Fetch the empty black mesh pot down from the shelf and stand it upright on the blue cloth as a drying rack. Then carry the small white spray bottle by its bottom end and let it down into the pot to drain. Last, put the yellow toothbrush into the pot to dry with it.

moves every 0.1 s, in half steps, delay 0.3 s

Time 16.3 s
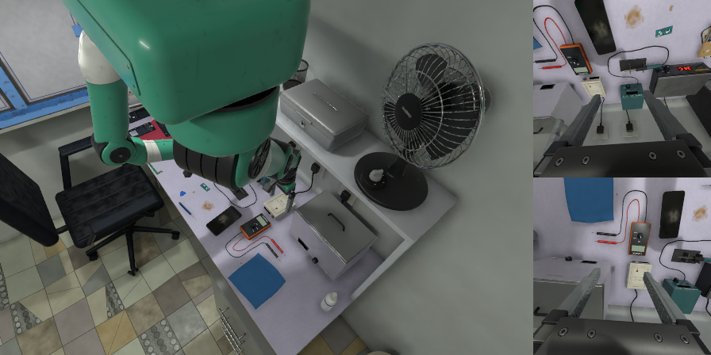C551 R531727399500600500438500579080e513622359 L479726428538588530438500579080e414640378

hold
B495502500
B483508500
B469515500
B460520500
B459520500
B467516500
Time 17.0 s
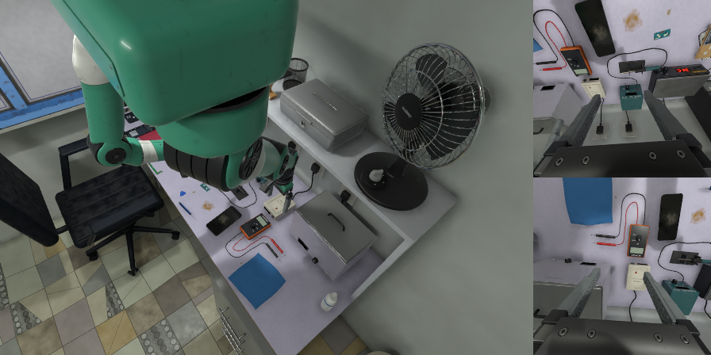C551 R524727397500600500438500579080e506622357 L472726427538588530438500579080e407640376

B482509500
hold
hold
hold
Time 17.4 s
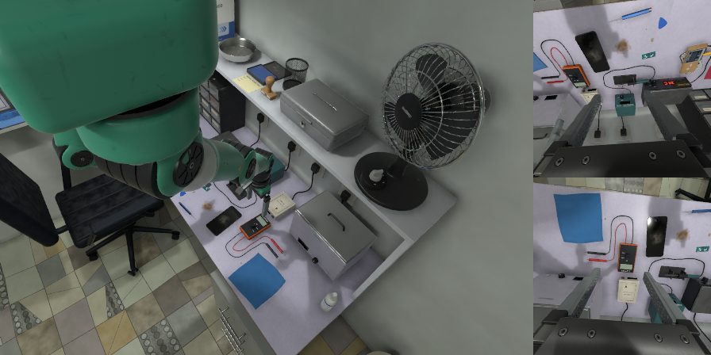C551 R508727394500600500438500579080e491622354 L456726423538588530438500579080e392640373

hold
hold
R502502498 L502500502
R514506490499494496500e512482516 L507498509501496494500
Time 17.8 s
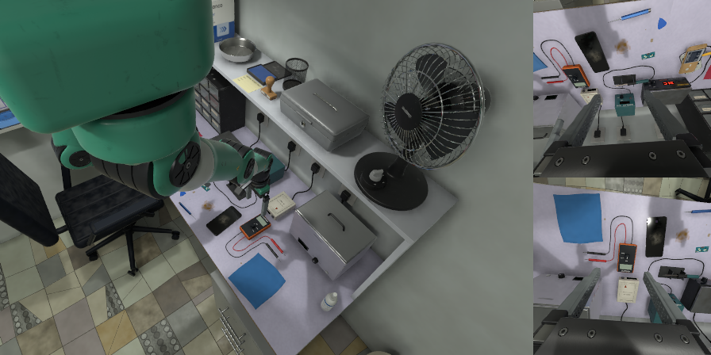C551 R509727394500600500438500579080e491622354 L457726424538588530438500579080e393640373

R532512479500488490500e519476517 L517496521504490486496
R557520461497476483500e521486505 L534490542508482473500
R578528444496466475500e522502487 L550482565513472459493
R601534423493452468500e523516469 L563466589517464446500
R616538407490440462500e523526455 L568448606521456434496
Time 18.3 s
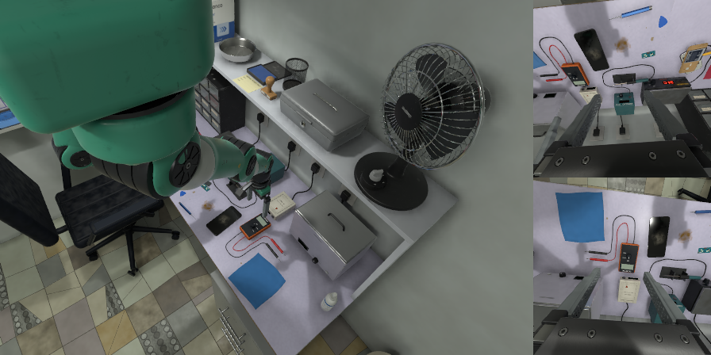C551 R512728392503600500435502576080e494620356 L458726426541586532436502577076e394640374

R624538394484430459500e525530445 L560430617524452427500
R621534388481422456497e522534439 L550414619525450423497
R613528387476418458500e521532434 L534398619525452421500
R601522391474414457496e517532430 L520386617525454421497
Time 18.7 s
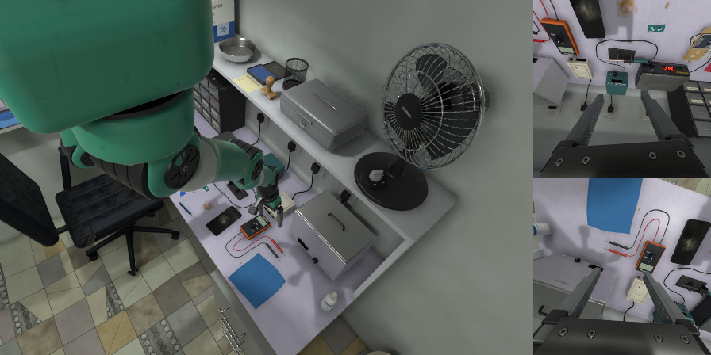C551 R528733380520598499419517556080e498623350 L469720440556567548425517564068e399641377

R585516400474416461500e517528432 L505382608522456425500
R569512412475420466500e515528432 L496382599522458429497
R556506428479430468500e512524437 L491394584518464438500
R545502445484444473500e509520445 L487410567514470450500
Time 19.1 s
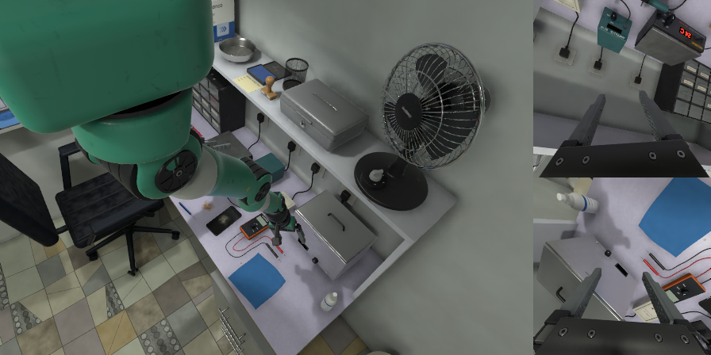C551 R547738362542591502410542513076e502627340 L475704458562533571423543547062e406642383

R538496455490454476500e506516450 L487424555513476458500
R534492463491460478500e507512455 L488432547512478463500
R530490466493464481497 L489432545512478463497
R522492477494474485500 L483416554514474454500
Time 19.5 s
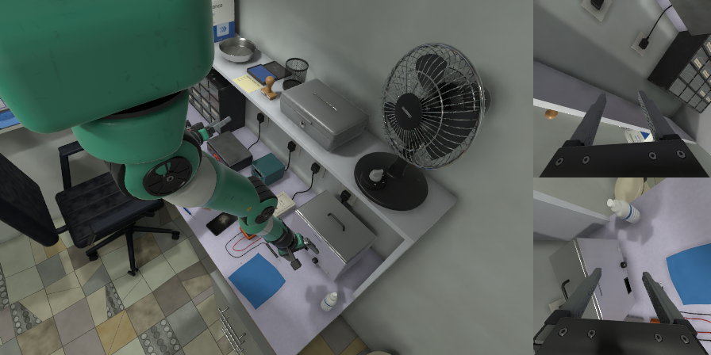C551 R556739350555583511421555475076e505630330 L473688471554507584433564538059e410643387

L480400562515470446500
L482418552511476455500
L487450530
hold
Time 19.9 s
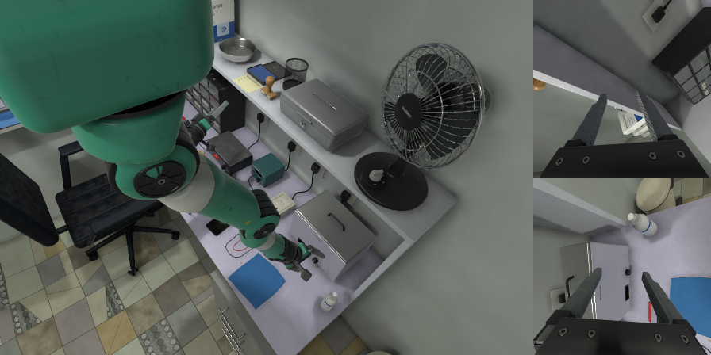C551 R561737345560578518432561460073e506631325 L472678478544492589442574535056e413642390

hold
L500498500
hold
hold
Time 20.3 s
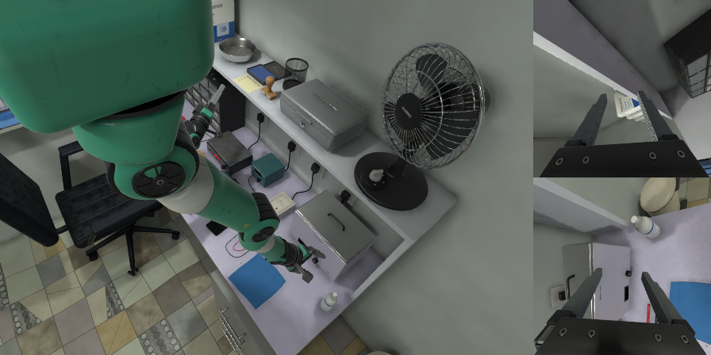C551 R561737345561577519434562458073e505632324 L469667485532480593454582533056e416642393

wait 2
R503502496496494501495 L502488502501496492478
R505504493491488503500 L503472507503492482500
R512506486485476504500 L504444511505486466500
R520506479479466503500 L504422515506482452500
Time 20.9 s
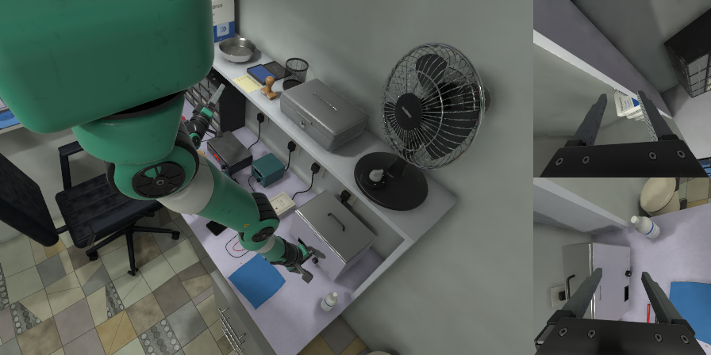C551 R561737345560577519434562457073e505632324 L469667485531480593454582533056e417642394

R523500471475458502500 L502414514505476442500
R522494467475452502500 L500422510502474438500
R522484465478448498500 L501430508498472435500
R528466464483444493500 L502438502493472432500
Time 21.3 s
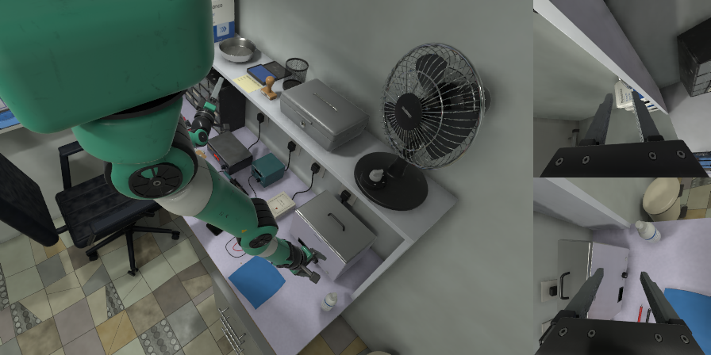C551 R564738342556580520441556441068e503634320 L470656487517472594471590532034e421641396

R533448461486438486500 L506446499487470431500
R536424453492436476500 L511456496484470433500
R535404449495434467500 L519464493482472436500
R527382444499436455500 L525468494481476440500
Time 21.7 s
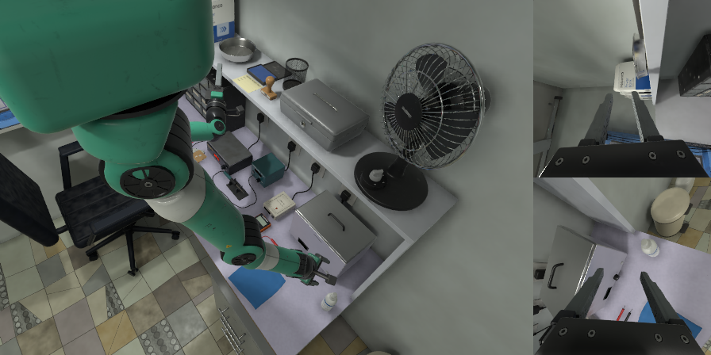C551 R568735337551582525459549423068e499637314 L470646488495471596497596529034e427639398

R517368442497438445500 L529470495479480444500
R506354438495440432500 L533472497478482448500
R496348439492444424500 L535474499478484450500
R484342439487450415500 L538476500477486452500
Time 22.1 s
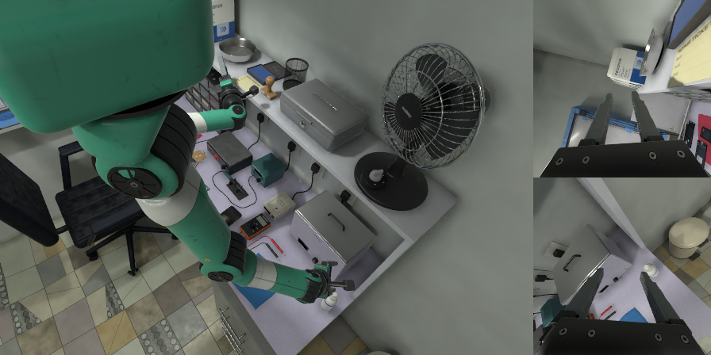C551 R573717327554572544503550414068e488640305 L473640487471489595531593520034e440634401

R473344443482456412500 L540478502479486454500
R466356450477464415500 L542478505479488456500
R466376460478472425500 L543478507476490458500
R472408471483480443500 L545478507476492458500
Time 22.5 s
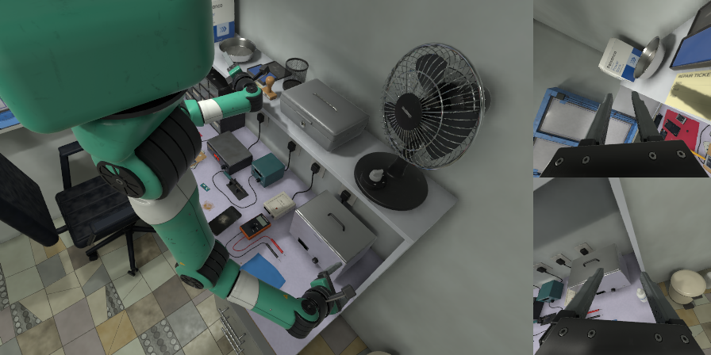C551 R571692317565549558547533418068e478642304 L479636487462510592554583513034e449629404

R481440483488488462500 L549482510474496459500
R489468490493494479500 L559488510474498459500
L567494509470502457500
L578498506469506456500
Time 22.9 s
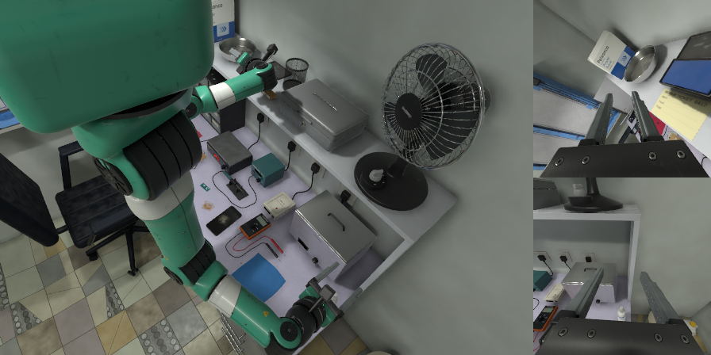C551 R566675311572531562565504424068e473642305 L487632488463531588572569506034e457621408

L587500502467508456500
L594500497465512456500
L601496490463514454500
L606492483461516451500
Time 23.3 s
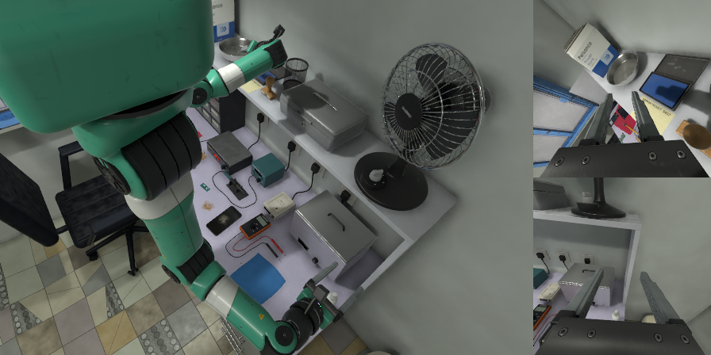C551 R565673311572529563566500424068e473642306 L498632489474553581586550495034e463613412

L609486477461516453500
L601482474465516456500
L587480474468514462500
L567482476475510470500
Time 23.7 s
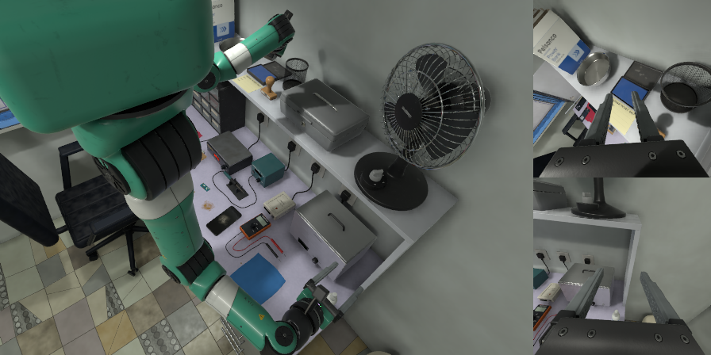C551 R565673311572529563566500424068e473642306 L515631487496572569595524480034e467604417

L545486483483506479500
L526492490490504488500
hold
hold
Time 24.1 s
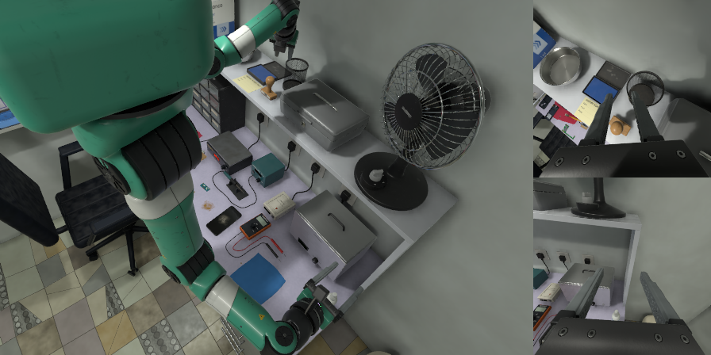C551 R565673311572529563565500424068e473642306 L526628483513581558596504473034e469598419

hold
L503512505
L506526511
L509544522
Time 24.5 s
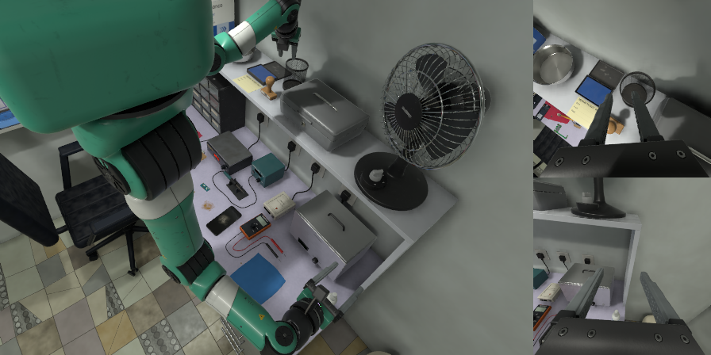C551 R565673311572529563565500424068e473642306 L528628483517582555596500471034e470597420

L511558530502500500500
L513564534
L509562532
L506550525
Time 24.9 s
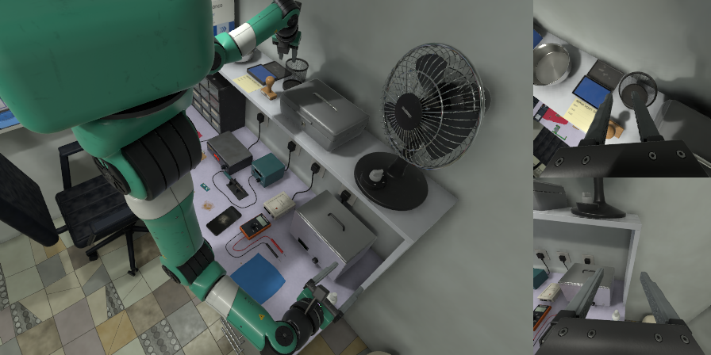C551 R565673311572529563565500424068e473642306 L530633485516582555596500472034e470596421

L503536517
L503522509
L501510504
hold
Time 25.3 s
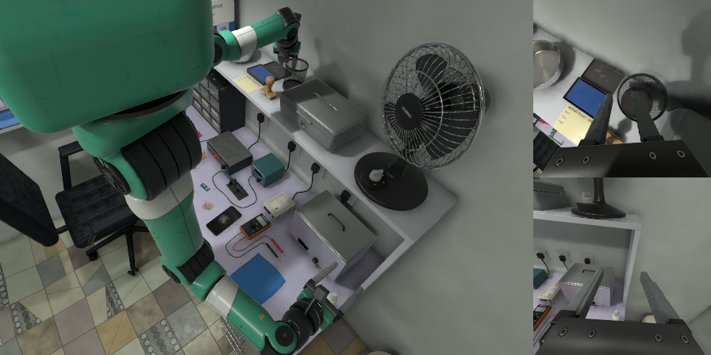C551 R565673311572529563565500424068e473642306 L531642490516582555596500472034e470592423

L500500502498500500466
L500500500
hold
hold
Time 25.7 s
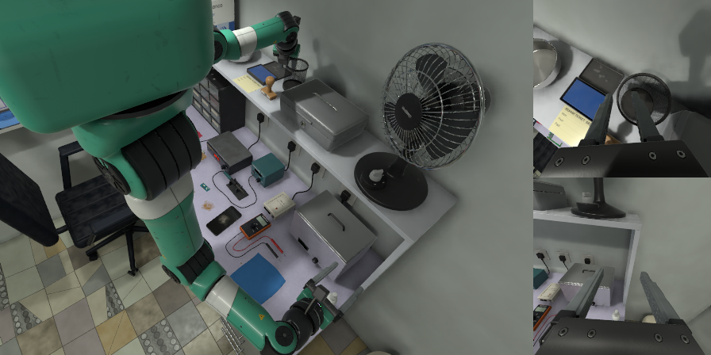C551 R565673311572529563565500424068e473642306 L531644490516582555596500472034e470591424

hold
hold
hold
hold
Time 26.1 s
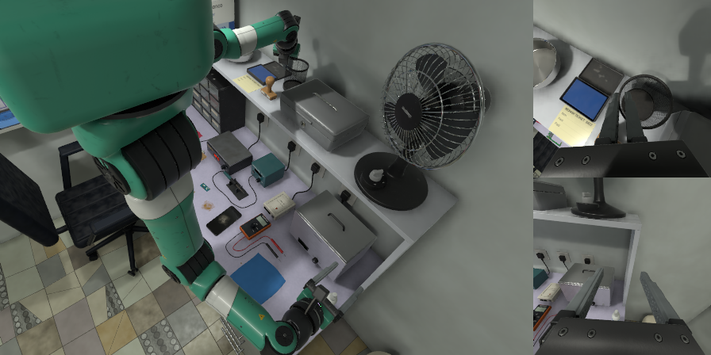C551 R565673311572529563565500424068e473642306 L531643490516582555596500472009e470590424

L500488500502500500500
L500470500
L498436498508500501500
L497406493512500502500
L491384480518498501500
L485372465524498502500
L475376443526496502500
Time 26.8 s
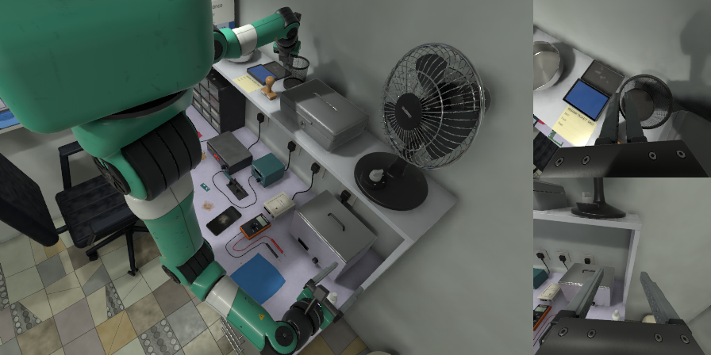C551 R565673311572529563565500424068e473642306 L531639490516581556596501471009e470591424

L468388420526496504500
L471412392522498500500
L479434369517502497500
L492458349512508490500
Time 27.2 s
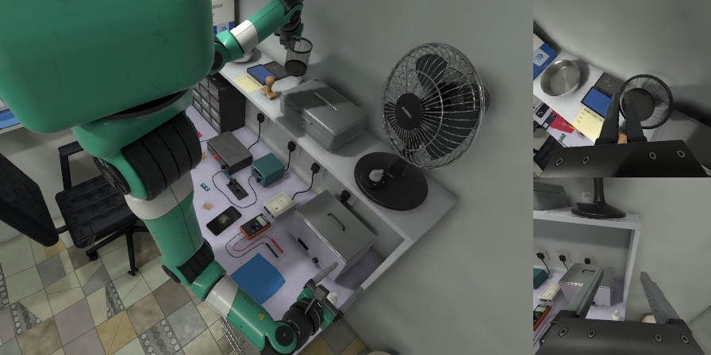C551 R565673311572529563565500424068e473642306 L529618484515573566596505472008e471598416

L500476338506514487500
L509494331501520484500
L513508330499524484500
L515520330496528485500
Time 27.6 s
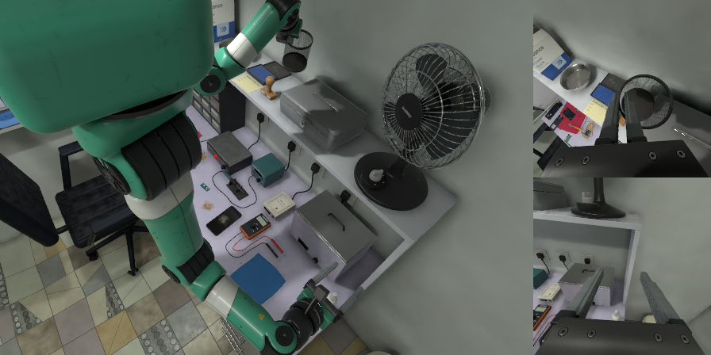C551 R565673311572529563565500424068e473642306 L526608466518567573596506471008e472604406

L517528331496532485500
L517540331496536489500
L518552335497538493500
L514566338496542499500
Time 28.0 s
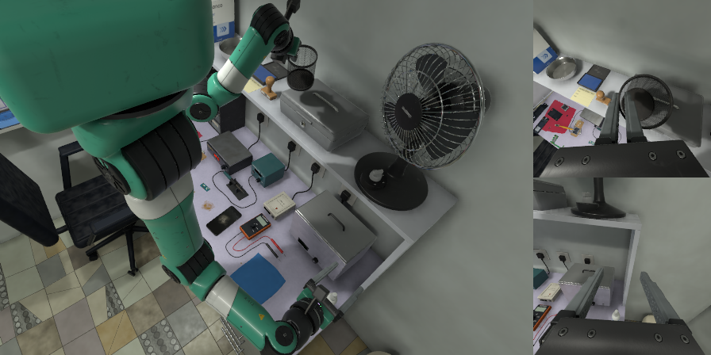C551 R565673311572529563565500424068e473642306 L528608436535564569590497458008e468615388

L509578341495544505500
L501588342492546511500
L493596345492546515500
L482604349493546517500
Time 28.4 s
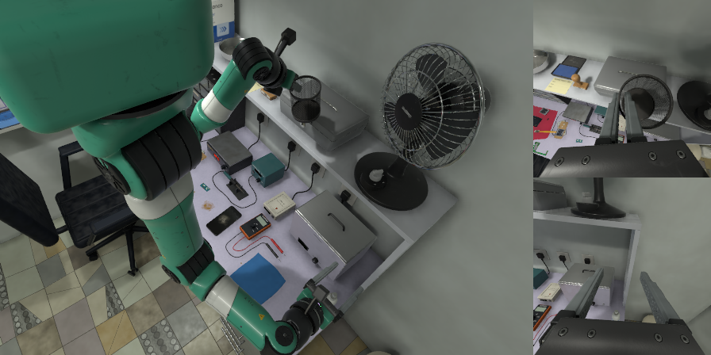C551 R565673311572529563565500424068e473642306 L530615413549563560581493442008e462621379

L471608354493546519500
L460610358493546521500
L451610364492546523500
L446602380493542521500
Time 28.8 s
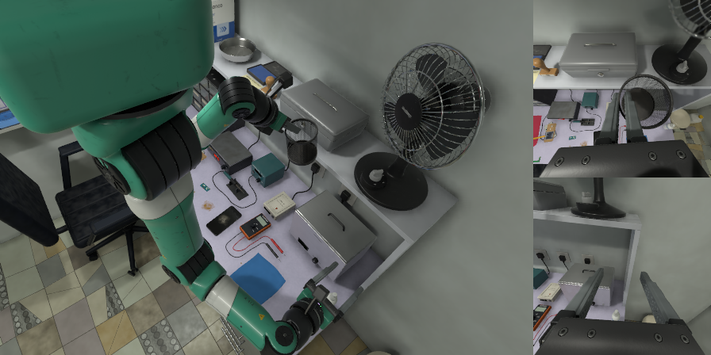C551 R565673311572529563565500424068e473642306 L530630388557569545565496424008e452627372

L445592398495536519500
L454572424495528515500
L464552446496520514500
L477530468
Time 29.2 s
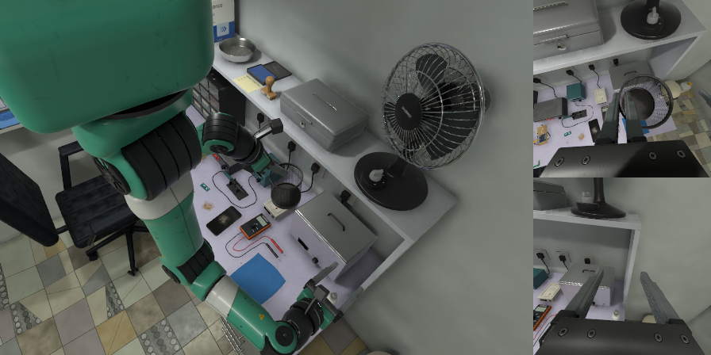C551 R565673311572529563565500424068e473642306 L522649364558577526542499409008e440634369

hold
hold
hold
hold
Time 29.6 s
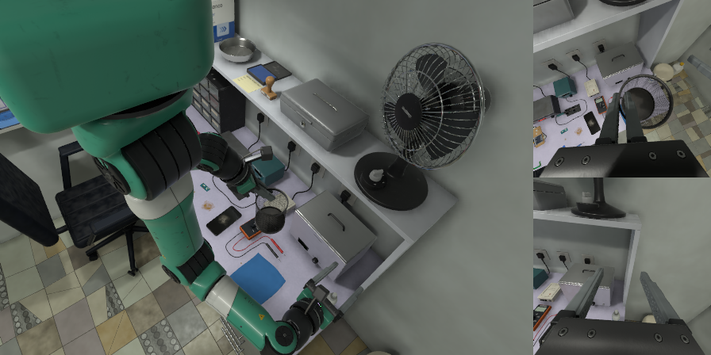C551 R565673311572529563565500424068e473642306 L516657356555581519532500405008e437635369

L500500500
R500504500 L500504500
R500510500e500510500 L500510500e500510502
R500518500e500520500 L500518500e500520502
R500528500e500530500 L500528500e500530500
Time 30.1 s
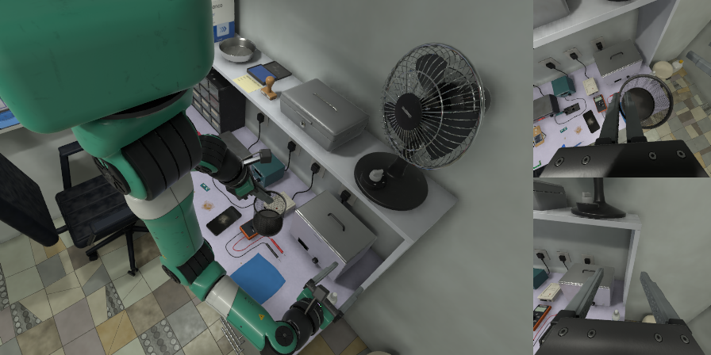C551 R565674311572529563565500424068e473642306 L516658355554582518532500405008e437635369

R500536500e500538500 L500536500e500538500
R500544500e500546500 L500544500e500546500
R500554500e500552500 L500552500e500552502
R500562500e502554498 L500560500e498556502
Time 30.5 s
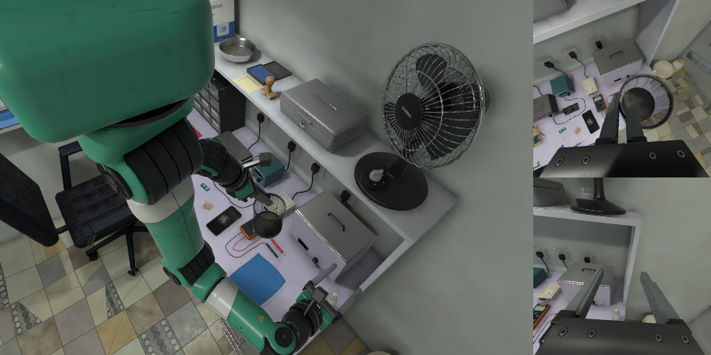C551 R565677311572529563565500424068e473645305 L516661355554582518532500405008e437638369

R500566500e502554498 L500566500e495558503
R500562500e502554498 L500562500e495556503
R500556500e500554500 L500556500e498556502
R500554500e500554500 L500552500e500556500
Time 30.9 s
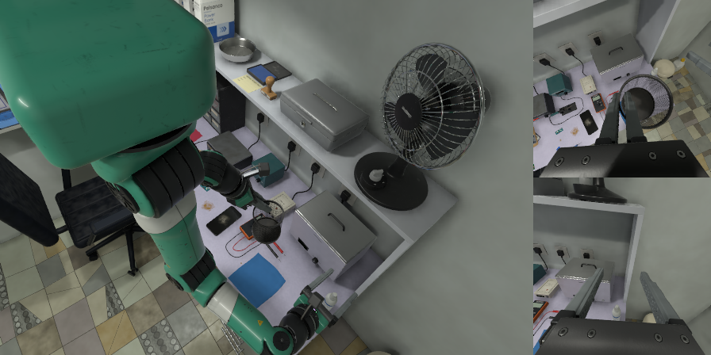C551 R565686311572529563566500424068e473653305 L516670355554582519532500405008e437645370

R500554500e500556500 L500554500e500556500
R500556500e500556500 L500554500e500556500
R500556500e500556500 L500556500e500556500
R500558500e500556500 L500558500e498556502
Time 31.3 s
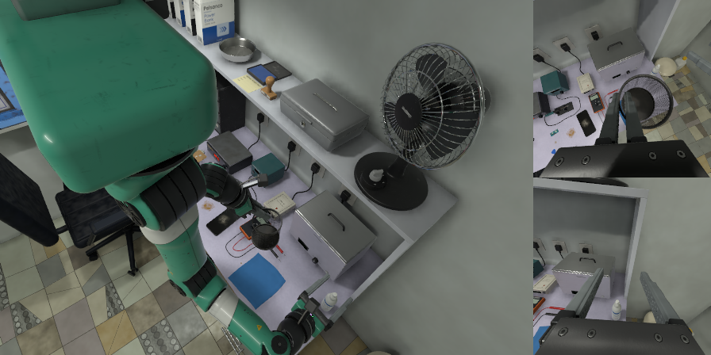C551 R565696311572529563566500424068e473664305 L516680355554582518532500405008e436657370

R500556500e500556500 L500556500e500556502
R500554500e500556500 L500554500e500556500
R500556500e500556500 L500554500e500556500
R500554500e500556500 L500554500e500556500
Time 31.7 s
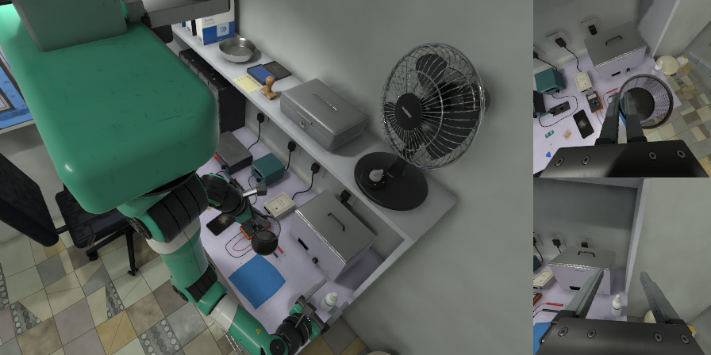C551 R565705311572529563566500424068e473673305 L516690355554582518532500405008e436666370

R500554500e500556500 L500554500e500556500
R500556500e500556500 L500556500e500556500
R500556500e500556500 L500554500e500556500
R500556500e500556500 L500554500e500556500
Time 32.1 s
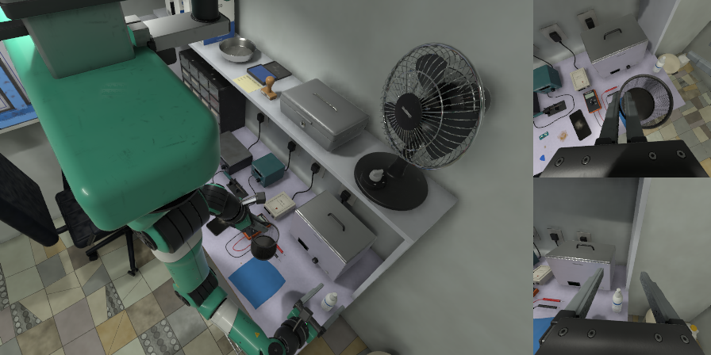C551 R565713311572529563565500424068e473679305 L516697355554582518532500405008e436673370

R500556500e500556498 L500556500e500556502
R500556500e500556500 L500556500e500556500
R500554500e500556500 L500554500e500556500
R500556500e500556500 L500556500e500556500
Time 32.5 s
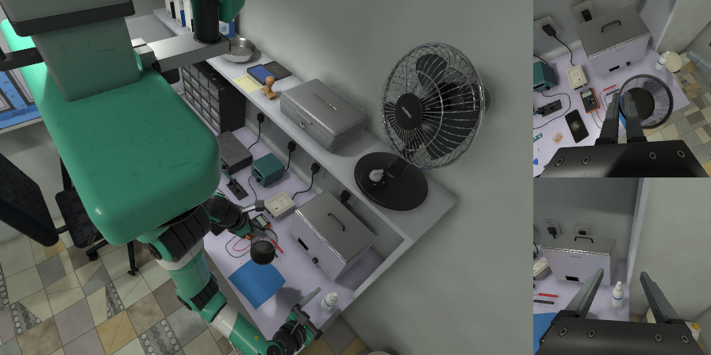C551 R565722311572529563565500424068e473688305 L516706355554582519532500405008e436682370

R500554500e500556500 L500554500e500556500
R500556500e500556500 L500556500e500556500
R500556500e500556500 L500556500e500556500
R500558500e500556498 L500556500e500556500
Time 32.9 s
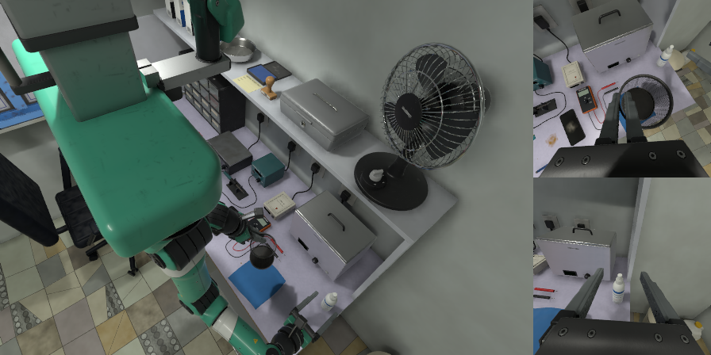C551 R565732311572529563566500424068e473700305 L516717355554582518532500405008e436693370

R500556500e500556500 L500554500e500556500
R500554500e500556500 L500554500e500556500
R500556500e500556500 L500554500e500556500
R500556500e500556500 L500556500e500556500
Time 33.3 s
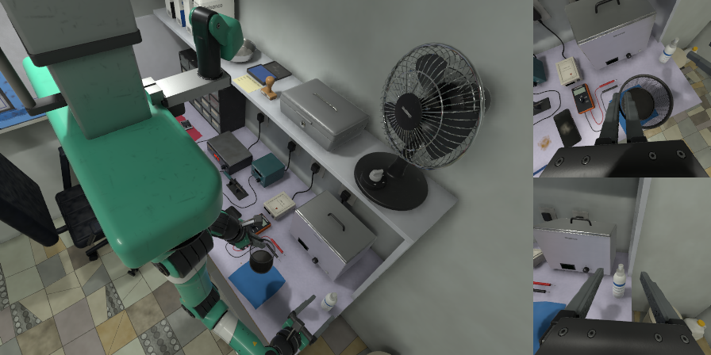C551 R565742311572529563566500424068e473709305 L516726355554582519532500405008e436702370

R500556500e500556500 L500554500e500556500
R500554500e500556500 L500554500e500556500
R500556500e500556500 L500554500e500556500
R500556500e500556500 L500554500e500556500
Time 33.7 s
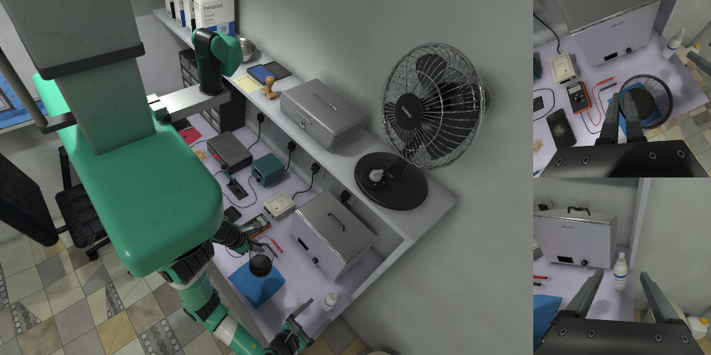C551 R565751311572529563565500424068e473718305 L516735355554582519532500405008e436711370

R500552500e500556500 L500552500e500556500
R500546500e500556500 L500546500e502554498
R500538500e498550502 L500538498e505548497
R500530500e500538500 L500530498e504538499
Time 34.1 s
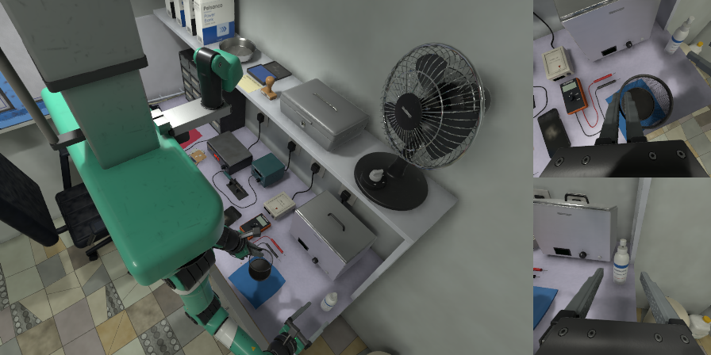C551 R565759311572529563565500424068e473727305 L516744355554582519532500405008e436720370

R500520500e500524500 L500520498e502524500
hold
hold
hold
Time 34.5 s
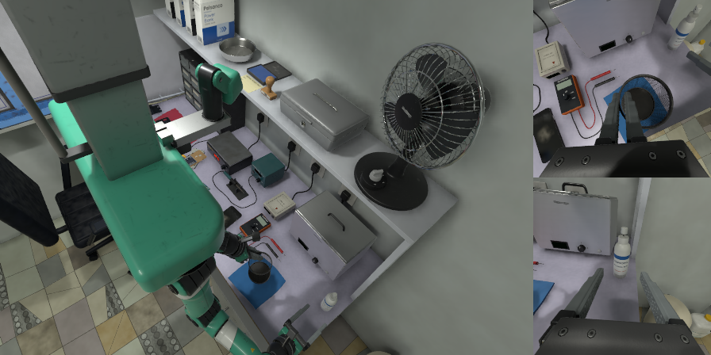C551 R565764311572529563565500424068e473733306 L516749355555582518532500405008e437726369

L500502500
L498510500
L498520500
L498540500
L500554498
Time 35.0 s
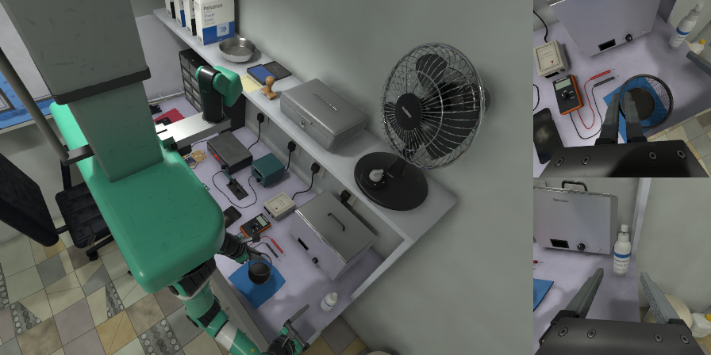C551 R565765311572529563565500424068e473734306 L516749355554582518532500405008e437727369

L500560500
L500556500
L500548500
L500538500500502500526
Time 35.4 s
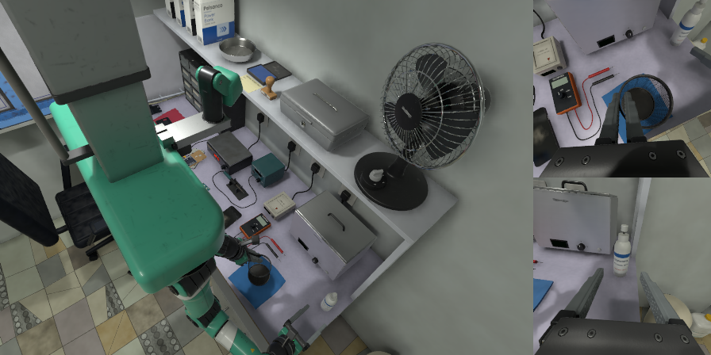C551 R565765311572529563565500424068e473734306 L515756355554582519532500405008e434728371

L500524500
hold
hold
hold
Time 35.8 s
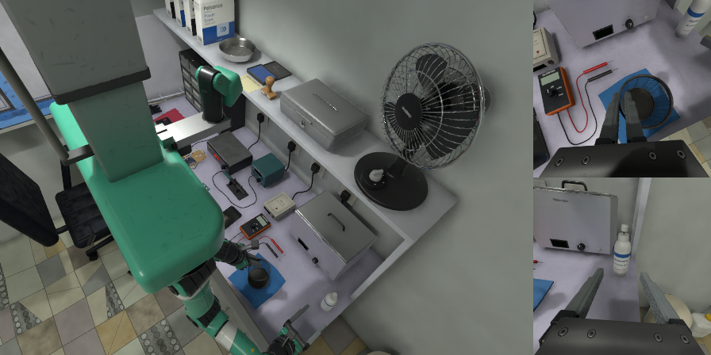C551 R565765311572529563565500424068e473734306 L516763355554582519532500405014e432729372

hold
L498498500
L494490497
L490478496
L481456493
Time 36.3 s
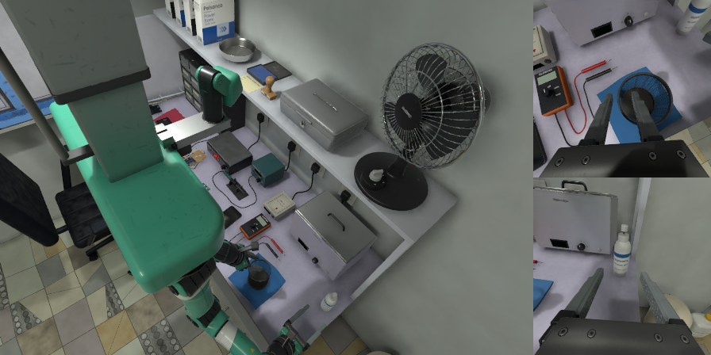C551 R565765311572529563565500424068e473734306 L515764355555582518531500405034e432729372

L473434494500498500500
L469418513500490498500
L473414544503480496500
L481428590505464495500
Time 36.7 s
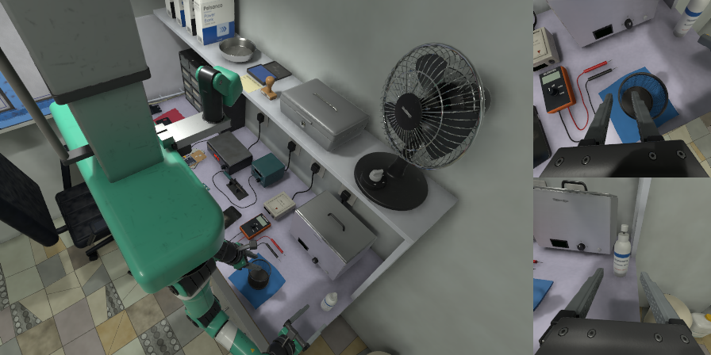C551 R565765311572529563565500424068e473734306 L513758354555582518531500405034e432729372

L488446626505454493500
L491466634505450493500
L490478626507454495500
L491488596507464497500
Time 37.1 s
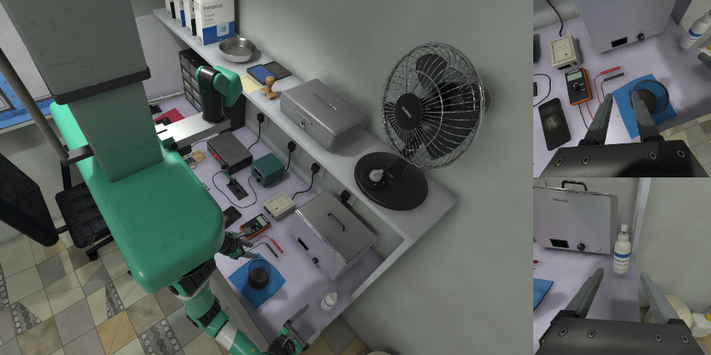C551 R565765311572529563566500424068e473734306 L509746365554580528545500411034e433729372

L493494568505474497500
L496498540
L497498520
hold
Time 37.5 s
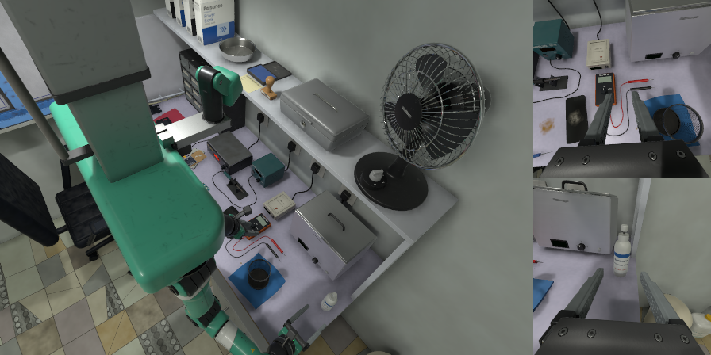C551 R565765311572529563566500424068e473734306 L508743382548578540563501423034e434729375

hold
hold
R505506505
R515512510
R527524523500500498500
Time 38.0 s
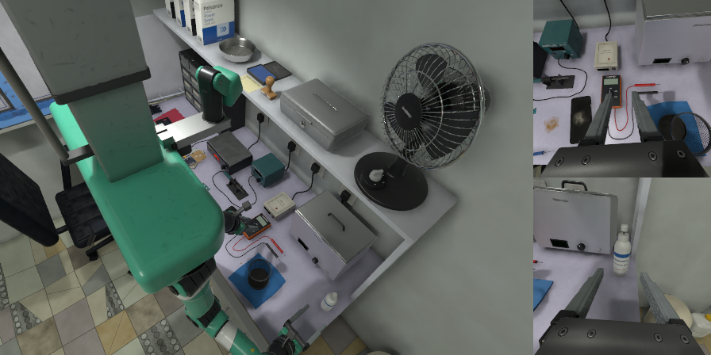C551 R565765311572529563565500424068e473734306 L508743384548577542566501425034e433730376

R537534532
R544542540
R546542542500500500500
R544538543
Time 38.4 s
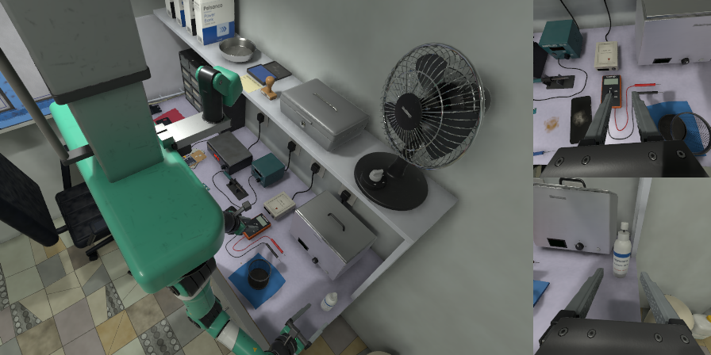C551 R569768314572528563566500425068e475734305 L508743384548577542566501425034e433730376

R544532542
R540526539
R537520534
R528514527498500502500
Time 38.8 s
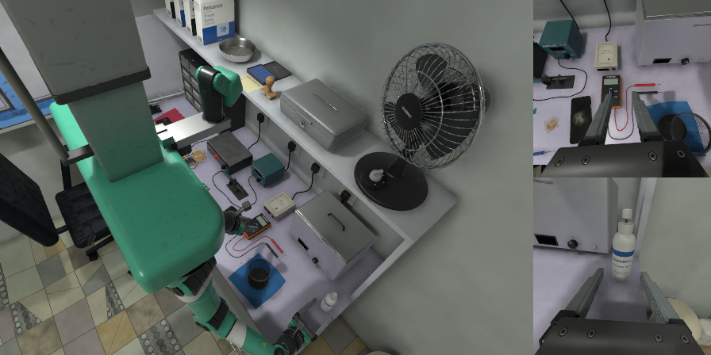C551 R576775321572528563566500425068e480734303 L508743384548577543566501425034e433730376

R521510520
hold
hold
hold
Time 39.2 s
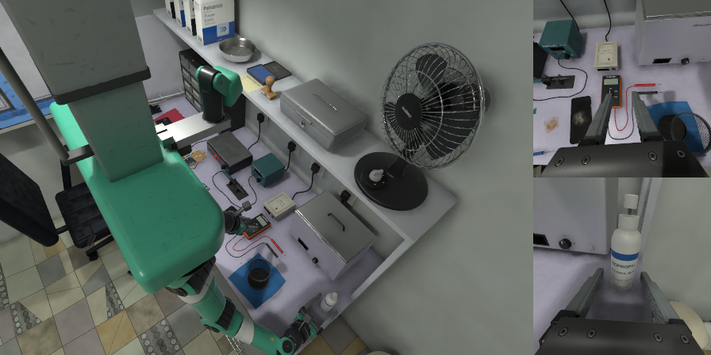C551 R581777326572528563566500425068e485733302 L508743384548577543566501425034e433730376

R500500500500500500460
R500500500500500500460
R500500500500500500460
R500500500500500500460
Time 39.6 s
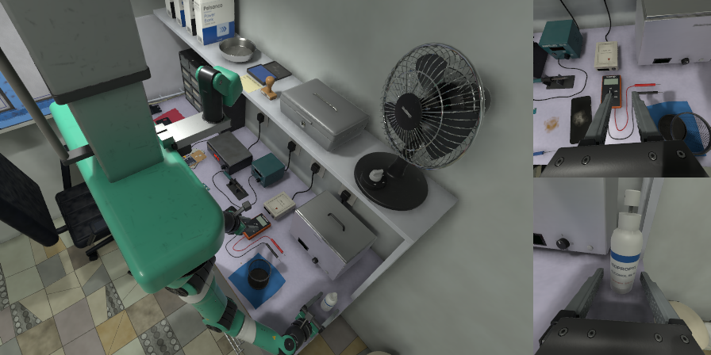C551 R582778326572529563566500425067e486733302 L508743384548577542566501425034e433730376

R500500500500500500460
hold
hold
hold
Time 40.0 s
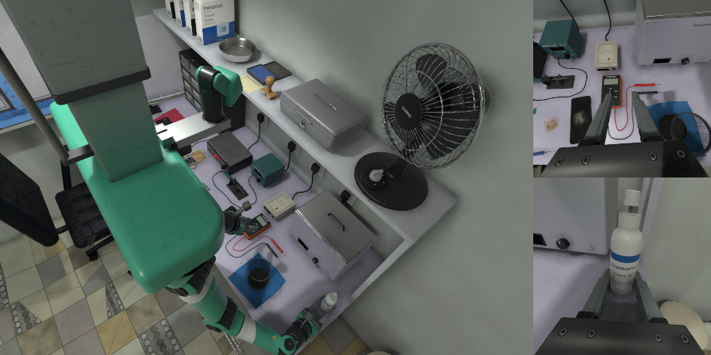C551 R582778326572529563566500425039e486733302 L508743384548577542566501425034e433730376

R502490502502500500500 L500504514500494502500
R500478502504500501500 L497506534502488502500
R495452507513500506500 L490510563502478502500
R488428512524500512500 L481516592503468505500
R472404524545500521500 L468520622503456507500
R456390533564500533500 L456524647505446507500
R439390541578498545500 L442526659505440507500
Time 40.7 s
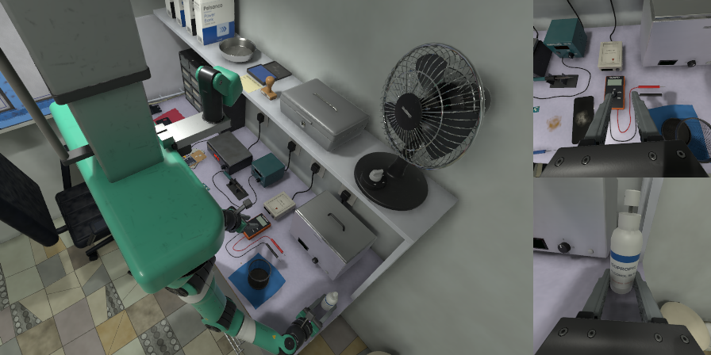C551 R582773327572528564566504425039e483733303 L507744390543577546571502430034e434730378

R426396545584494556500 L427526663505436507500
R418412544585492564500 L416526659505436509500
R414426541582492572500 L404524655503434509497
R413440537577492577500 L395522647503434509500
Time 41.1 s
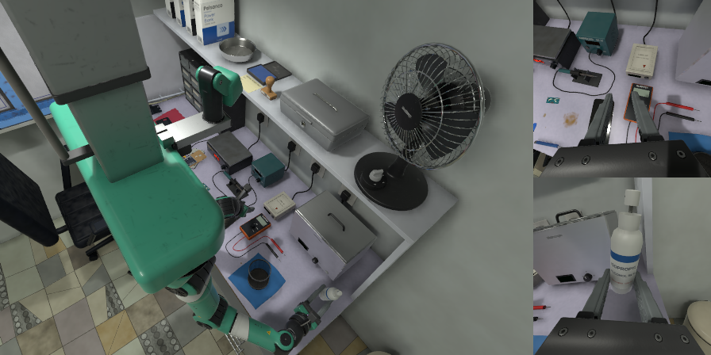C551 R575757332568518571561541432039e475734306 L500748414525578558588506453034e434730384

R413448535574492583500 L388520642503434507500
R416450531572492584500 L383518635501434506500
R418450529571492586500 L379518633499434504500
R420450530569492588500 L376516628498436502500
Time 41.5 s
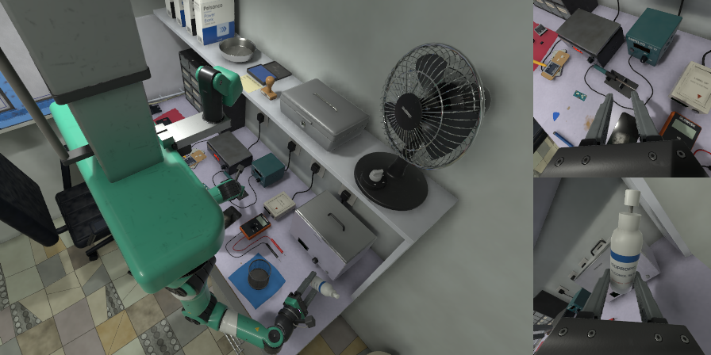C551 R561745338559510580536585463039e467734309 L485752438499578563599511488031e433730391

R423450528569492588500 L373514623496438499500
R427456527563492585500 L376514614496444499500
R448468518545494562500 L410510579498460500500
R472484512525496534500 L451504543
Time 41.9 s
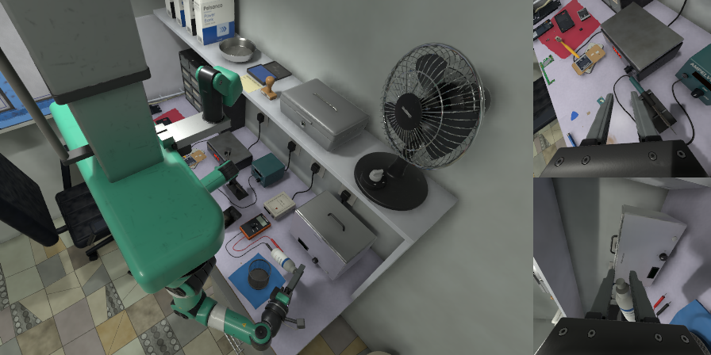C551 R549738342554505584497600496019e460734312 L468755457478578559597513519031e433730397

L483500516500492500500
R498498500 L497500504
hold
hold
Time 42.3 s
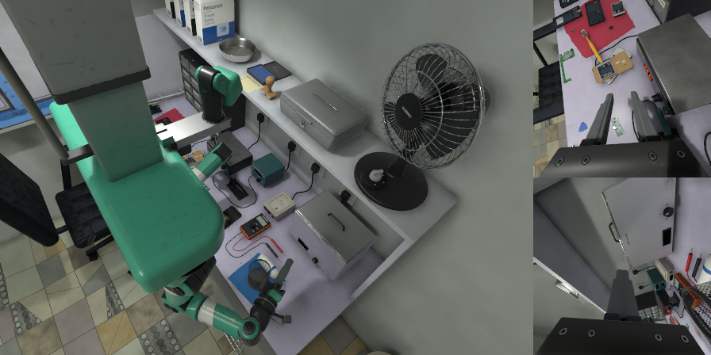C551 R540732346550501587460589522000e454732315 L452757472465579550590513542031e432728405

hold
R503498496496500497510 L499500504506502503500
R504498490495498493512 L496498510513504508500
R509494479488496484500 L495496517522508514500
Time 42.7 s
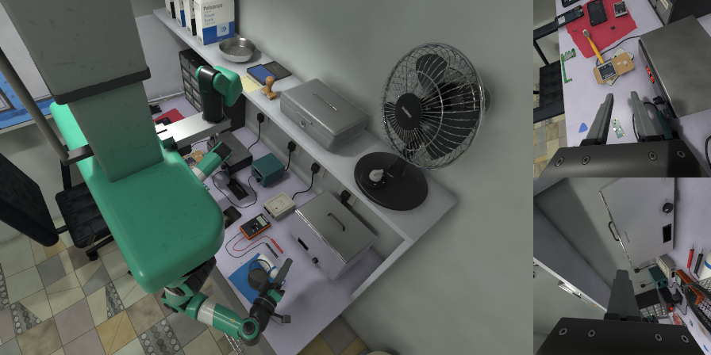C551 R540732346549501587458588523000e454732315 L452757472465579549589513543031e432728405

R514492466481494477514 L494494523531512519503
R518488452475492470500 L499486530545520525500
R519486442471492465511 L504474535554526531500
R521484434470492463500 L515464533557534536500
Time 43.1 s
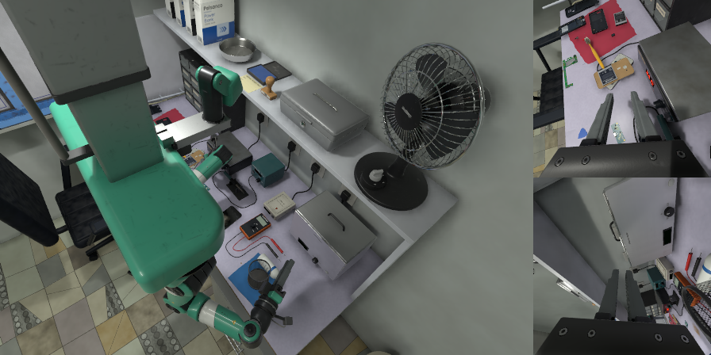C551 R541731343548502588464592517024e457733314 L451756475462572558590514541031e431729403

R522484429468494460512 L526454526559538538504
R522482425466496460500 L540448517559544538500
R523480423466498462511 L551444508559548538500
R521480418465498464500 L561444496556550539500
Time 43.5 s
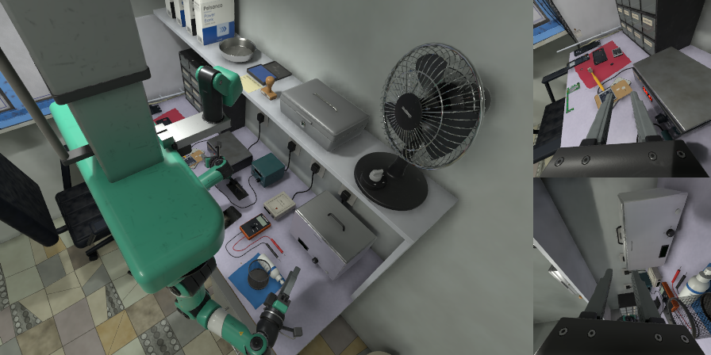C551 R544729333545507589483599500046e467734310 L452751480462543582593520532031e426731397

R519478418467498464508 L571444485554552541500
R519478422469500467500 L577448472552554543500
R515480430472500471500 L583452461552556543500
R511484445479500478500 L585456449552556545503
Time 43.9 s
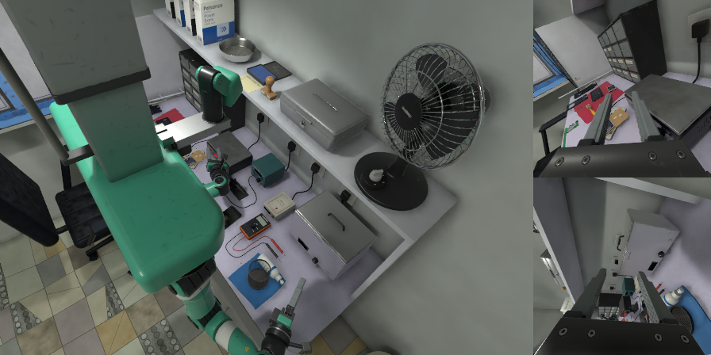C551 R547726320546515587505598481065e476734302 L461742481481508598593533515035e420733392

R506488461484500485500 L587460439551554547500
R503494478 L586464429553552551500
R502498490496500497503 L584468420557550552500
L583474410558548554500
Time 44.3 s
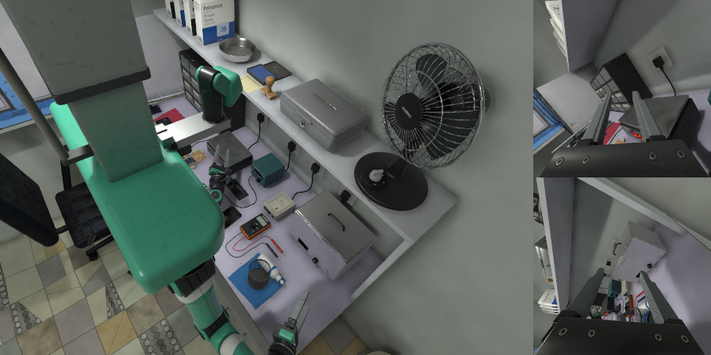C551 R549723310549519585518593468065e481733296 L475735473513479597584554500038e414734388

L585482402560546554503
L584488394560544552500
L583494388563544551500
L580500383567542549500
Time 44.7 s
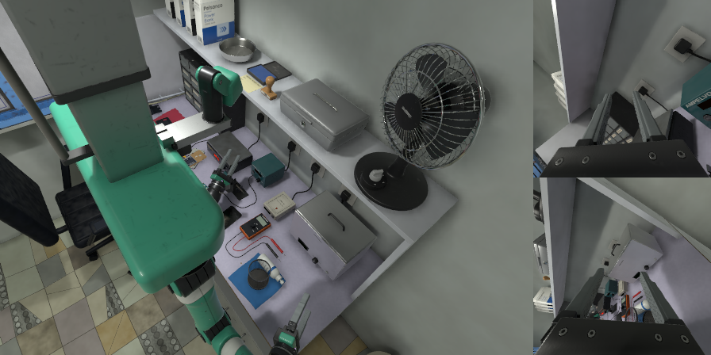C551 R550722309549520585519592467068e482732295 L489730460547460579565576501041e409734386

L576504381569540550500
L572510380572538546500
L570514380574538544503
L564520379577540541500
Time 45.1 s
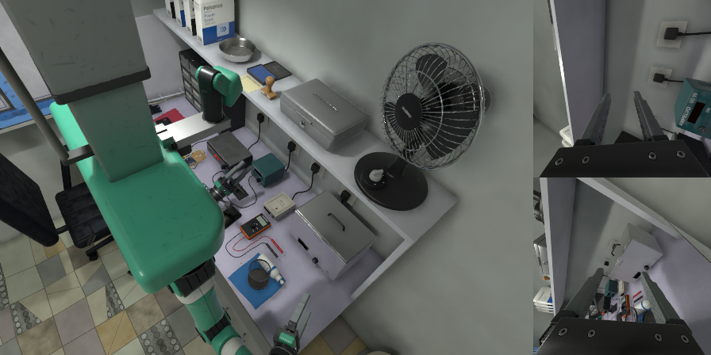C551 R550722309549520585519592467068e482732295 L502730441574454549543589518041e407734385

L560524378577542539504
L554530377577544535500
L550536380578544533500
L543542383578546531500
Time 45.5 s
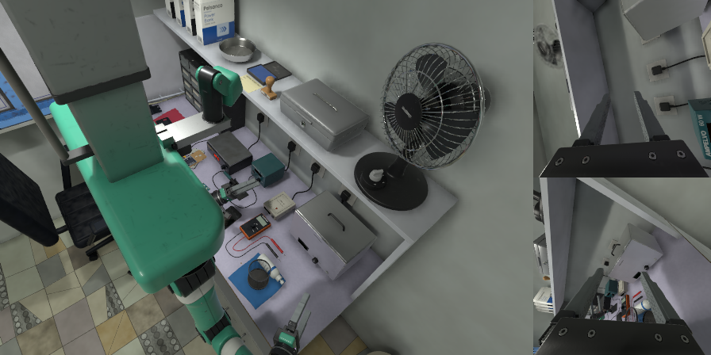C551 R550722309549520585519592467068e482732295 L511732424590460518530585543045e407734385

L536546388578548531500
L528548391576552529500
L519550394574554528503
L508550398573556526500
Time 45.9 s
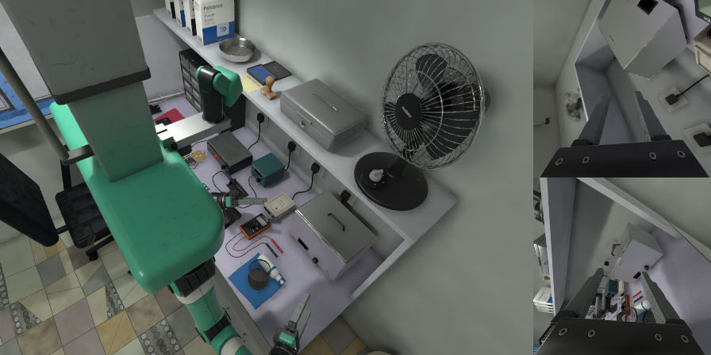C551 R550722309549520585519592467068e482732295 L519738405596477482529566569045e410734387

L499550403571556528504
L490552411569556527500
L484552422568554529500
L478552438568552531500
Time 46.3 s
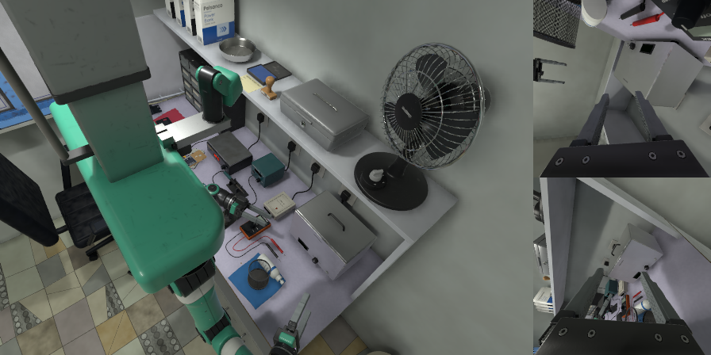C551 R550722309549520585519592467068e482732295 L522747386585509448546537581049e417734390

L473548451568548533500
L471542469568544533500
L470534483568538533503
L472522496562530530500
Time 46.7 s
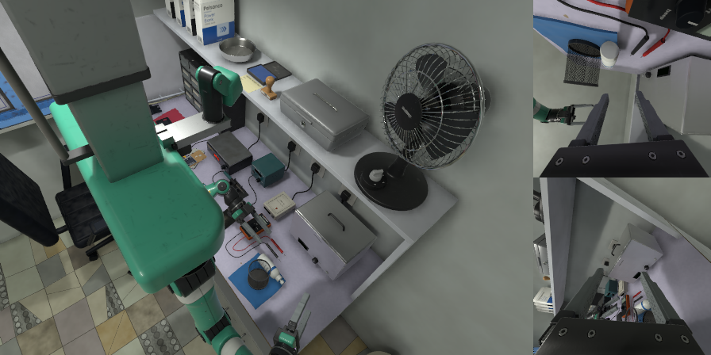C551 R550722309549520585519592467068e482732295 L519755374563544436564516575049e424732392

L475512502554522527500
L481502505541514521500
L487498506528508515500
L493496505517504509500
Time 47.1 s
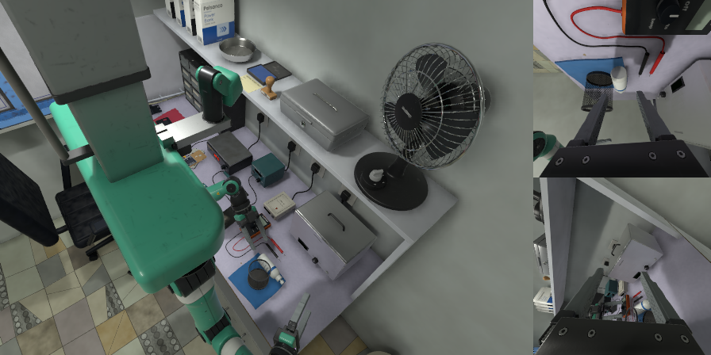C551 R550722309549520585519592467068e482732295 L515760372542574447576503565052e433730392

hold
hold
hold
hold
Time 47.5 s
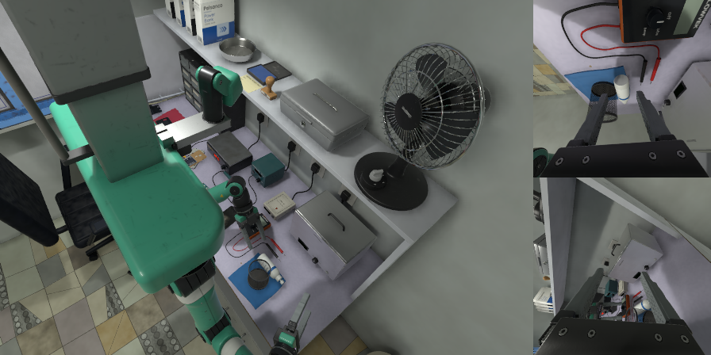C551 R550722309549520585519592467068e482732295 L513760372535583456578500563052e436729391

L505510495502500500500
L508522487504498503500
L516540476507498507500
L521554469511496510500
L523562467511496510500
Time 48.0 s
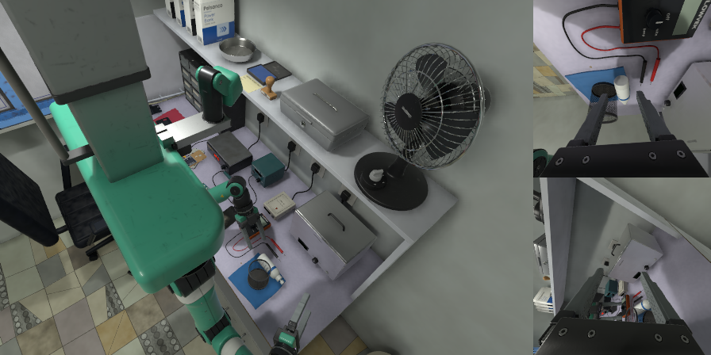C551 R550722309549520585519592467068e482732295 L513760372534583457578500563052e437729390

L522564467511498508500
L519560473508498503500
L516554476
L513544482
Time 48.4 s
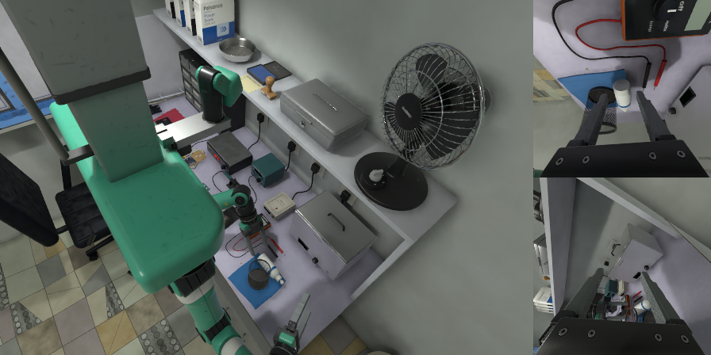C551 R550722309549520585519592467068e482732295 L517769367531587462577501564052e440728388

L510534485
L508520491
hold
hold
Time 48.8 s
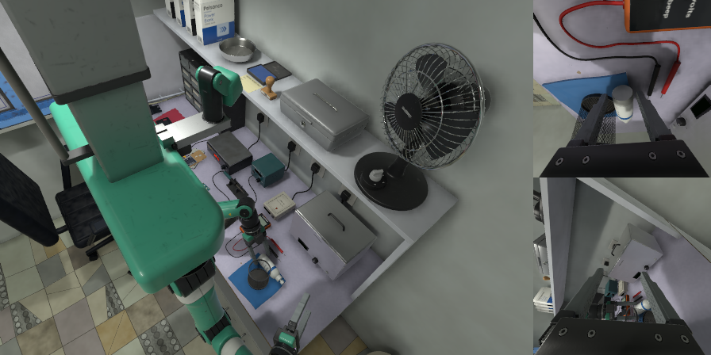C551 R550722309549520585519592467068e482732295 L519777364530588464577500564052e441727386

L500500500500500500460
L500500500500500500460
L500500500500500500460
L500500500500500500460
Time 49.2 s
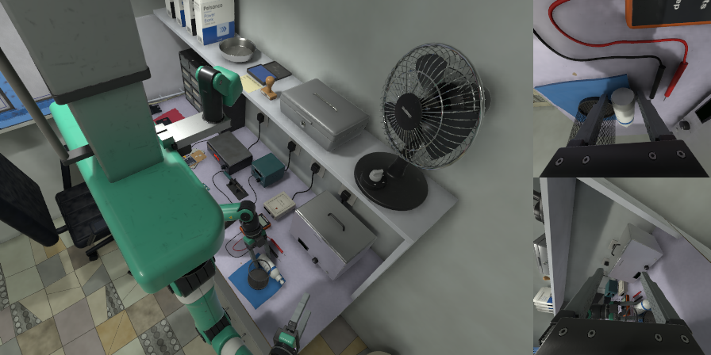C551 R550722309549520585519592467068e482732295 L520779363530588464577500564052e442727386

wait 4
L506490503
L513474506501502496500
L525448508504510490500
L537424510507518481500
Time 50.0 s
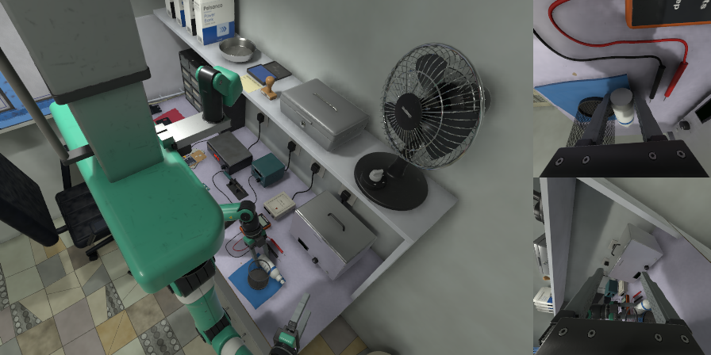C551 R550722309549520585519592467068e482732295 L520779363530588464577500564039e442727386

L549402508511528469500
L560384508517536458500
L562372504523546447500
L559366497530554440500
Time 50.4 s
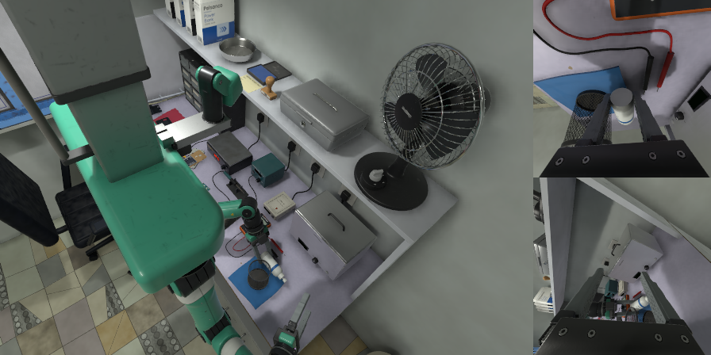C551 R550722309549520585519592467068e482732295 L524771364534587464580494560039e445725386

L546370489536564437500
L530378476543572436500
L508400465546578441500
L487424453549584445500
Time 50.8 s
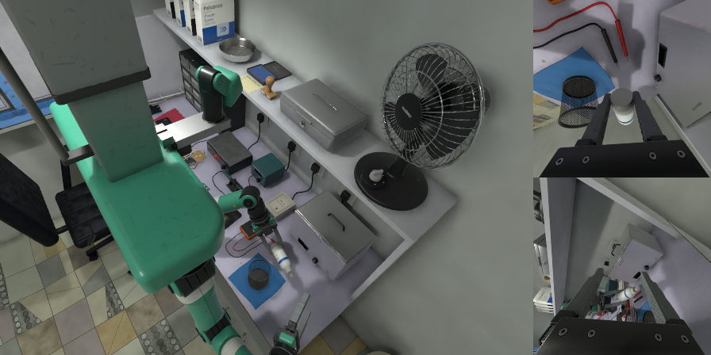C551 R550722309549520585519592467068e482732295 L534750365549580465586463534039e449723386

L474446449553586450500
L466458446554588452500
L464464448555586450500
L465468452555586450500
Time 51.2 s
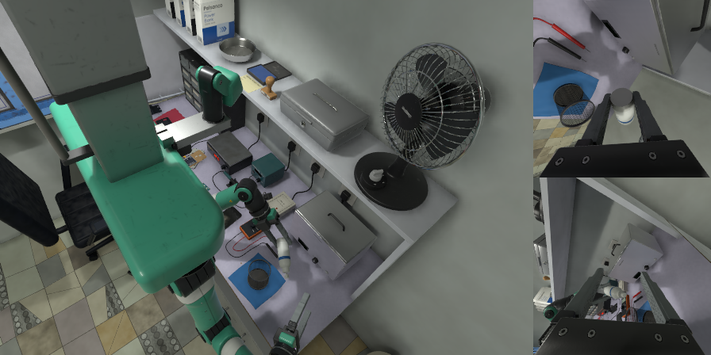C551 R550722309549520585519592467068e482732295 L535734359557572461573433484039e450723385

L469470456553584448500
L472470461553584446500
L473472463554582444500
L475474468556582442500
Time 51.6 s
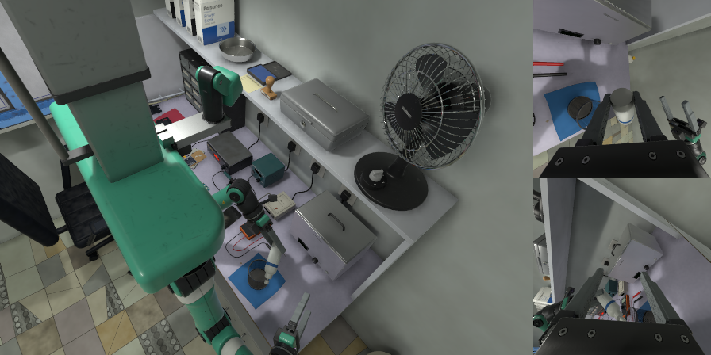C551 R550722309549520585519592467068e482732295 L530729352557569456539430440039e449723383

L475480470556580442500
L476482472554578444500
L478486474549570447500
L481490479542562454500
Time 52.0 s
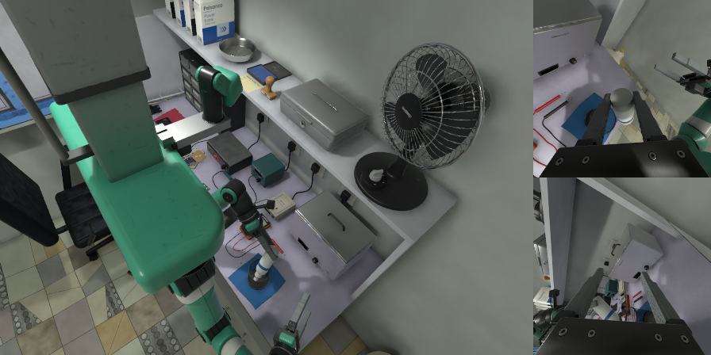C551 R550722309549520585519592467068e482732295 L526725346556566451486449415039e447724382

L486492486532546465500
L489494490522532475500
L495496495512518486500
hold
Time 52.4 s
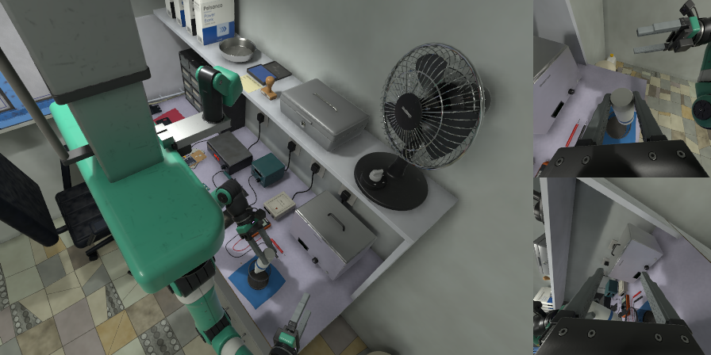C551 R550722309549520585519592467068e482732295 L522722341555564446438489422039e446724381

hold
L500500500
hold
hold
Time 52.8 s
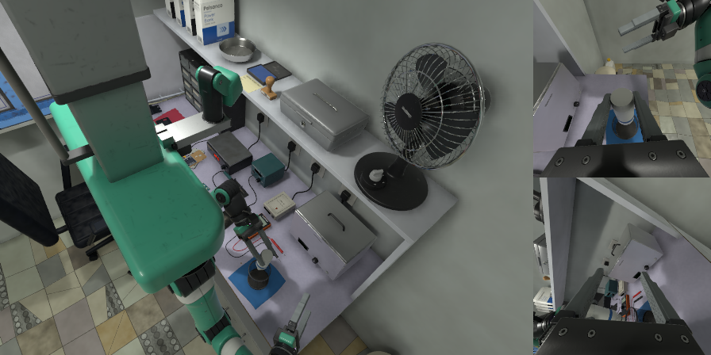C551 R550722309549520585519592467068e482732295 L521721340555563445429500429039e446725381

L500512498502500502500
L500526498
L501550496503500505500
L500570498505500505500
L500584498505500505500
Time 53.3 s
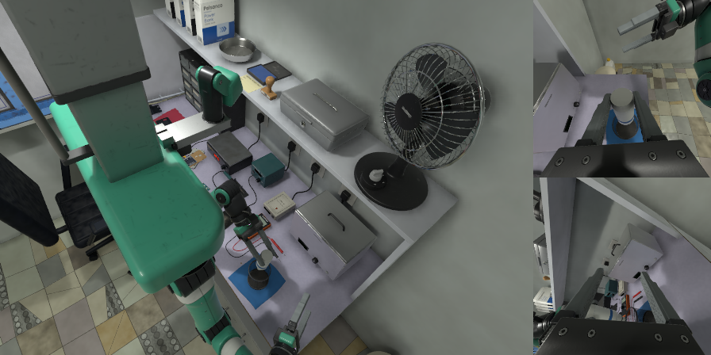C551 R550722309549520585519592467068e482732295 L521723340554564446429500429039e445725381

L500588500
L500584502
L498576502
L498564502
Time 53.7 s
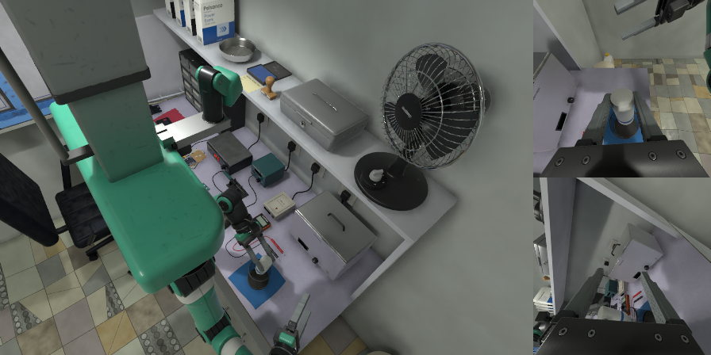C551 R550722309549520585519592467068e482732295 L521733339552567447429500429039e442727381

L500554500
L500544500
L500534500500500500529
L500522502
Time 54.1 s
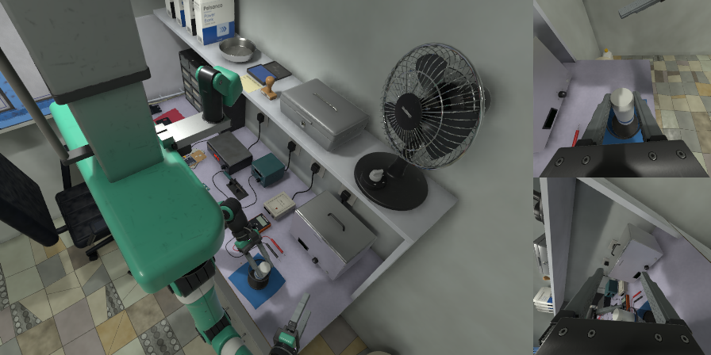C551 R550722309549520585519592467068e482732295 L521747340552567447429500429039e435730382

hold
hold
hold
hold
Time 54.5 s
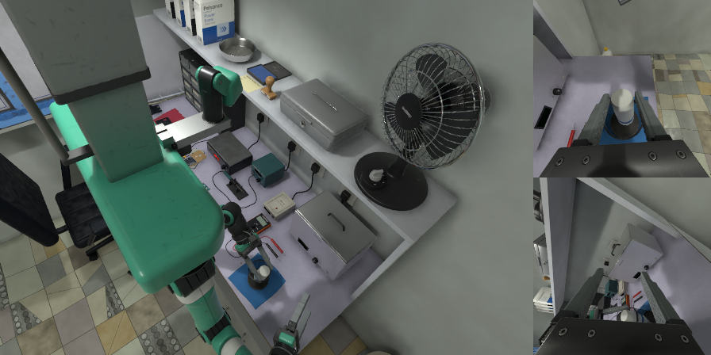C551 R550722309549520585519592467068e482732295 L521751340552567447429500429060e433730382

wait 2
L498482502
L493460507498498500497
L491432517488496500500
L492414527473494502494
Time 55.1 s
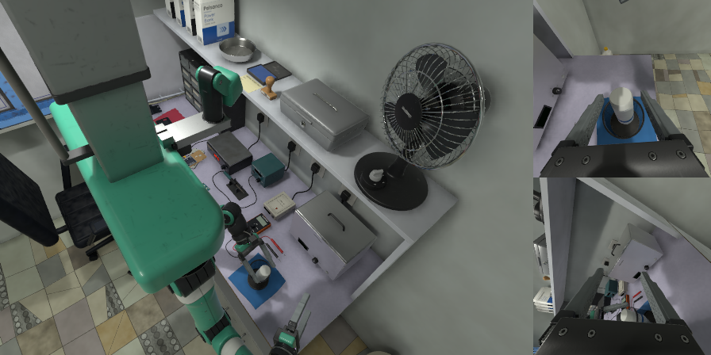C551 R550722309549520585519592467068e482732295 L521751340552567447429499429068e433730382

L498412540445488503500
L502422551418480505496
L503436559397474510500
L499446567386470516497
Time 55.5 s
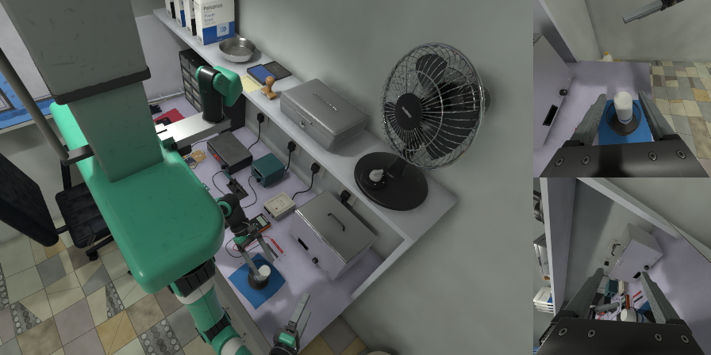C551 R550722309549520585519592467068e482732295 L519739343554560441432490428059e434730384

L496454576381470519500
L492460586379468523500
L490464600379468523500
L490466614377468523496
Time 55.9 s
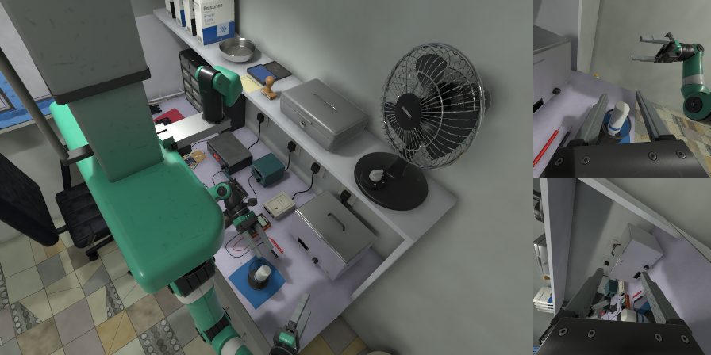C551 R550722309549520585519592467068e482732295 L519729353561524424445444438052e425732390

L488466628377470519500
L486464639378472515500
L480464651379474509500
L472462660380476503500
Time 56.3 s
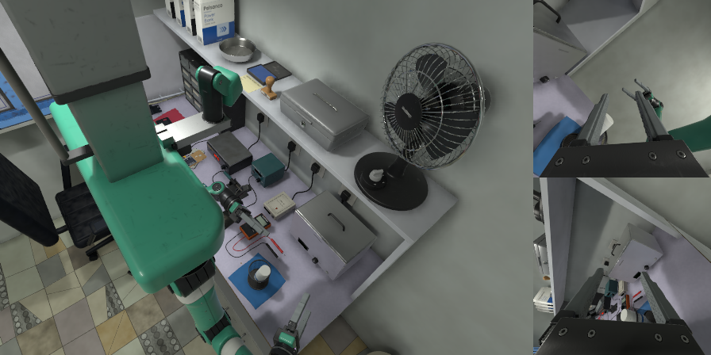C551 R550722309549520585519592467068e482732295 L518724367571487431460412475048e418734390

L463466666381480497500
L456470673382484489500
L447476678386486480500
L438482683391486472500
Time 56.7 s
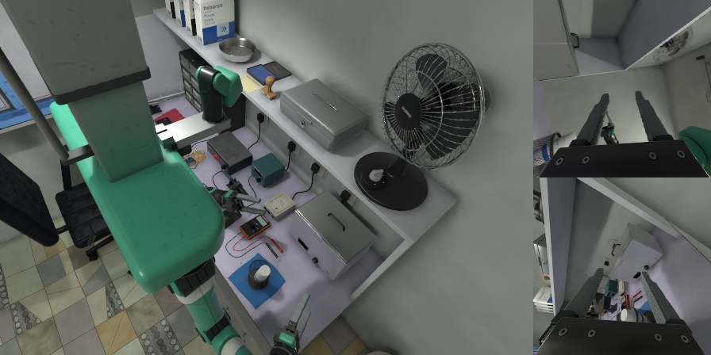C551 R550722309549520585519592467068e482732295 L514717391580454462464412531048e413734388

L426490683396486465500
L416496683401486458500
L406500681407486451500
L398506680412484445497
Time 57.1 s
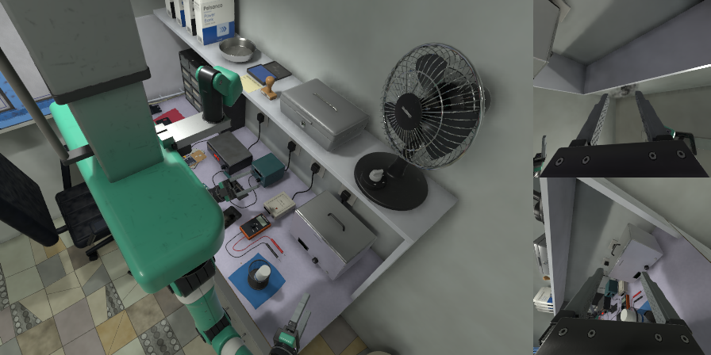C551 R550722309549520585519592467068e482732295 L504713423573433508451456575048e411734387

L389510675419484438500
L380516667424482431500
L373522658429482424500
L368530651434480419500
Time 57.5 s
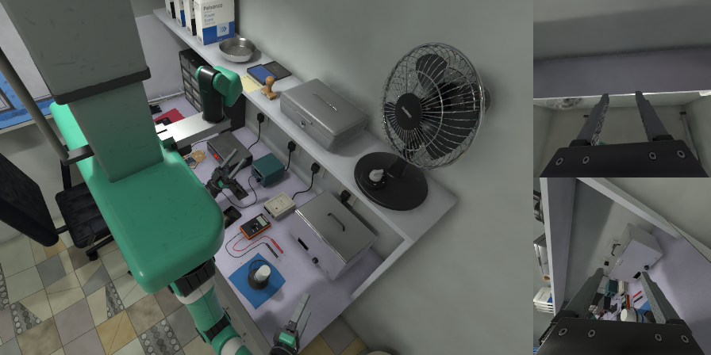C551 R550722309549520585519592467068e482732295 L488713452551429548441512580045e412734388

L364536640441480414500
L362542630448478409497
L360550617454476406500
L358554605459472402500
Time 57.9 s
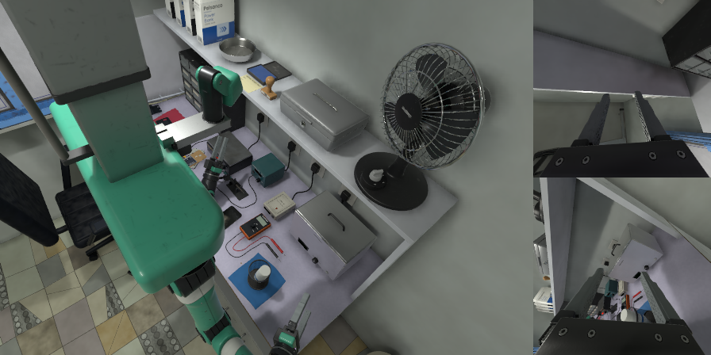C551 R550722309549520585519592467068e482732295 L470716474520436574448557564045e415734391

L356562590466468399500
L358568578470464398496
L362576565476460397500
L368580552480458396500
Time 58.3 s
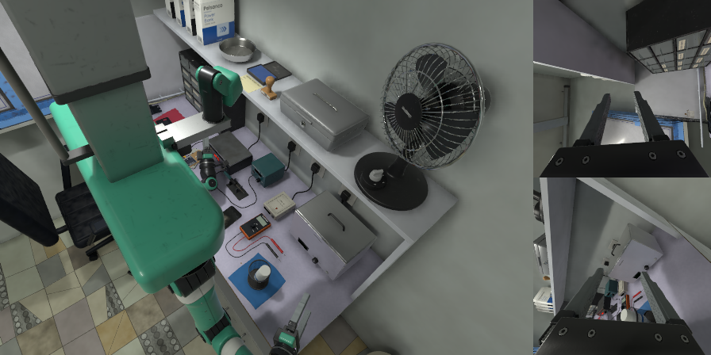C551 R550722309549520585519592467068e482732295 L447723493480456588481589540042e419733396

L378586539484454396500
L388588529488450397496
L402590519490448397500
L417588513492446397500
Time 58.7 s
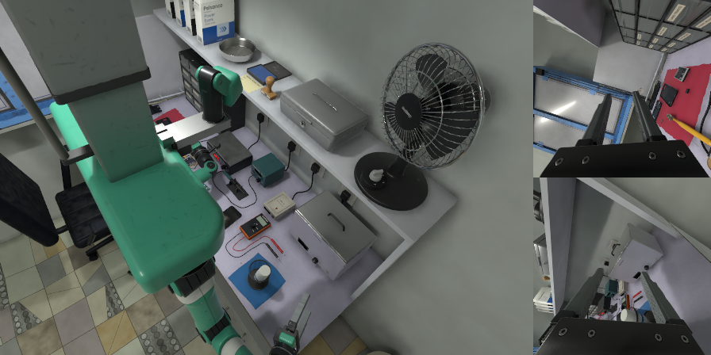C551 R550722309549520585519592467068e482732295 L422737504442494581532590530038e423730405

L434584508494444396500
L451576504496442398496
L469564505496442398500
L483552505498444400500
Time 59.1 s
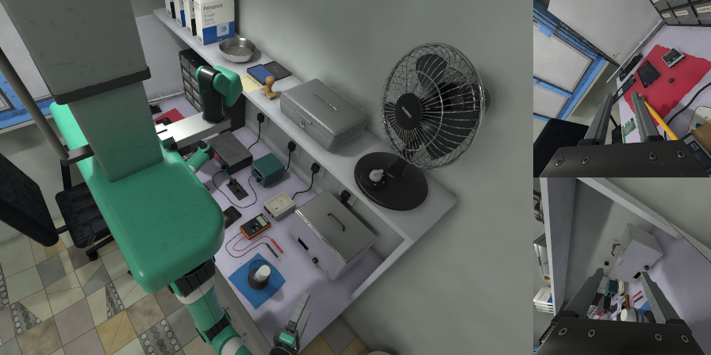C551 R550722309549520585519592467068e482732295 L407751507429535561566562542034e424727415

L495534507497450408500
L505520509497456420500
L509506508498466437500
L509500508498474451497
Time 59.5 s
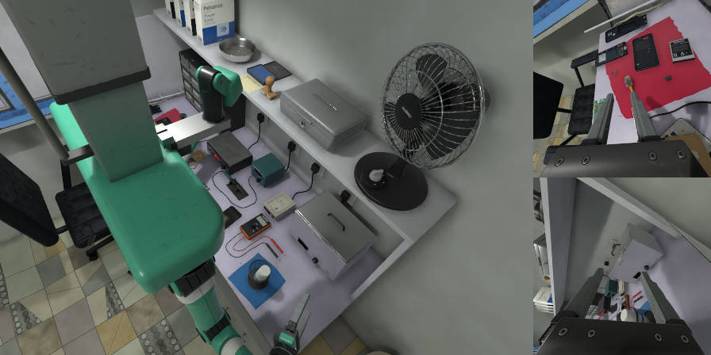C551 R550722309549520585519592467068e482732295 L402761507443572539573522564030e421722426

L507496505499484469500
L504498503
hold
hold
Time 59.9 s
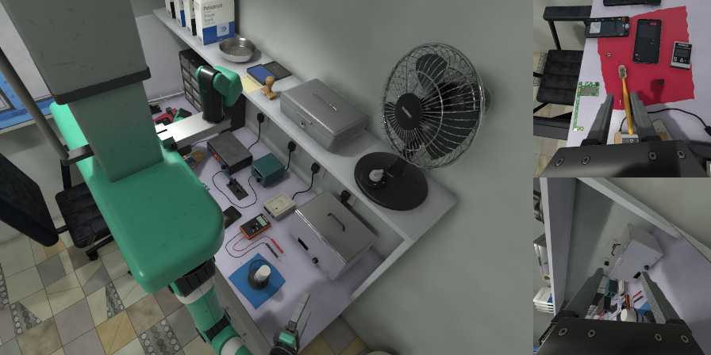C551 R550722309549520585519592467068e482732295 L403761509462587531565502576027e417718432

hold
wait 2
L497508504
L492518509500498500500
L485534516500496500500
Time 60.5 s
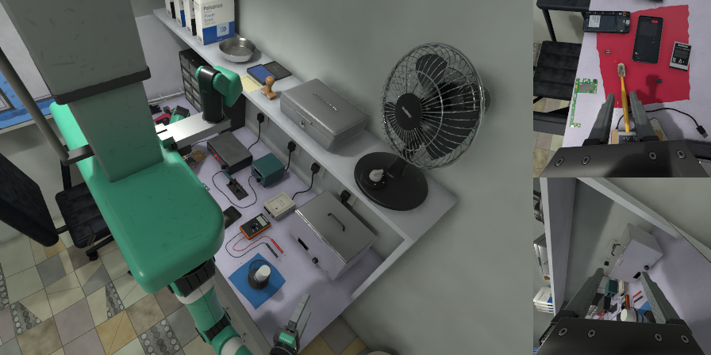C551 R550722309549520585519592467068e482732295 L404761509464588530564500577027e417718433

L478546521500494500500
L474558522500492500500
L472562522502492500500
L474558520
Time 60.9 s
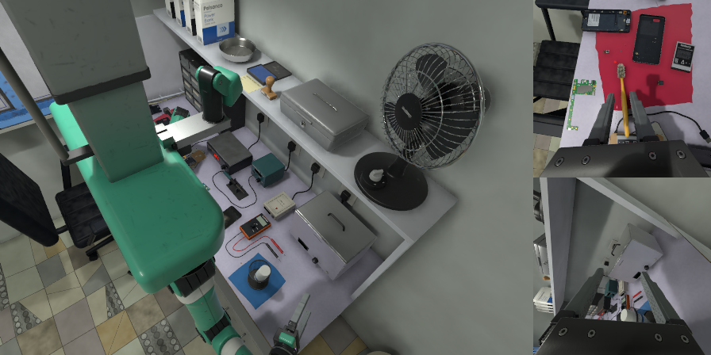C551 R550722309549520585519592467068e482732295 L402766511463588529563501578027e416717434

L477552517
L482540511
L489530508
hold
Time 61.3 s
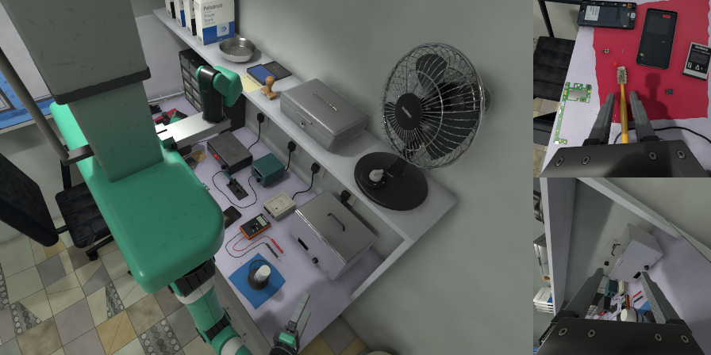C551 R550722309549520585519592467068e482732295 L398774514462588528560500580027e415715437

hold
hold
L500502500500500500473
hold
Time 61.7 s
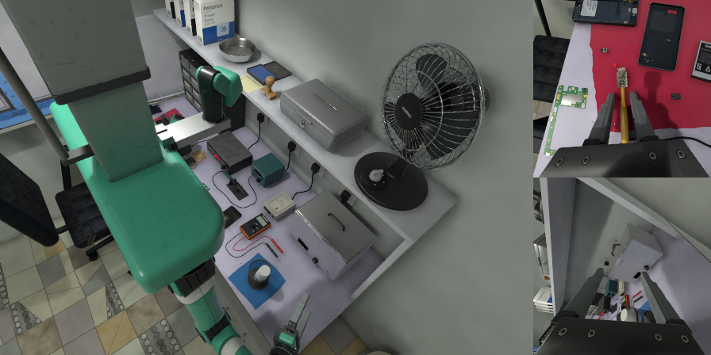C551 R550722309549520585519592467068e482732295 L396779515462588528560500580027e414713439

L500500500
hold
hold
hold
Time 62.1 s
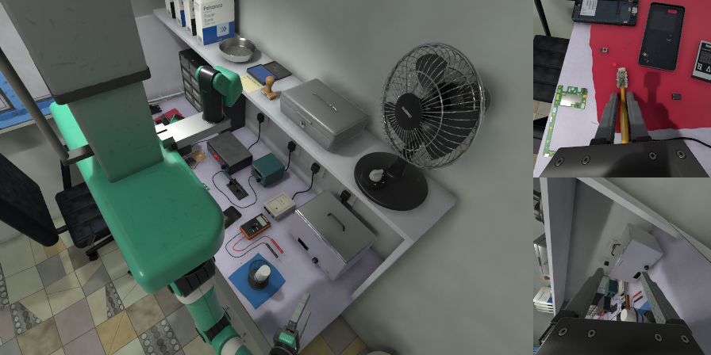C551 R550722309549520585519592467068e482732295 L396779515462588528560500580010e414713439

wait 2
L500490502
L504476503
L515450505502500500500
L530426505504502503500
L550406502507504505500
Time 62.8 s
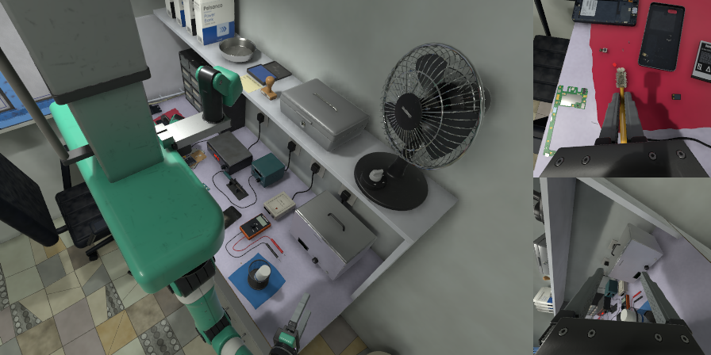C551 R550722309549520585519592467068e482732295 L396779515462588528560500580009e414713439

L569394499511504506500
L587390488514504504500
L599390477515504505500
L612400459518504503500
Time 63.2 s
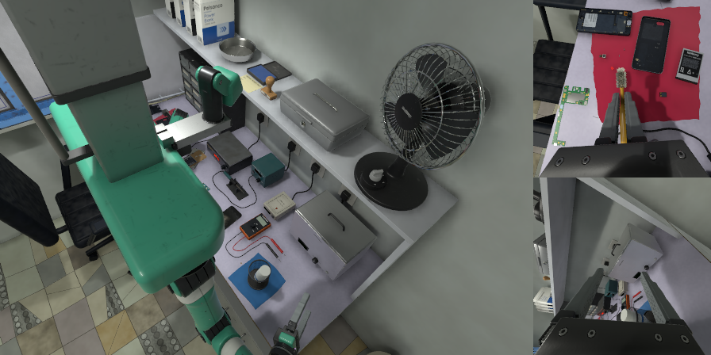C551 R550722309549520585519592467068e482732295 L400769516462587531561499579009e416714438

L622410445520506503500
L631428428519508505500
L635444414521510505500
L635458406525512506500
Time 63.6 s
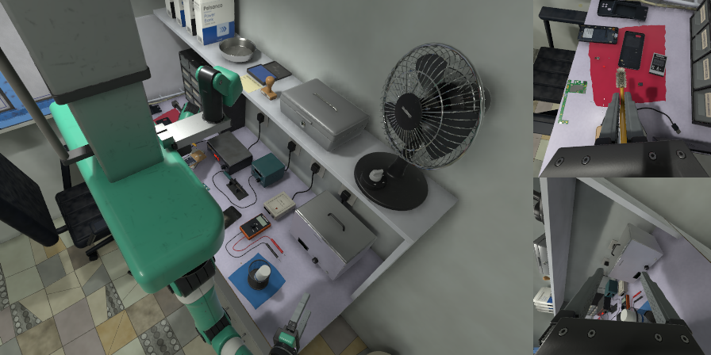C551 R550722309549520585519592467068e482732295 L417749512461582541564492577009e426717432

L633468402529514507500
L630470399534518505500
L630470397538524506500
L630468395542528503500
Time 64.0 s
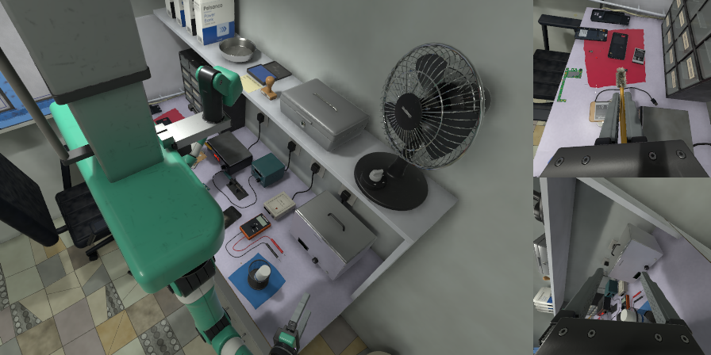C551 R550722309549520585519592467068e482732295 L439740499461575554568484571009e435721420

L631464393546534501500
L627462391549538500500
L623460388551542500500
L620458384551546498500
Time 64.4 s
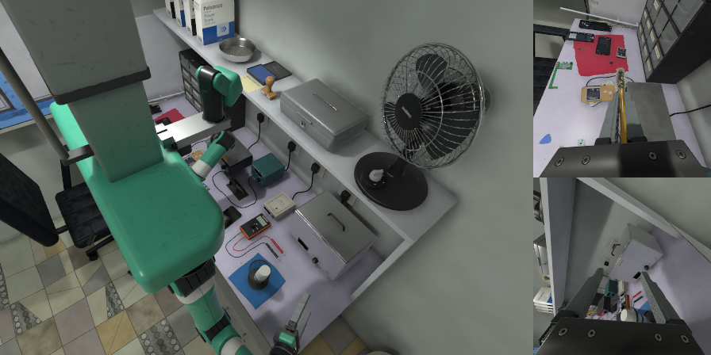C551 R550722309549520585519592467068e482732295 L460735482467561573577473557009e438726405

L617458379551550498500
L613458374551554496500
L608460370551558496500
L603458365549560496500
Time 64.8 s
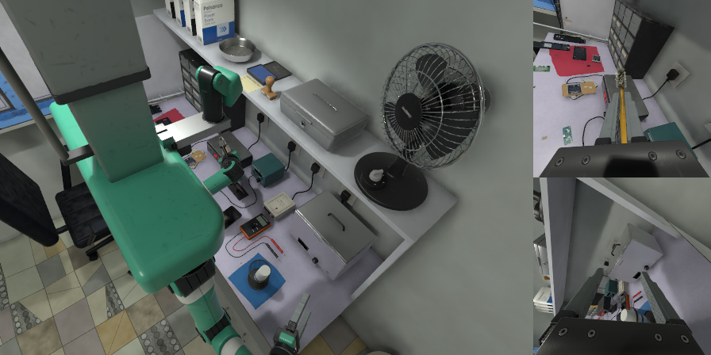C551 R550722309549520585519592467068e482732295 L480728464487538592587461529009e435729391

L598456360549560496500
L592454355548562493500
L585454350548562493500
L576456342546564493500
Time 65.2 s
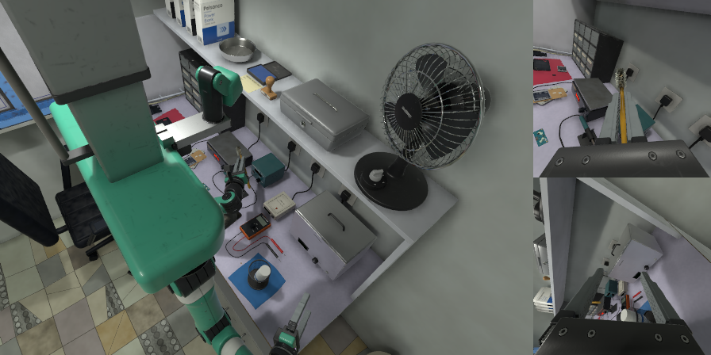C551 R550722309549520585519592467068e482732295 L495722446513514598590456495009e430731385

L567460335546562493500
L556464327544564493500
L547472321543564495500
L535478317541564495500
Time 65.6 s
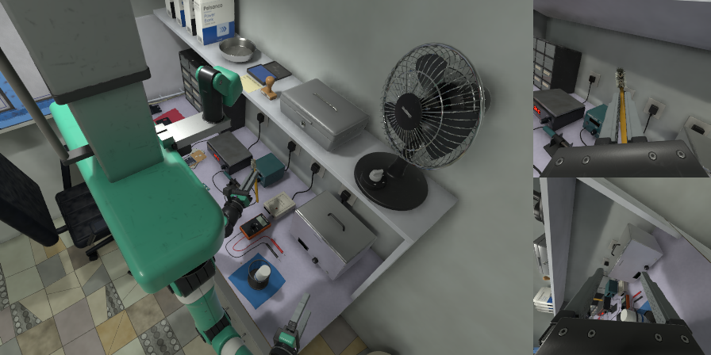C551 R550722309549520585519592467068e482732295 L508715423544489589580460456009e424733382

L524486313541564496500
L512494312539564496500
L500502314537562498500
L490508332533554499500
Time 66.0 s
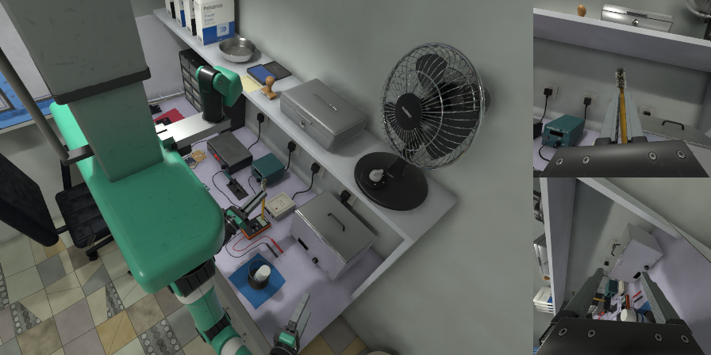C551 R550722309549520585519592467068e482732295 L516710395570469565558472424009e419733381

L485512356529546499500
L484512388524538500500
L485512415518530501500
L491510444512520500500
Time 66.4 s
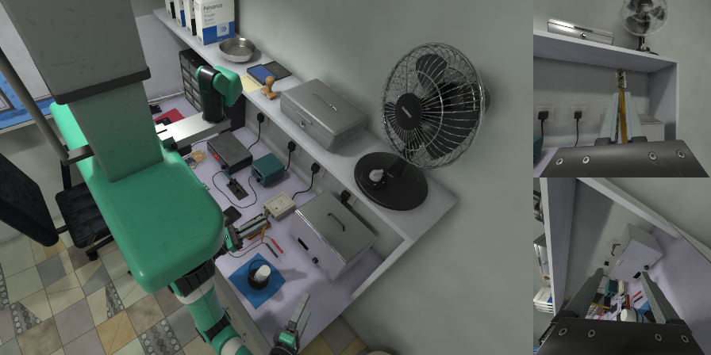C551 R550722309549520585519592467068e482732295 L517709366585458532529488405009e415734381

hold
hold
hold
hold
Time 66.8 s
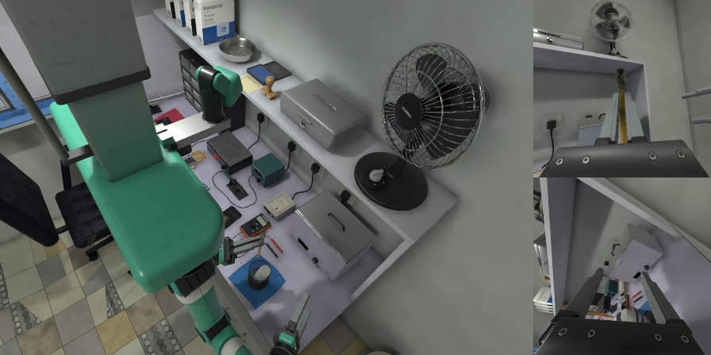C551 R550722309549520585519592467068e482732295 L515711350589455511512499401009e413734382

hold
L500508500
L498520500
L498544498
L496564497
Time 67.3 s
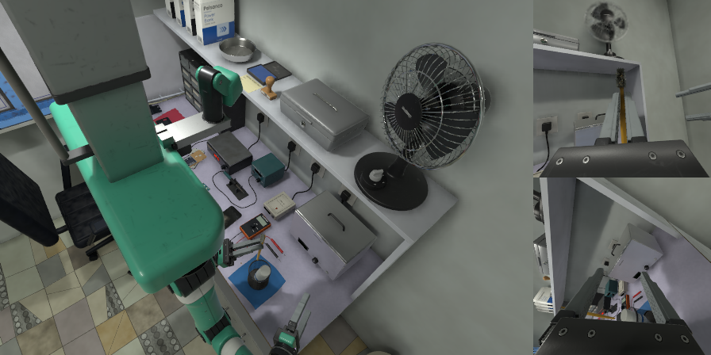C551 R550722309549520585519592467068e482732295 L515711350589455509510500401009e413734382

L496578499
L494584499
L494586499
L494586499500500502500
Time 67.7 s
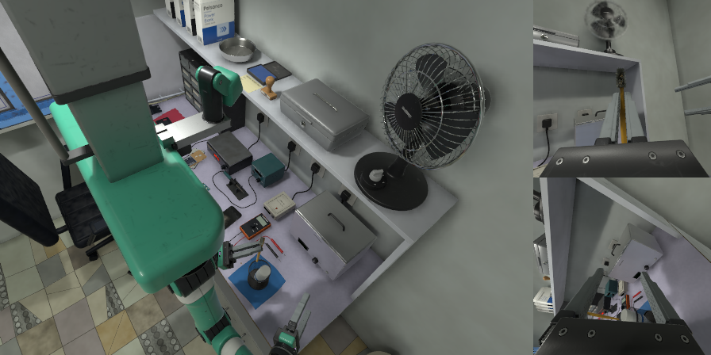C551 R550722309549520585519592467068e482732295 L514718349589455509510500401009e414734381

L496580499
L498574500
L498566500
L498558500
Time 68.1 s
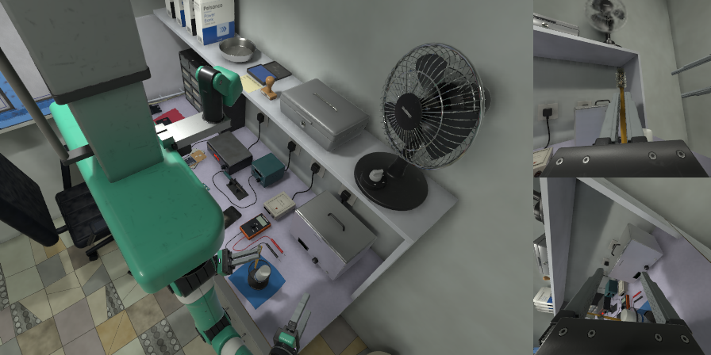C551 R550722309549520585519592467068e482732295 L513730349589455509510500401009e417734379

L496546499
L496536499
L498524500
L498514500500500500515
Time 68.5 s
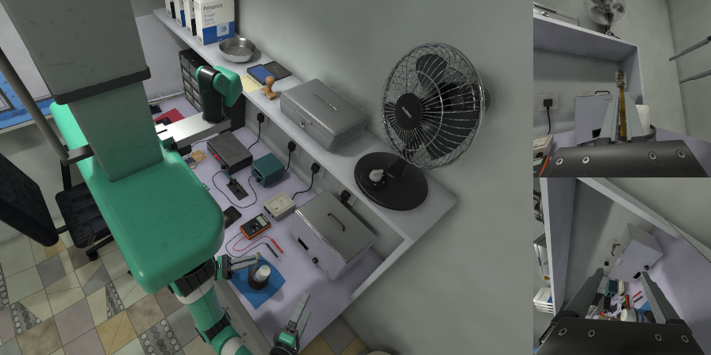C551 R550722309549520585519592467068e482732295 L513743349589455509510500401009e424732372

L500508500
hold
hold
L500500500
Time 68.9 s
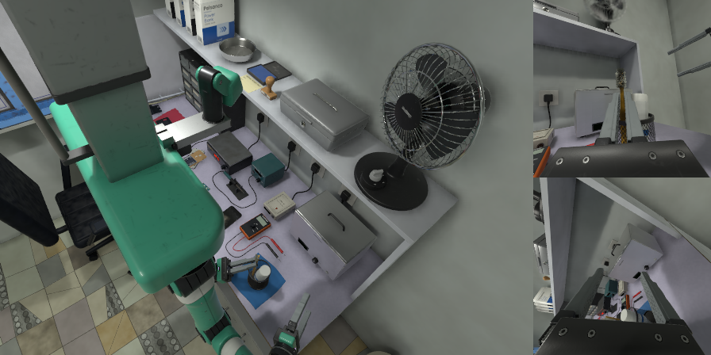C551 R550722309549520585519592467068e482732295 L512747349589455509510500401009e427730370

L496500499
L492498499
L482496497
L472492496
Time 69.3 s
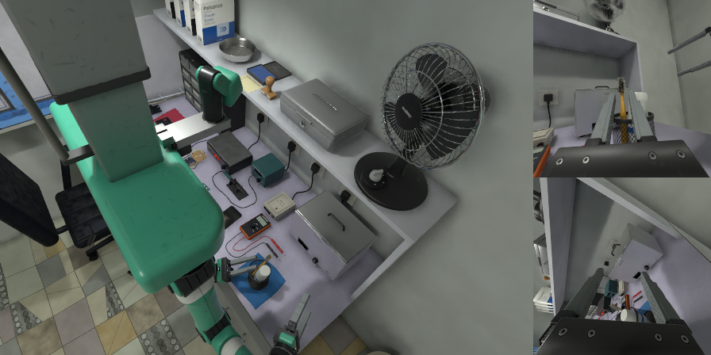C551 R550722309549520585519592467068e482732295 L512747349589455509510500401024e428730369

L462488496
L454484495500500500505
L448480498500498500500
L445472501500496498513
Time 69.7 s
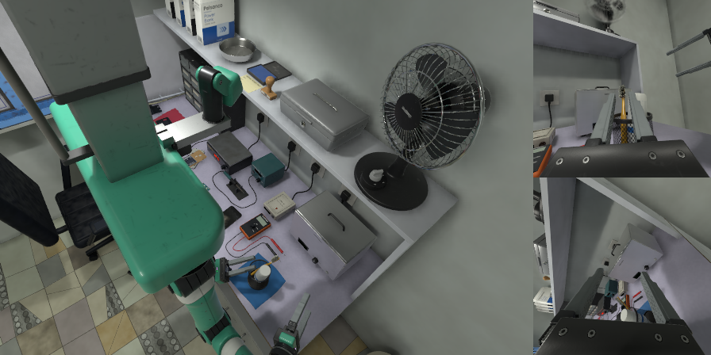C551 R550722309549520585519592467068e482732295 L510746349589455509510500401024e425731371

L450462518500488500500
L457452538498478502512
L466444559497470508500
L470440572496464512508
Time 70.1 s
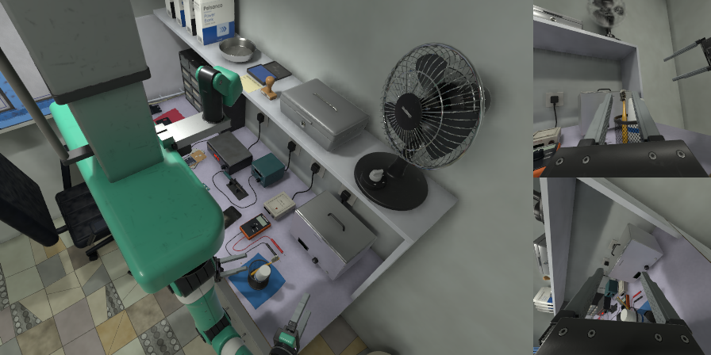C551 R550722309549520585519592467068e482732295 L502743348589456510511500401037e417733377

L475446577495466515500
L479454569495470515504
L485466554496478514500
L490476539496484510500
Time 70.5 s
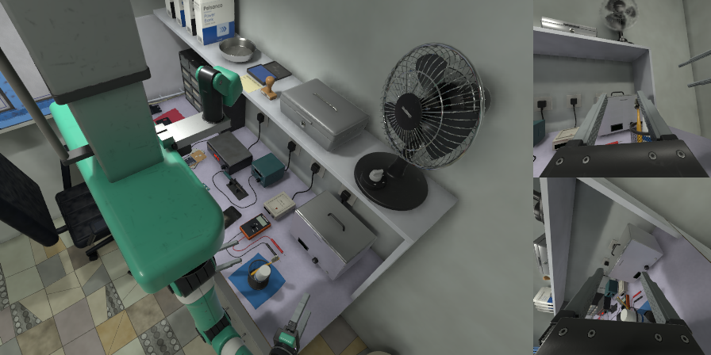C551 R550722309549520585519592467068e482732295 L496734357588460526528499404056e409734386

L495486521499490506500
hold
hold
hold
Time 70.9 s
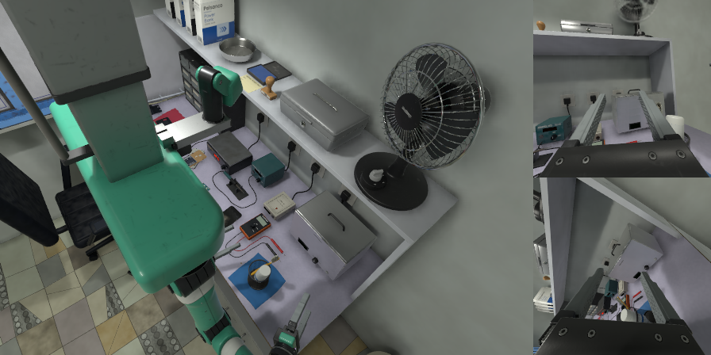C551 R550722309549520585519592467068e482732295 L493729366587468537539500408060e406734390

hold
hold
hold
hold
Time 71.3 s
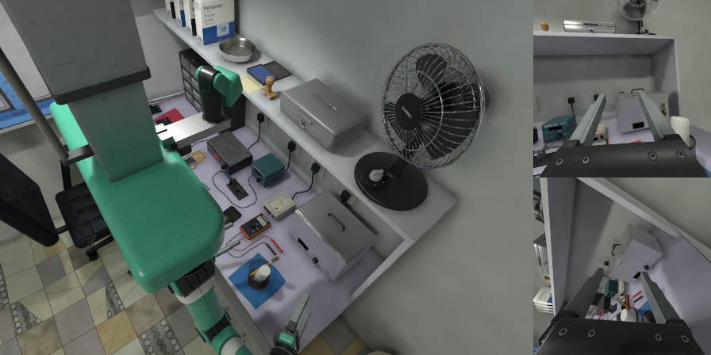C551 R550722309549520585519592467068e482732295 L493728367587468539541500409060e406734390

hold
hold
hold
hold
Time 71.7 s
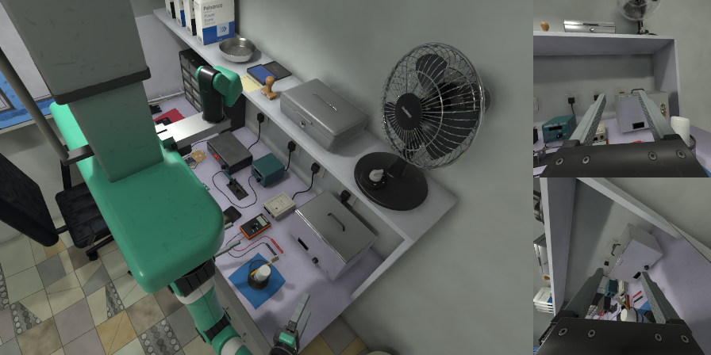C551 R550722309549520585519592467068e482732295 L493728367587468539541500409060e406734390

hold
hold
hold
hold
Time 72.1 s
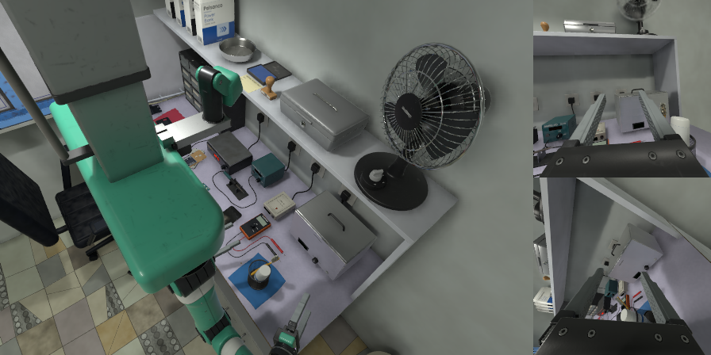C551 R550722309549520585519592467068e482732295 L493728367587468539541500409060e406734390

done
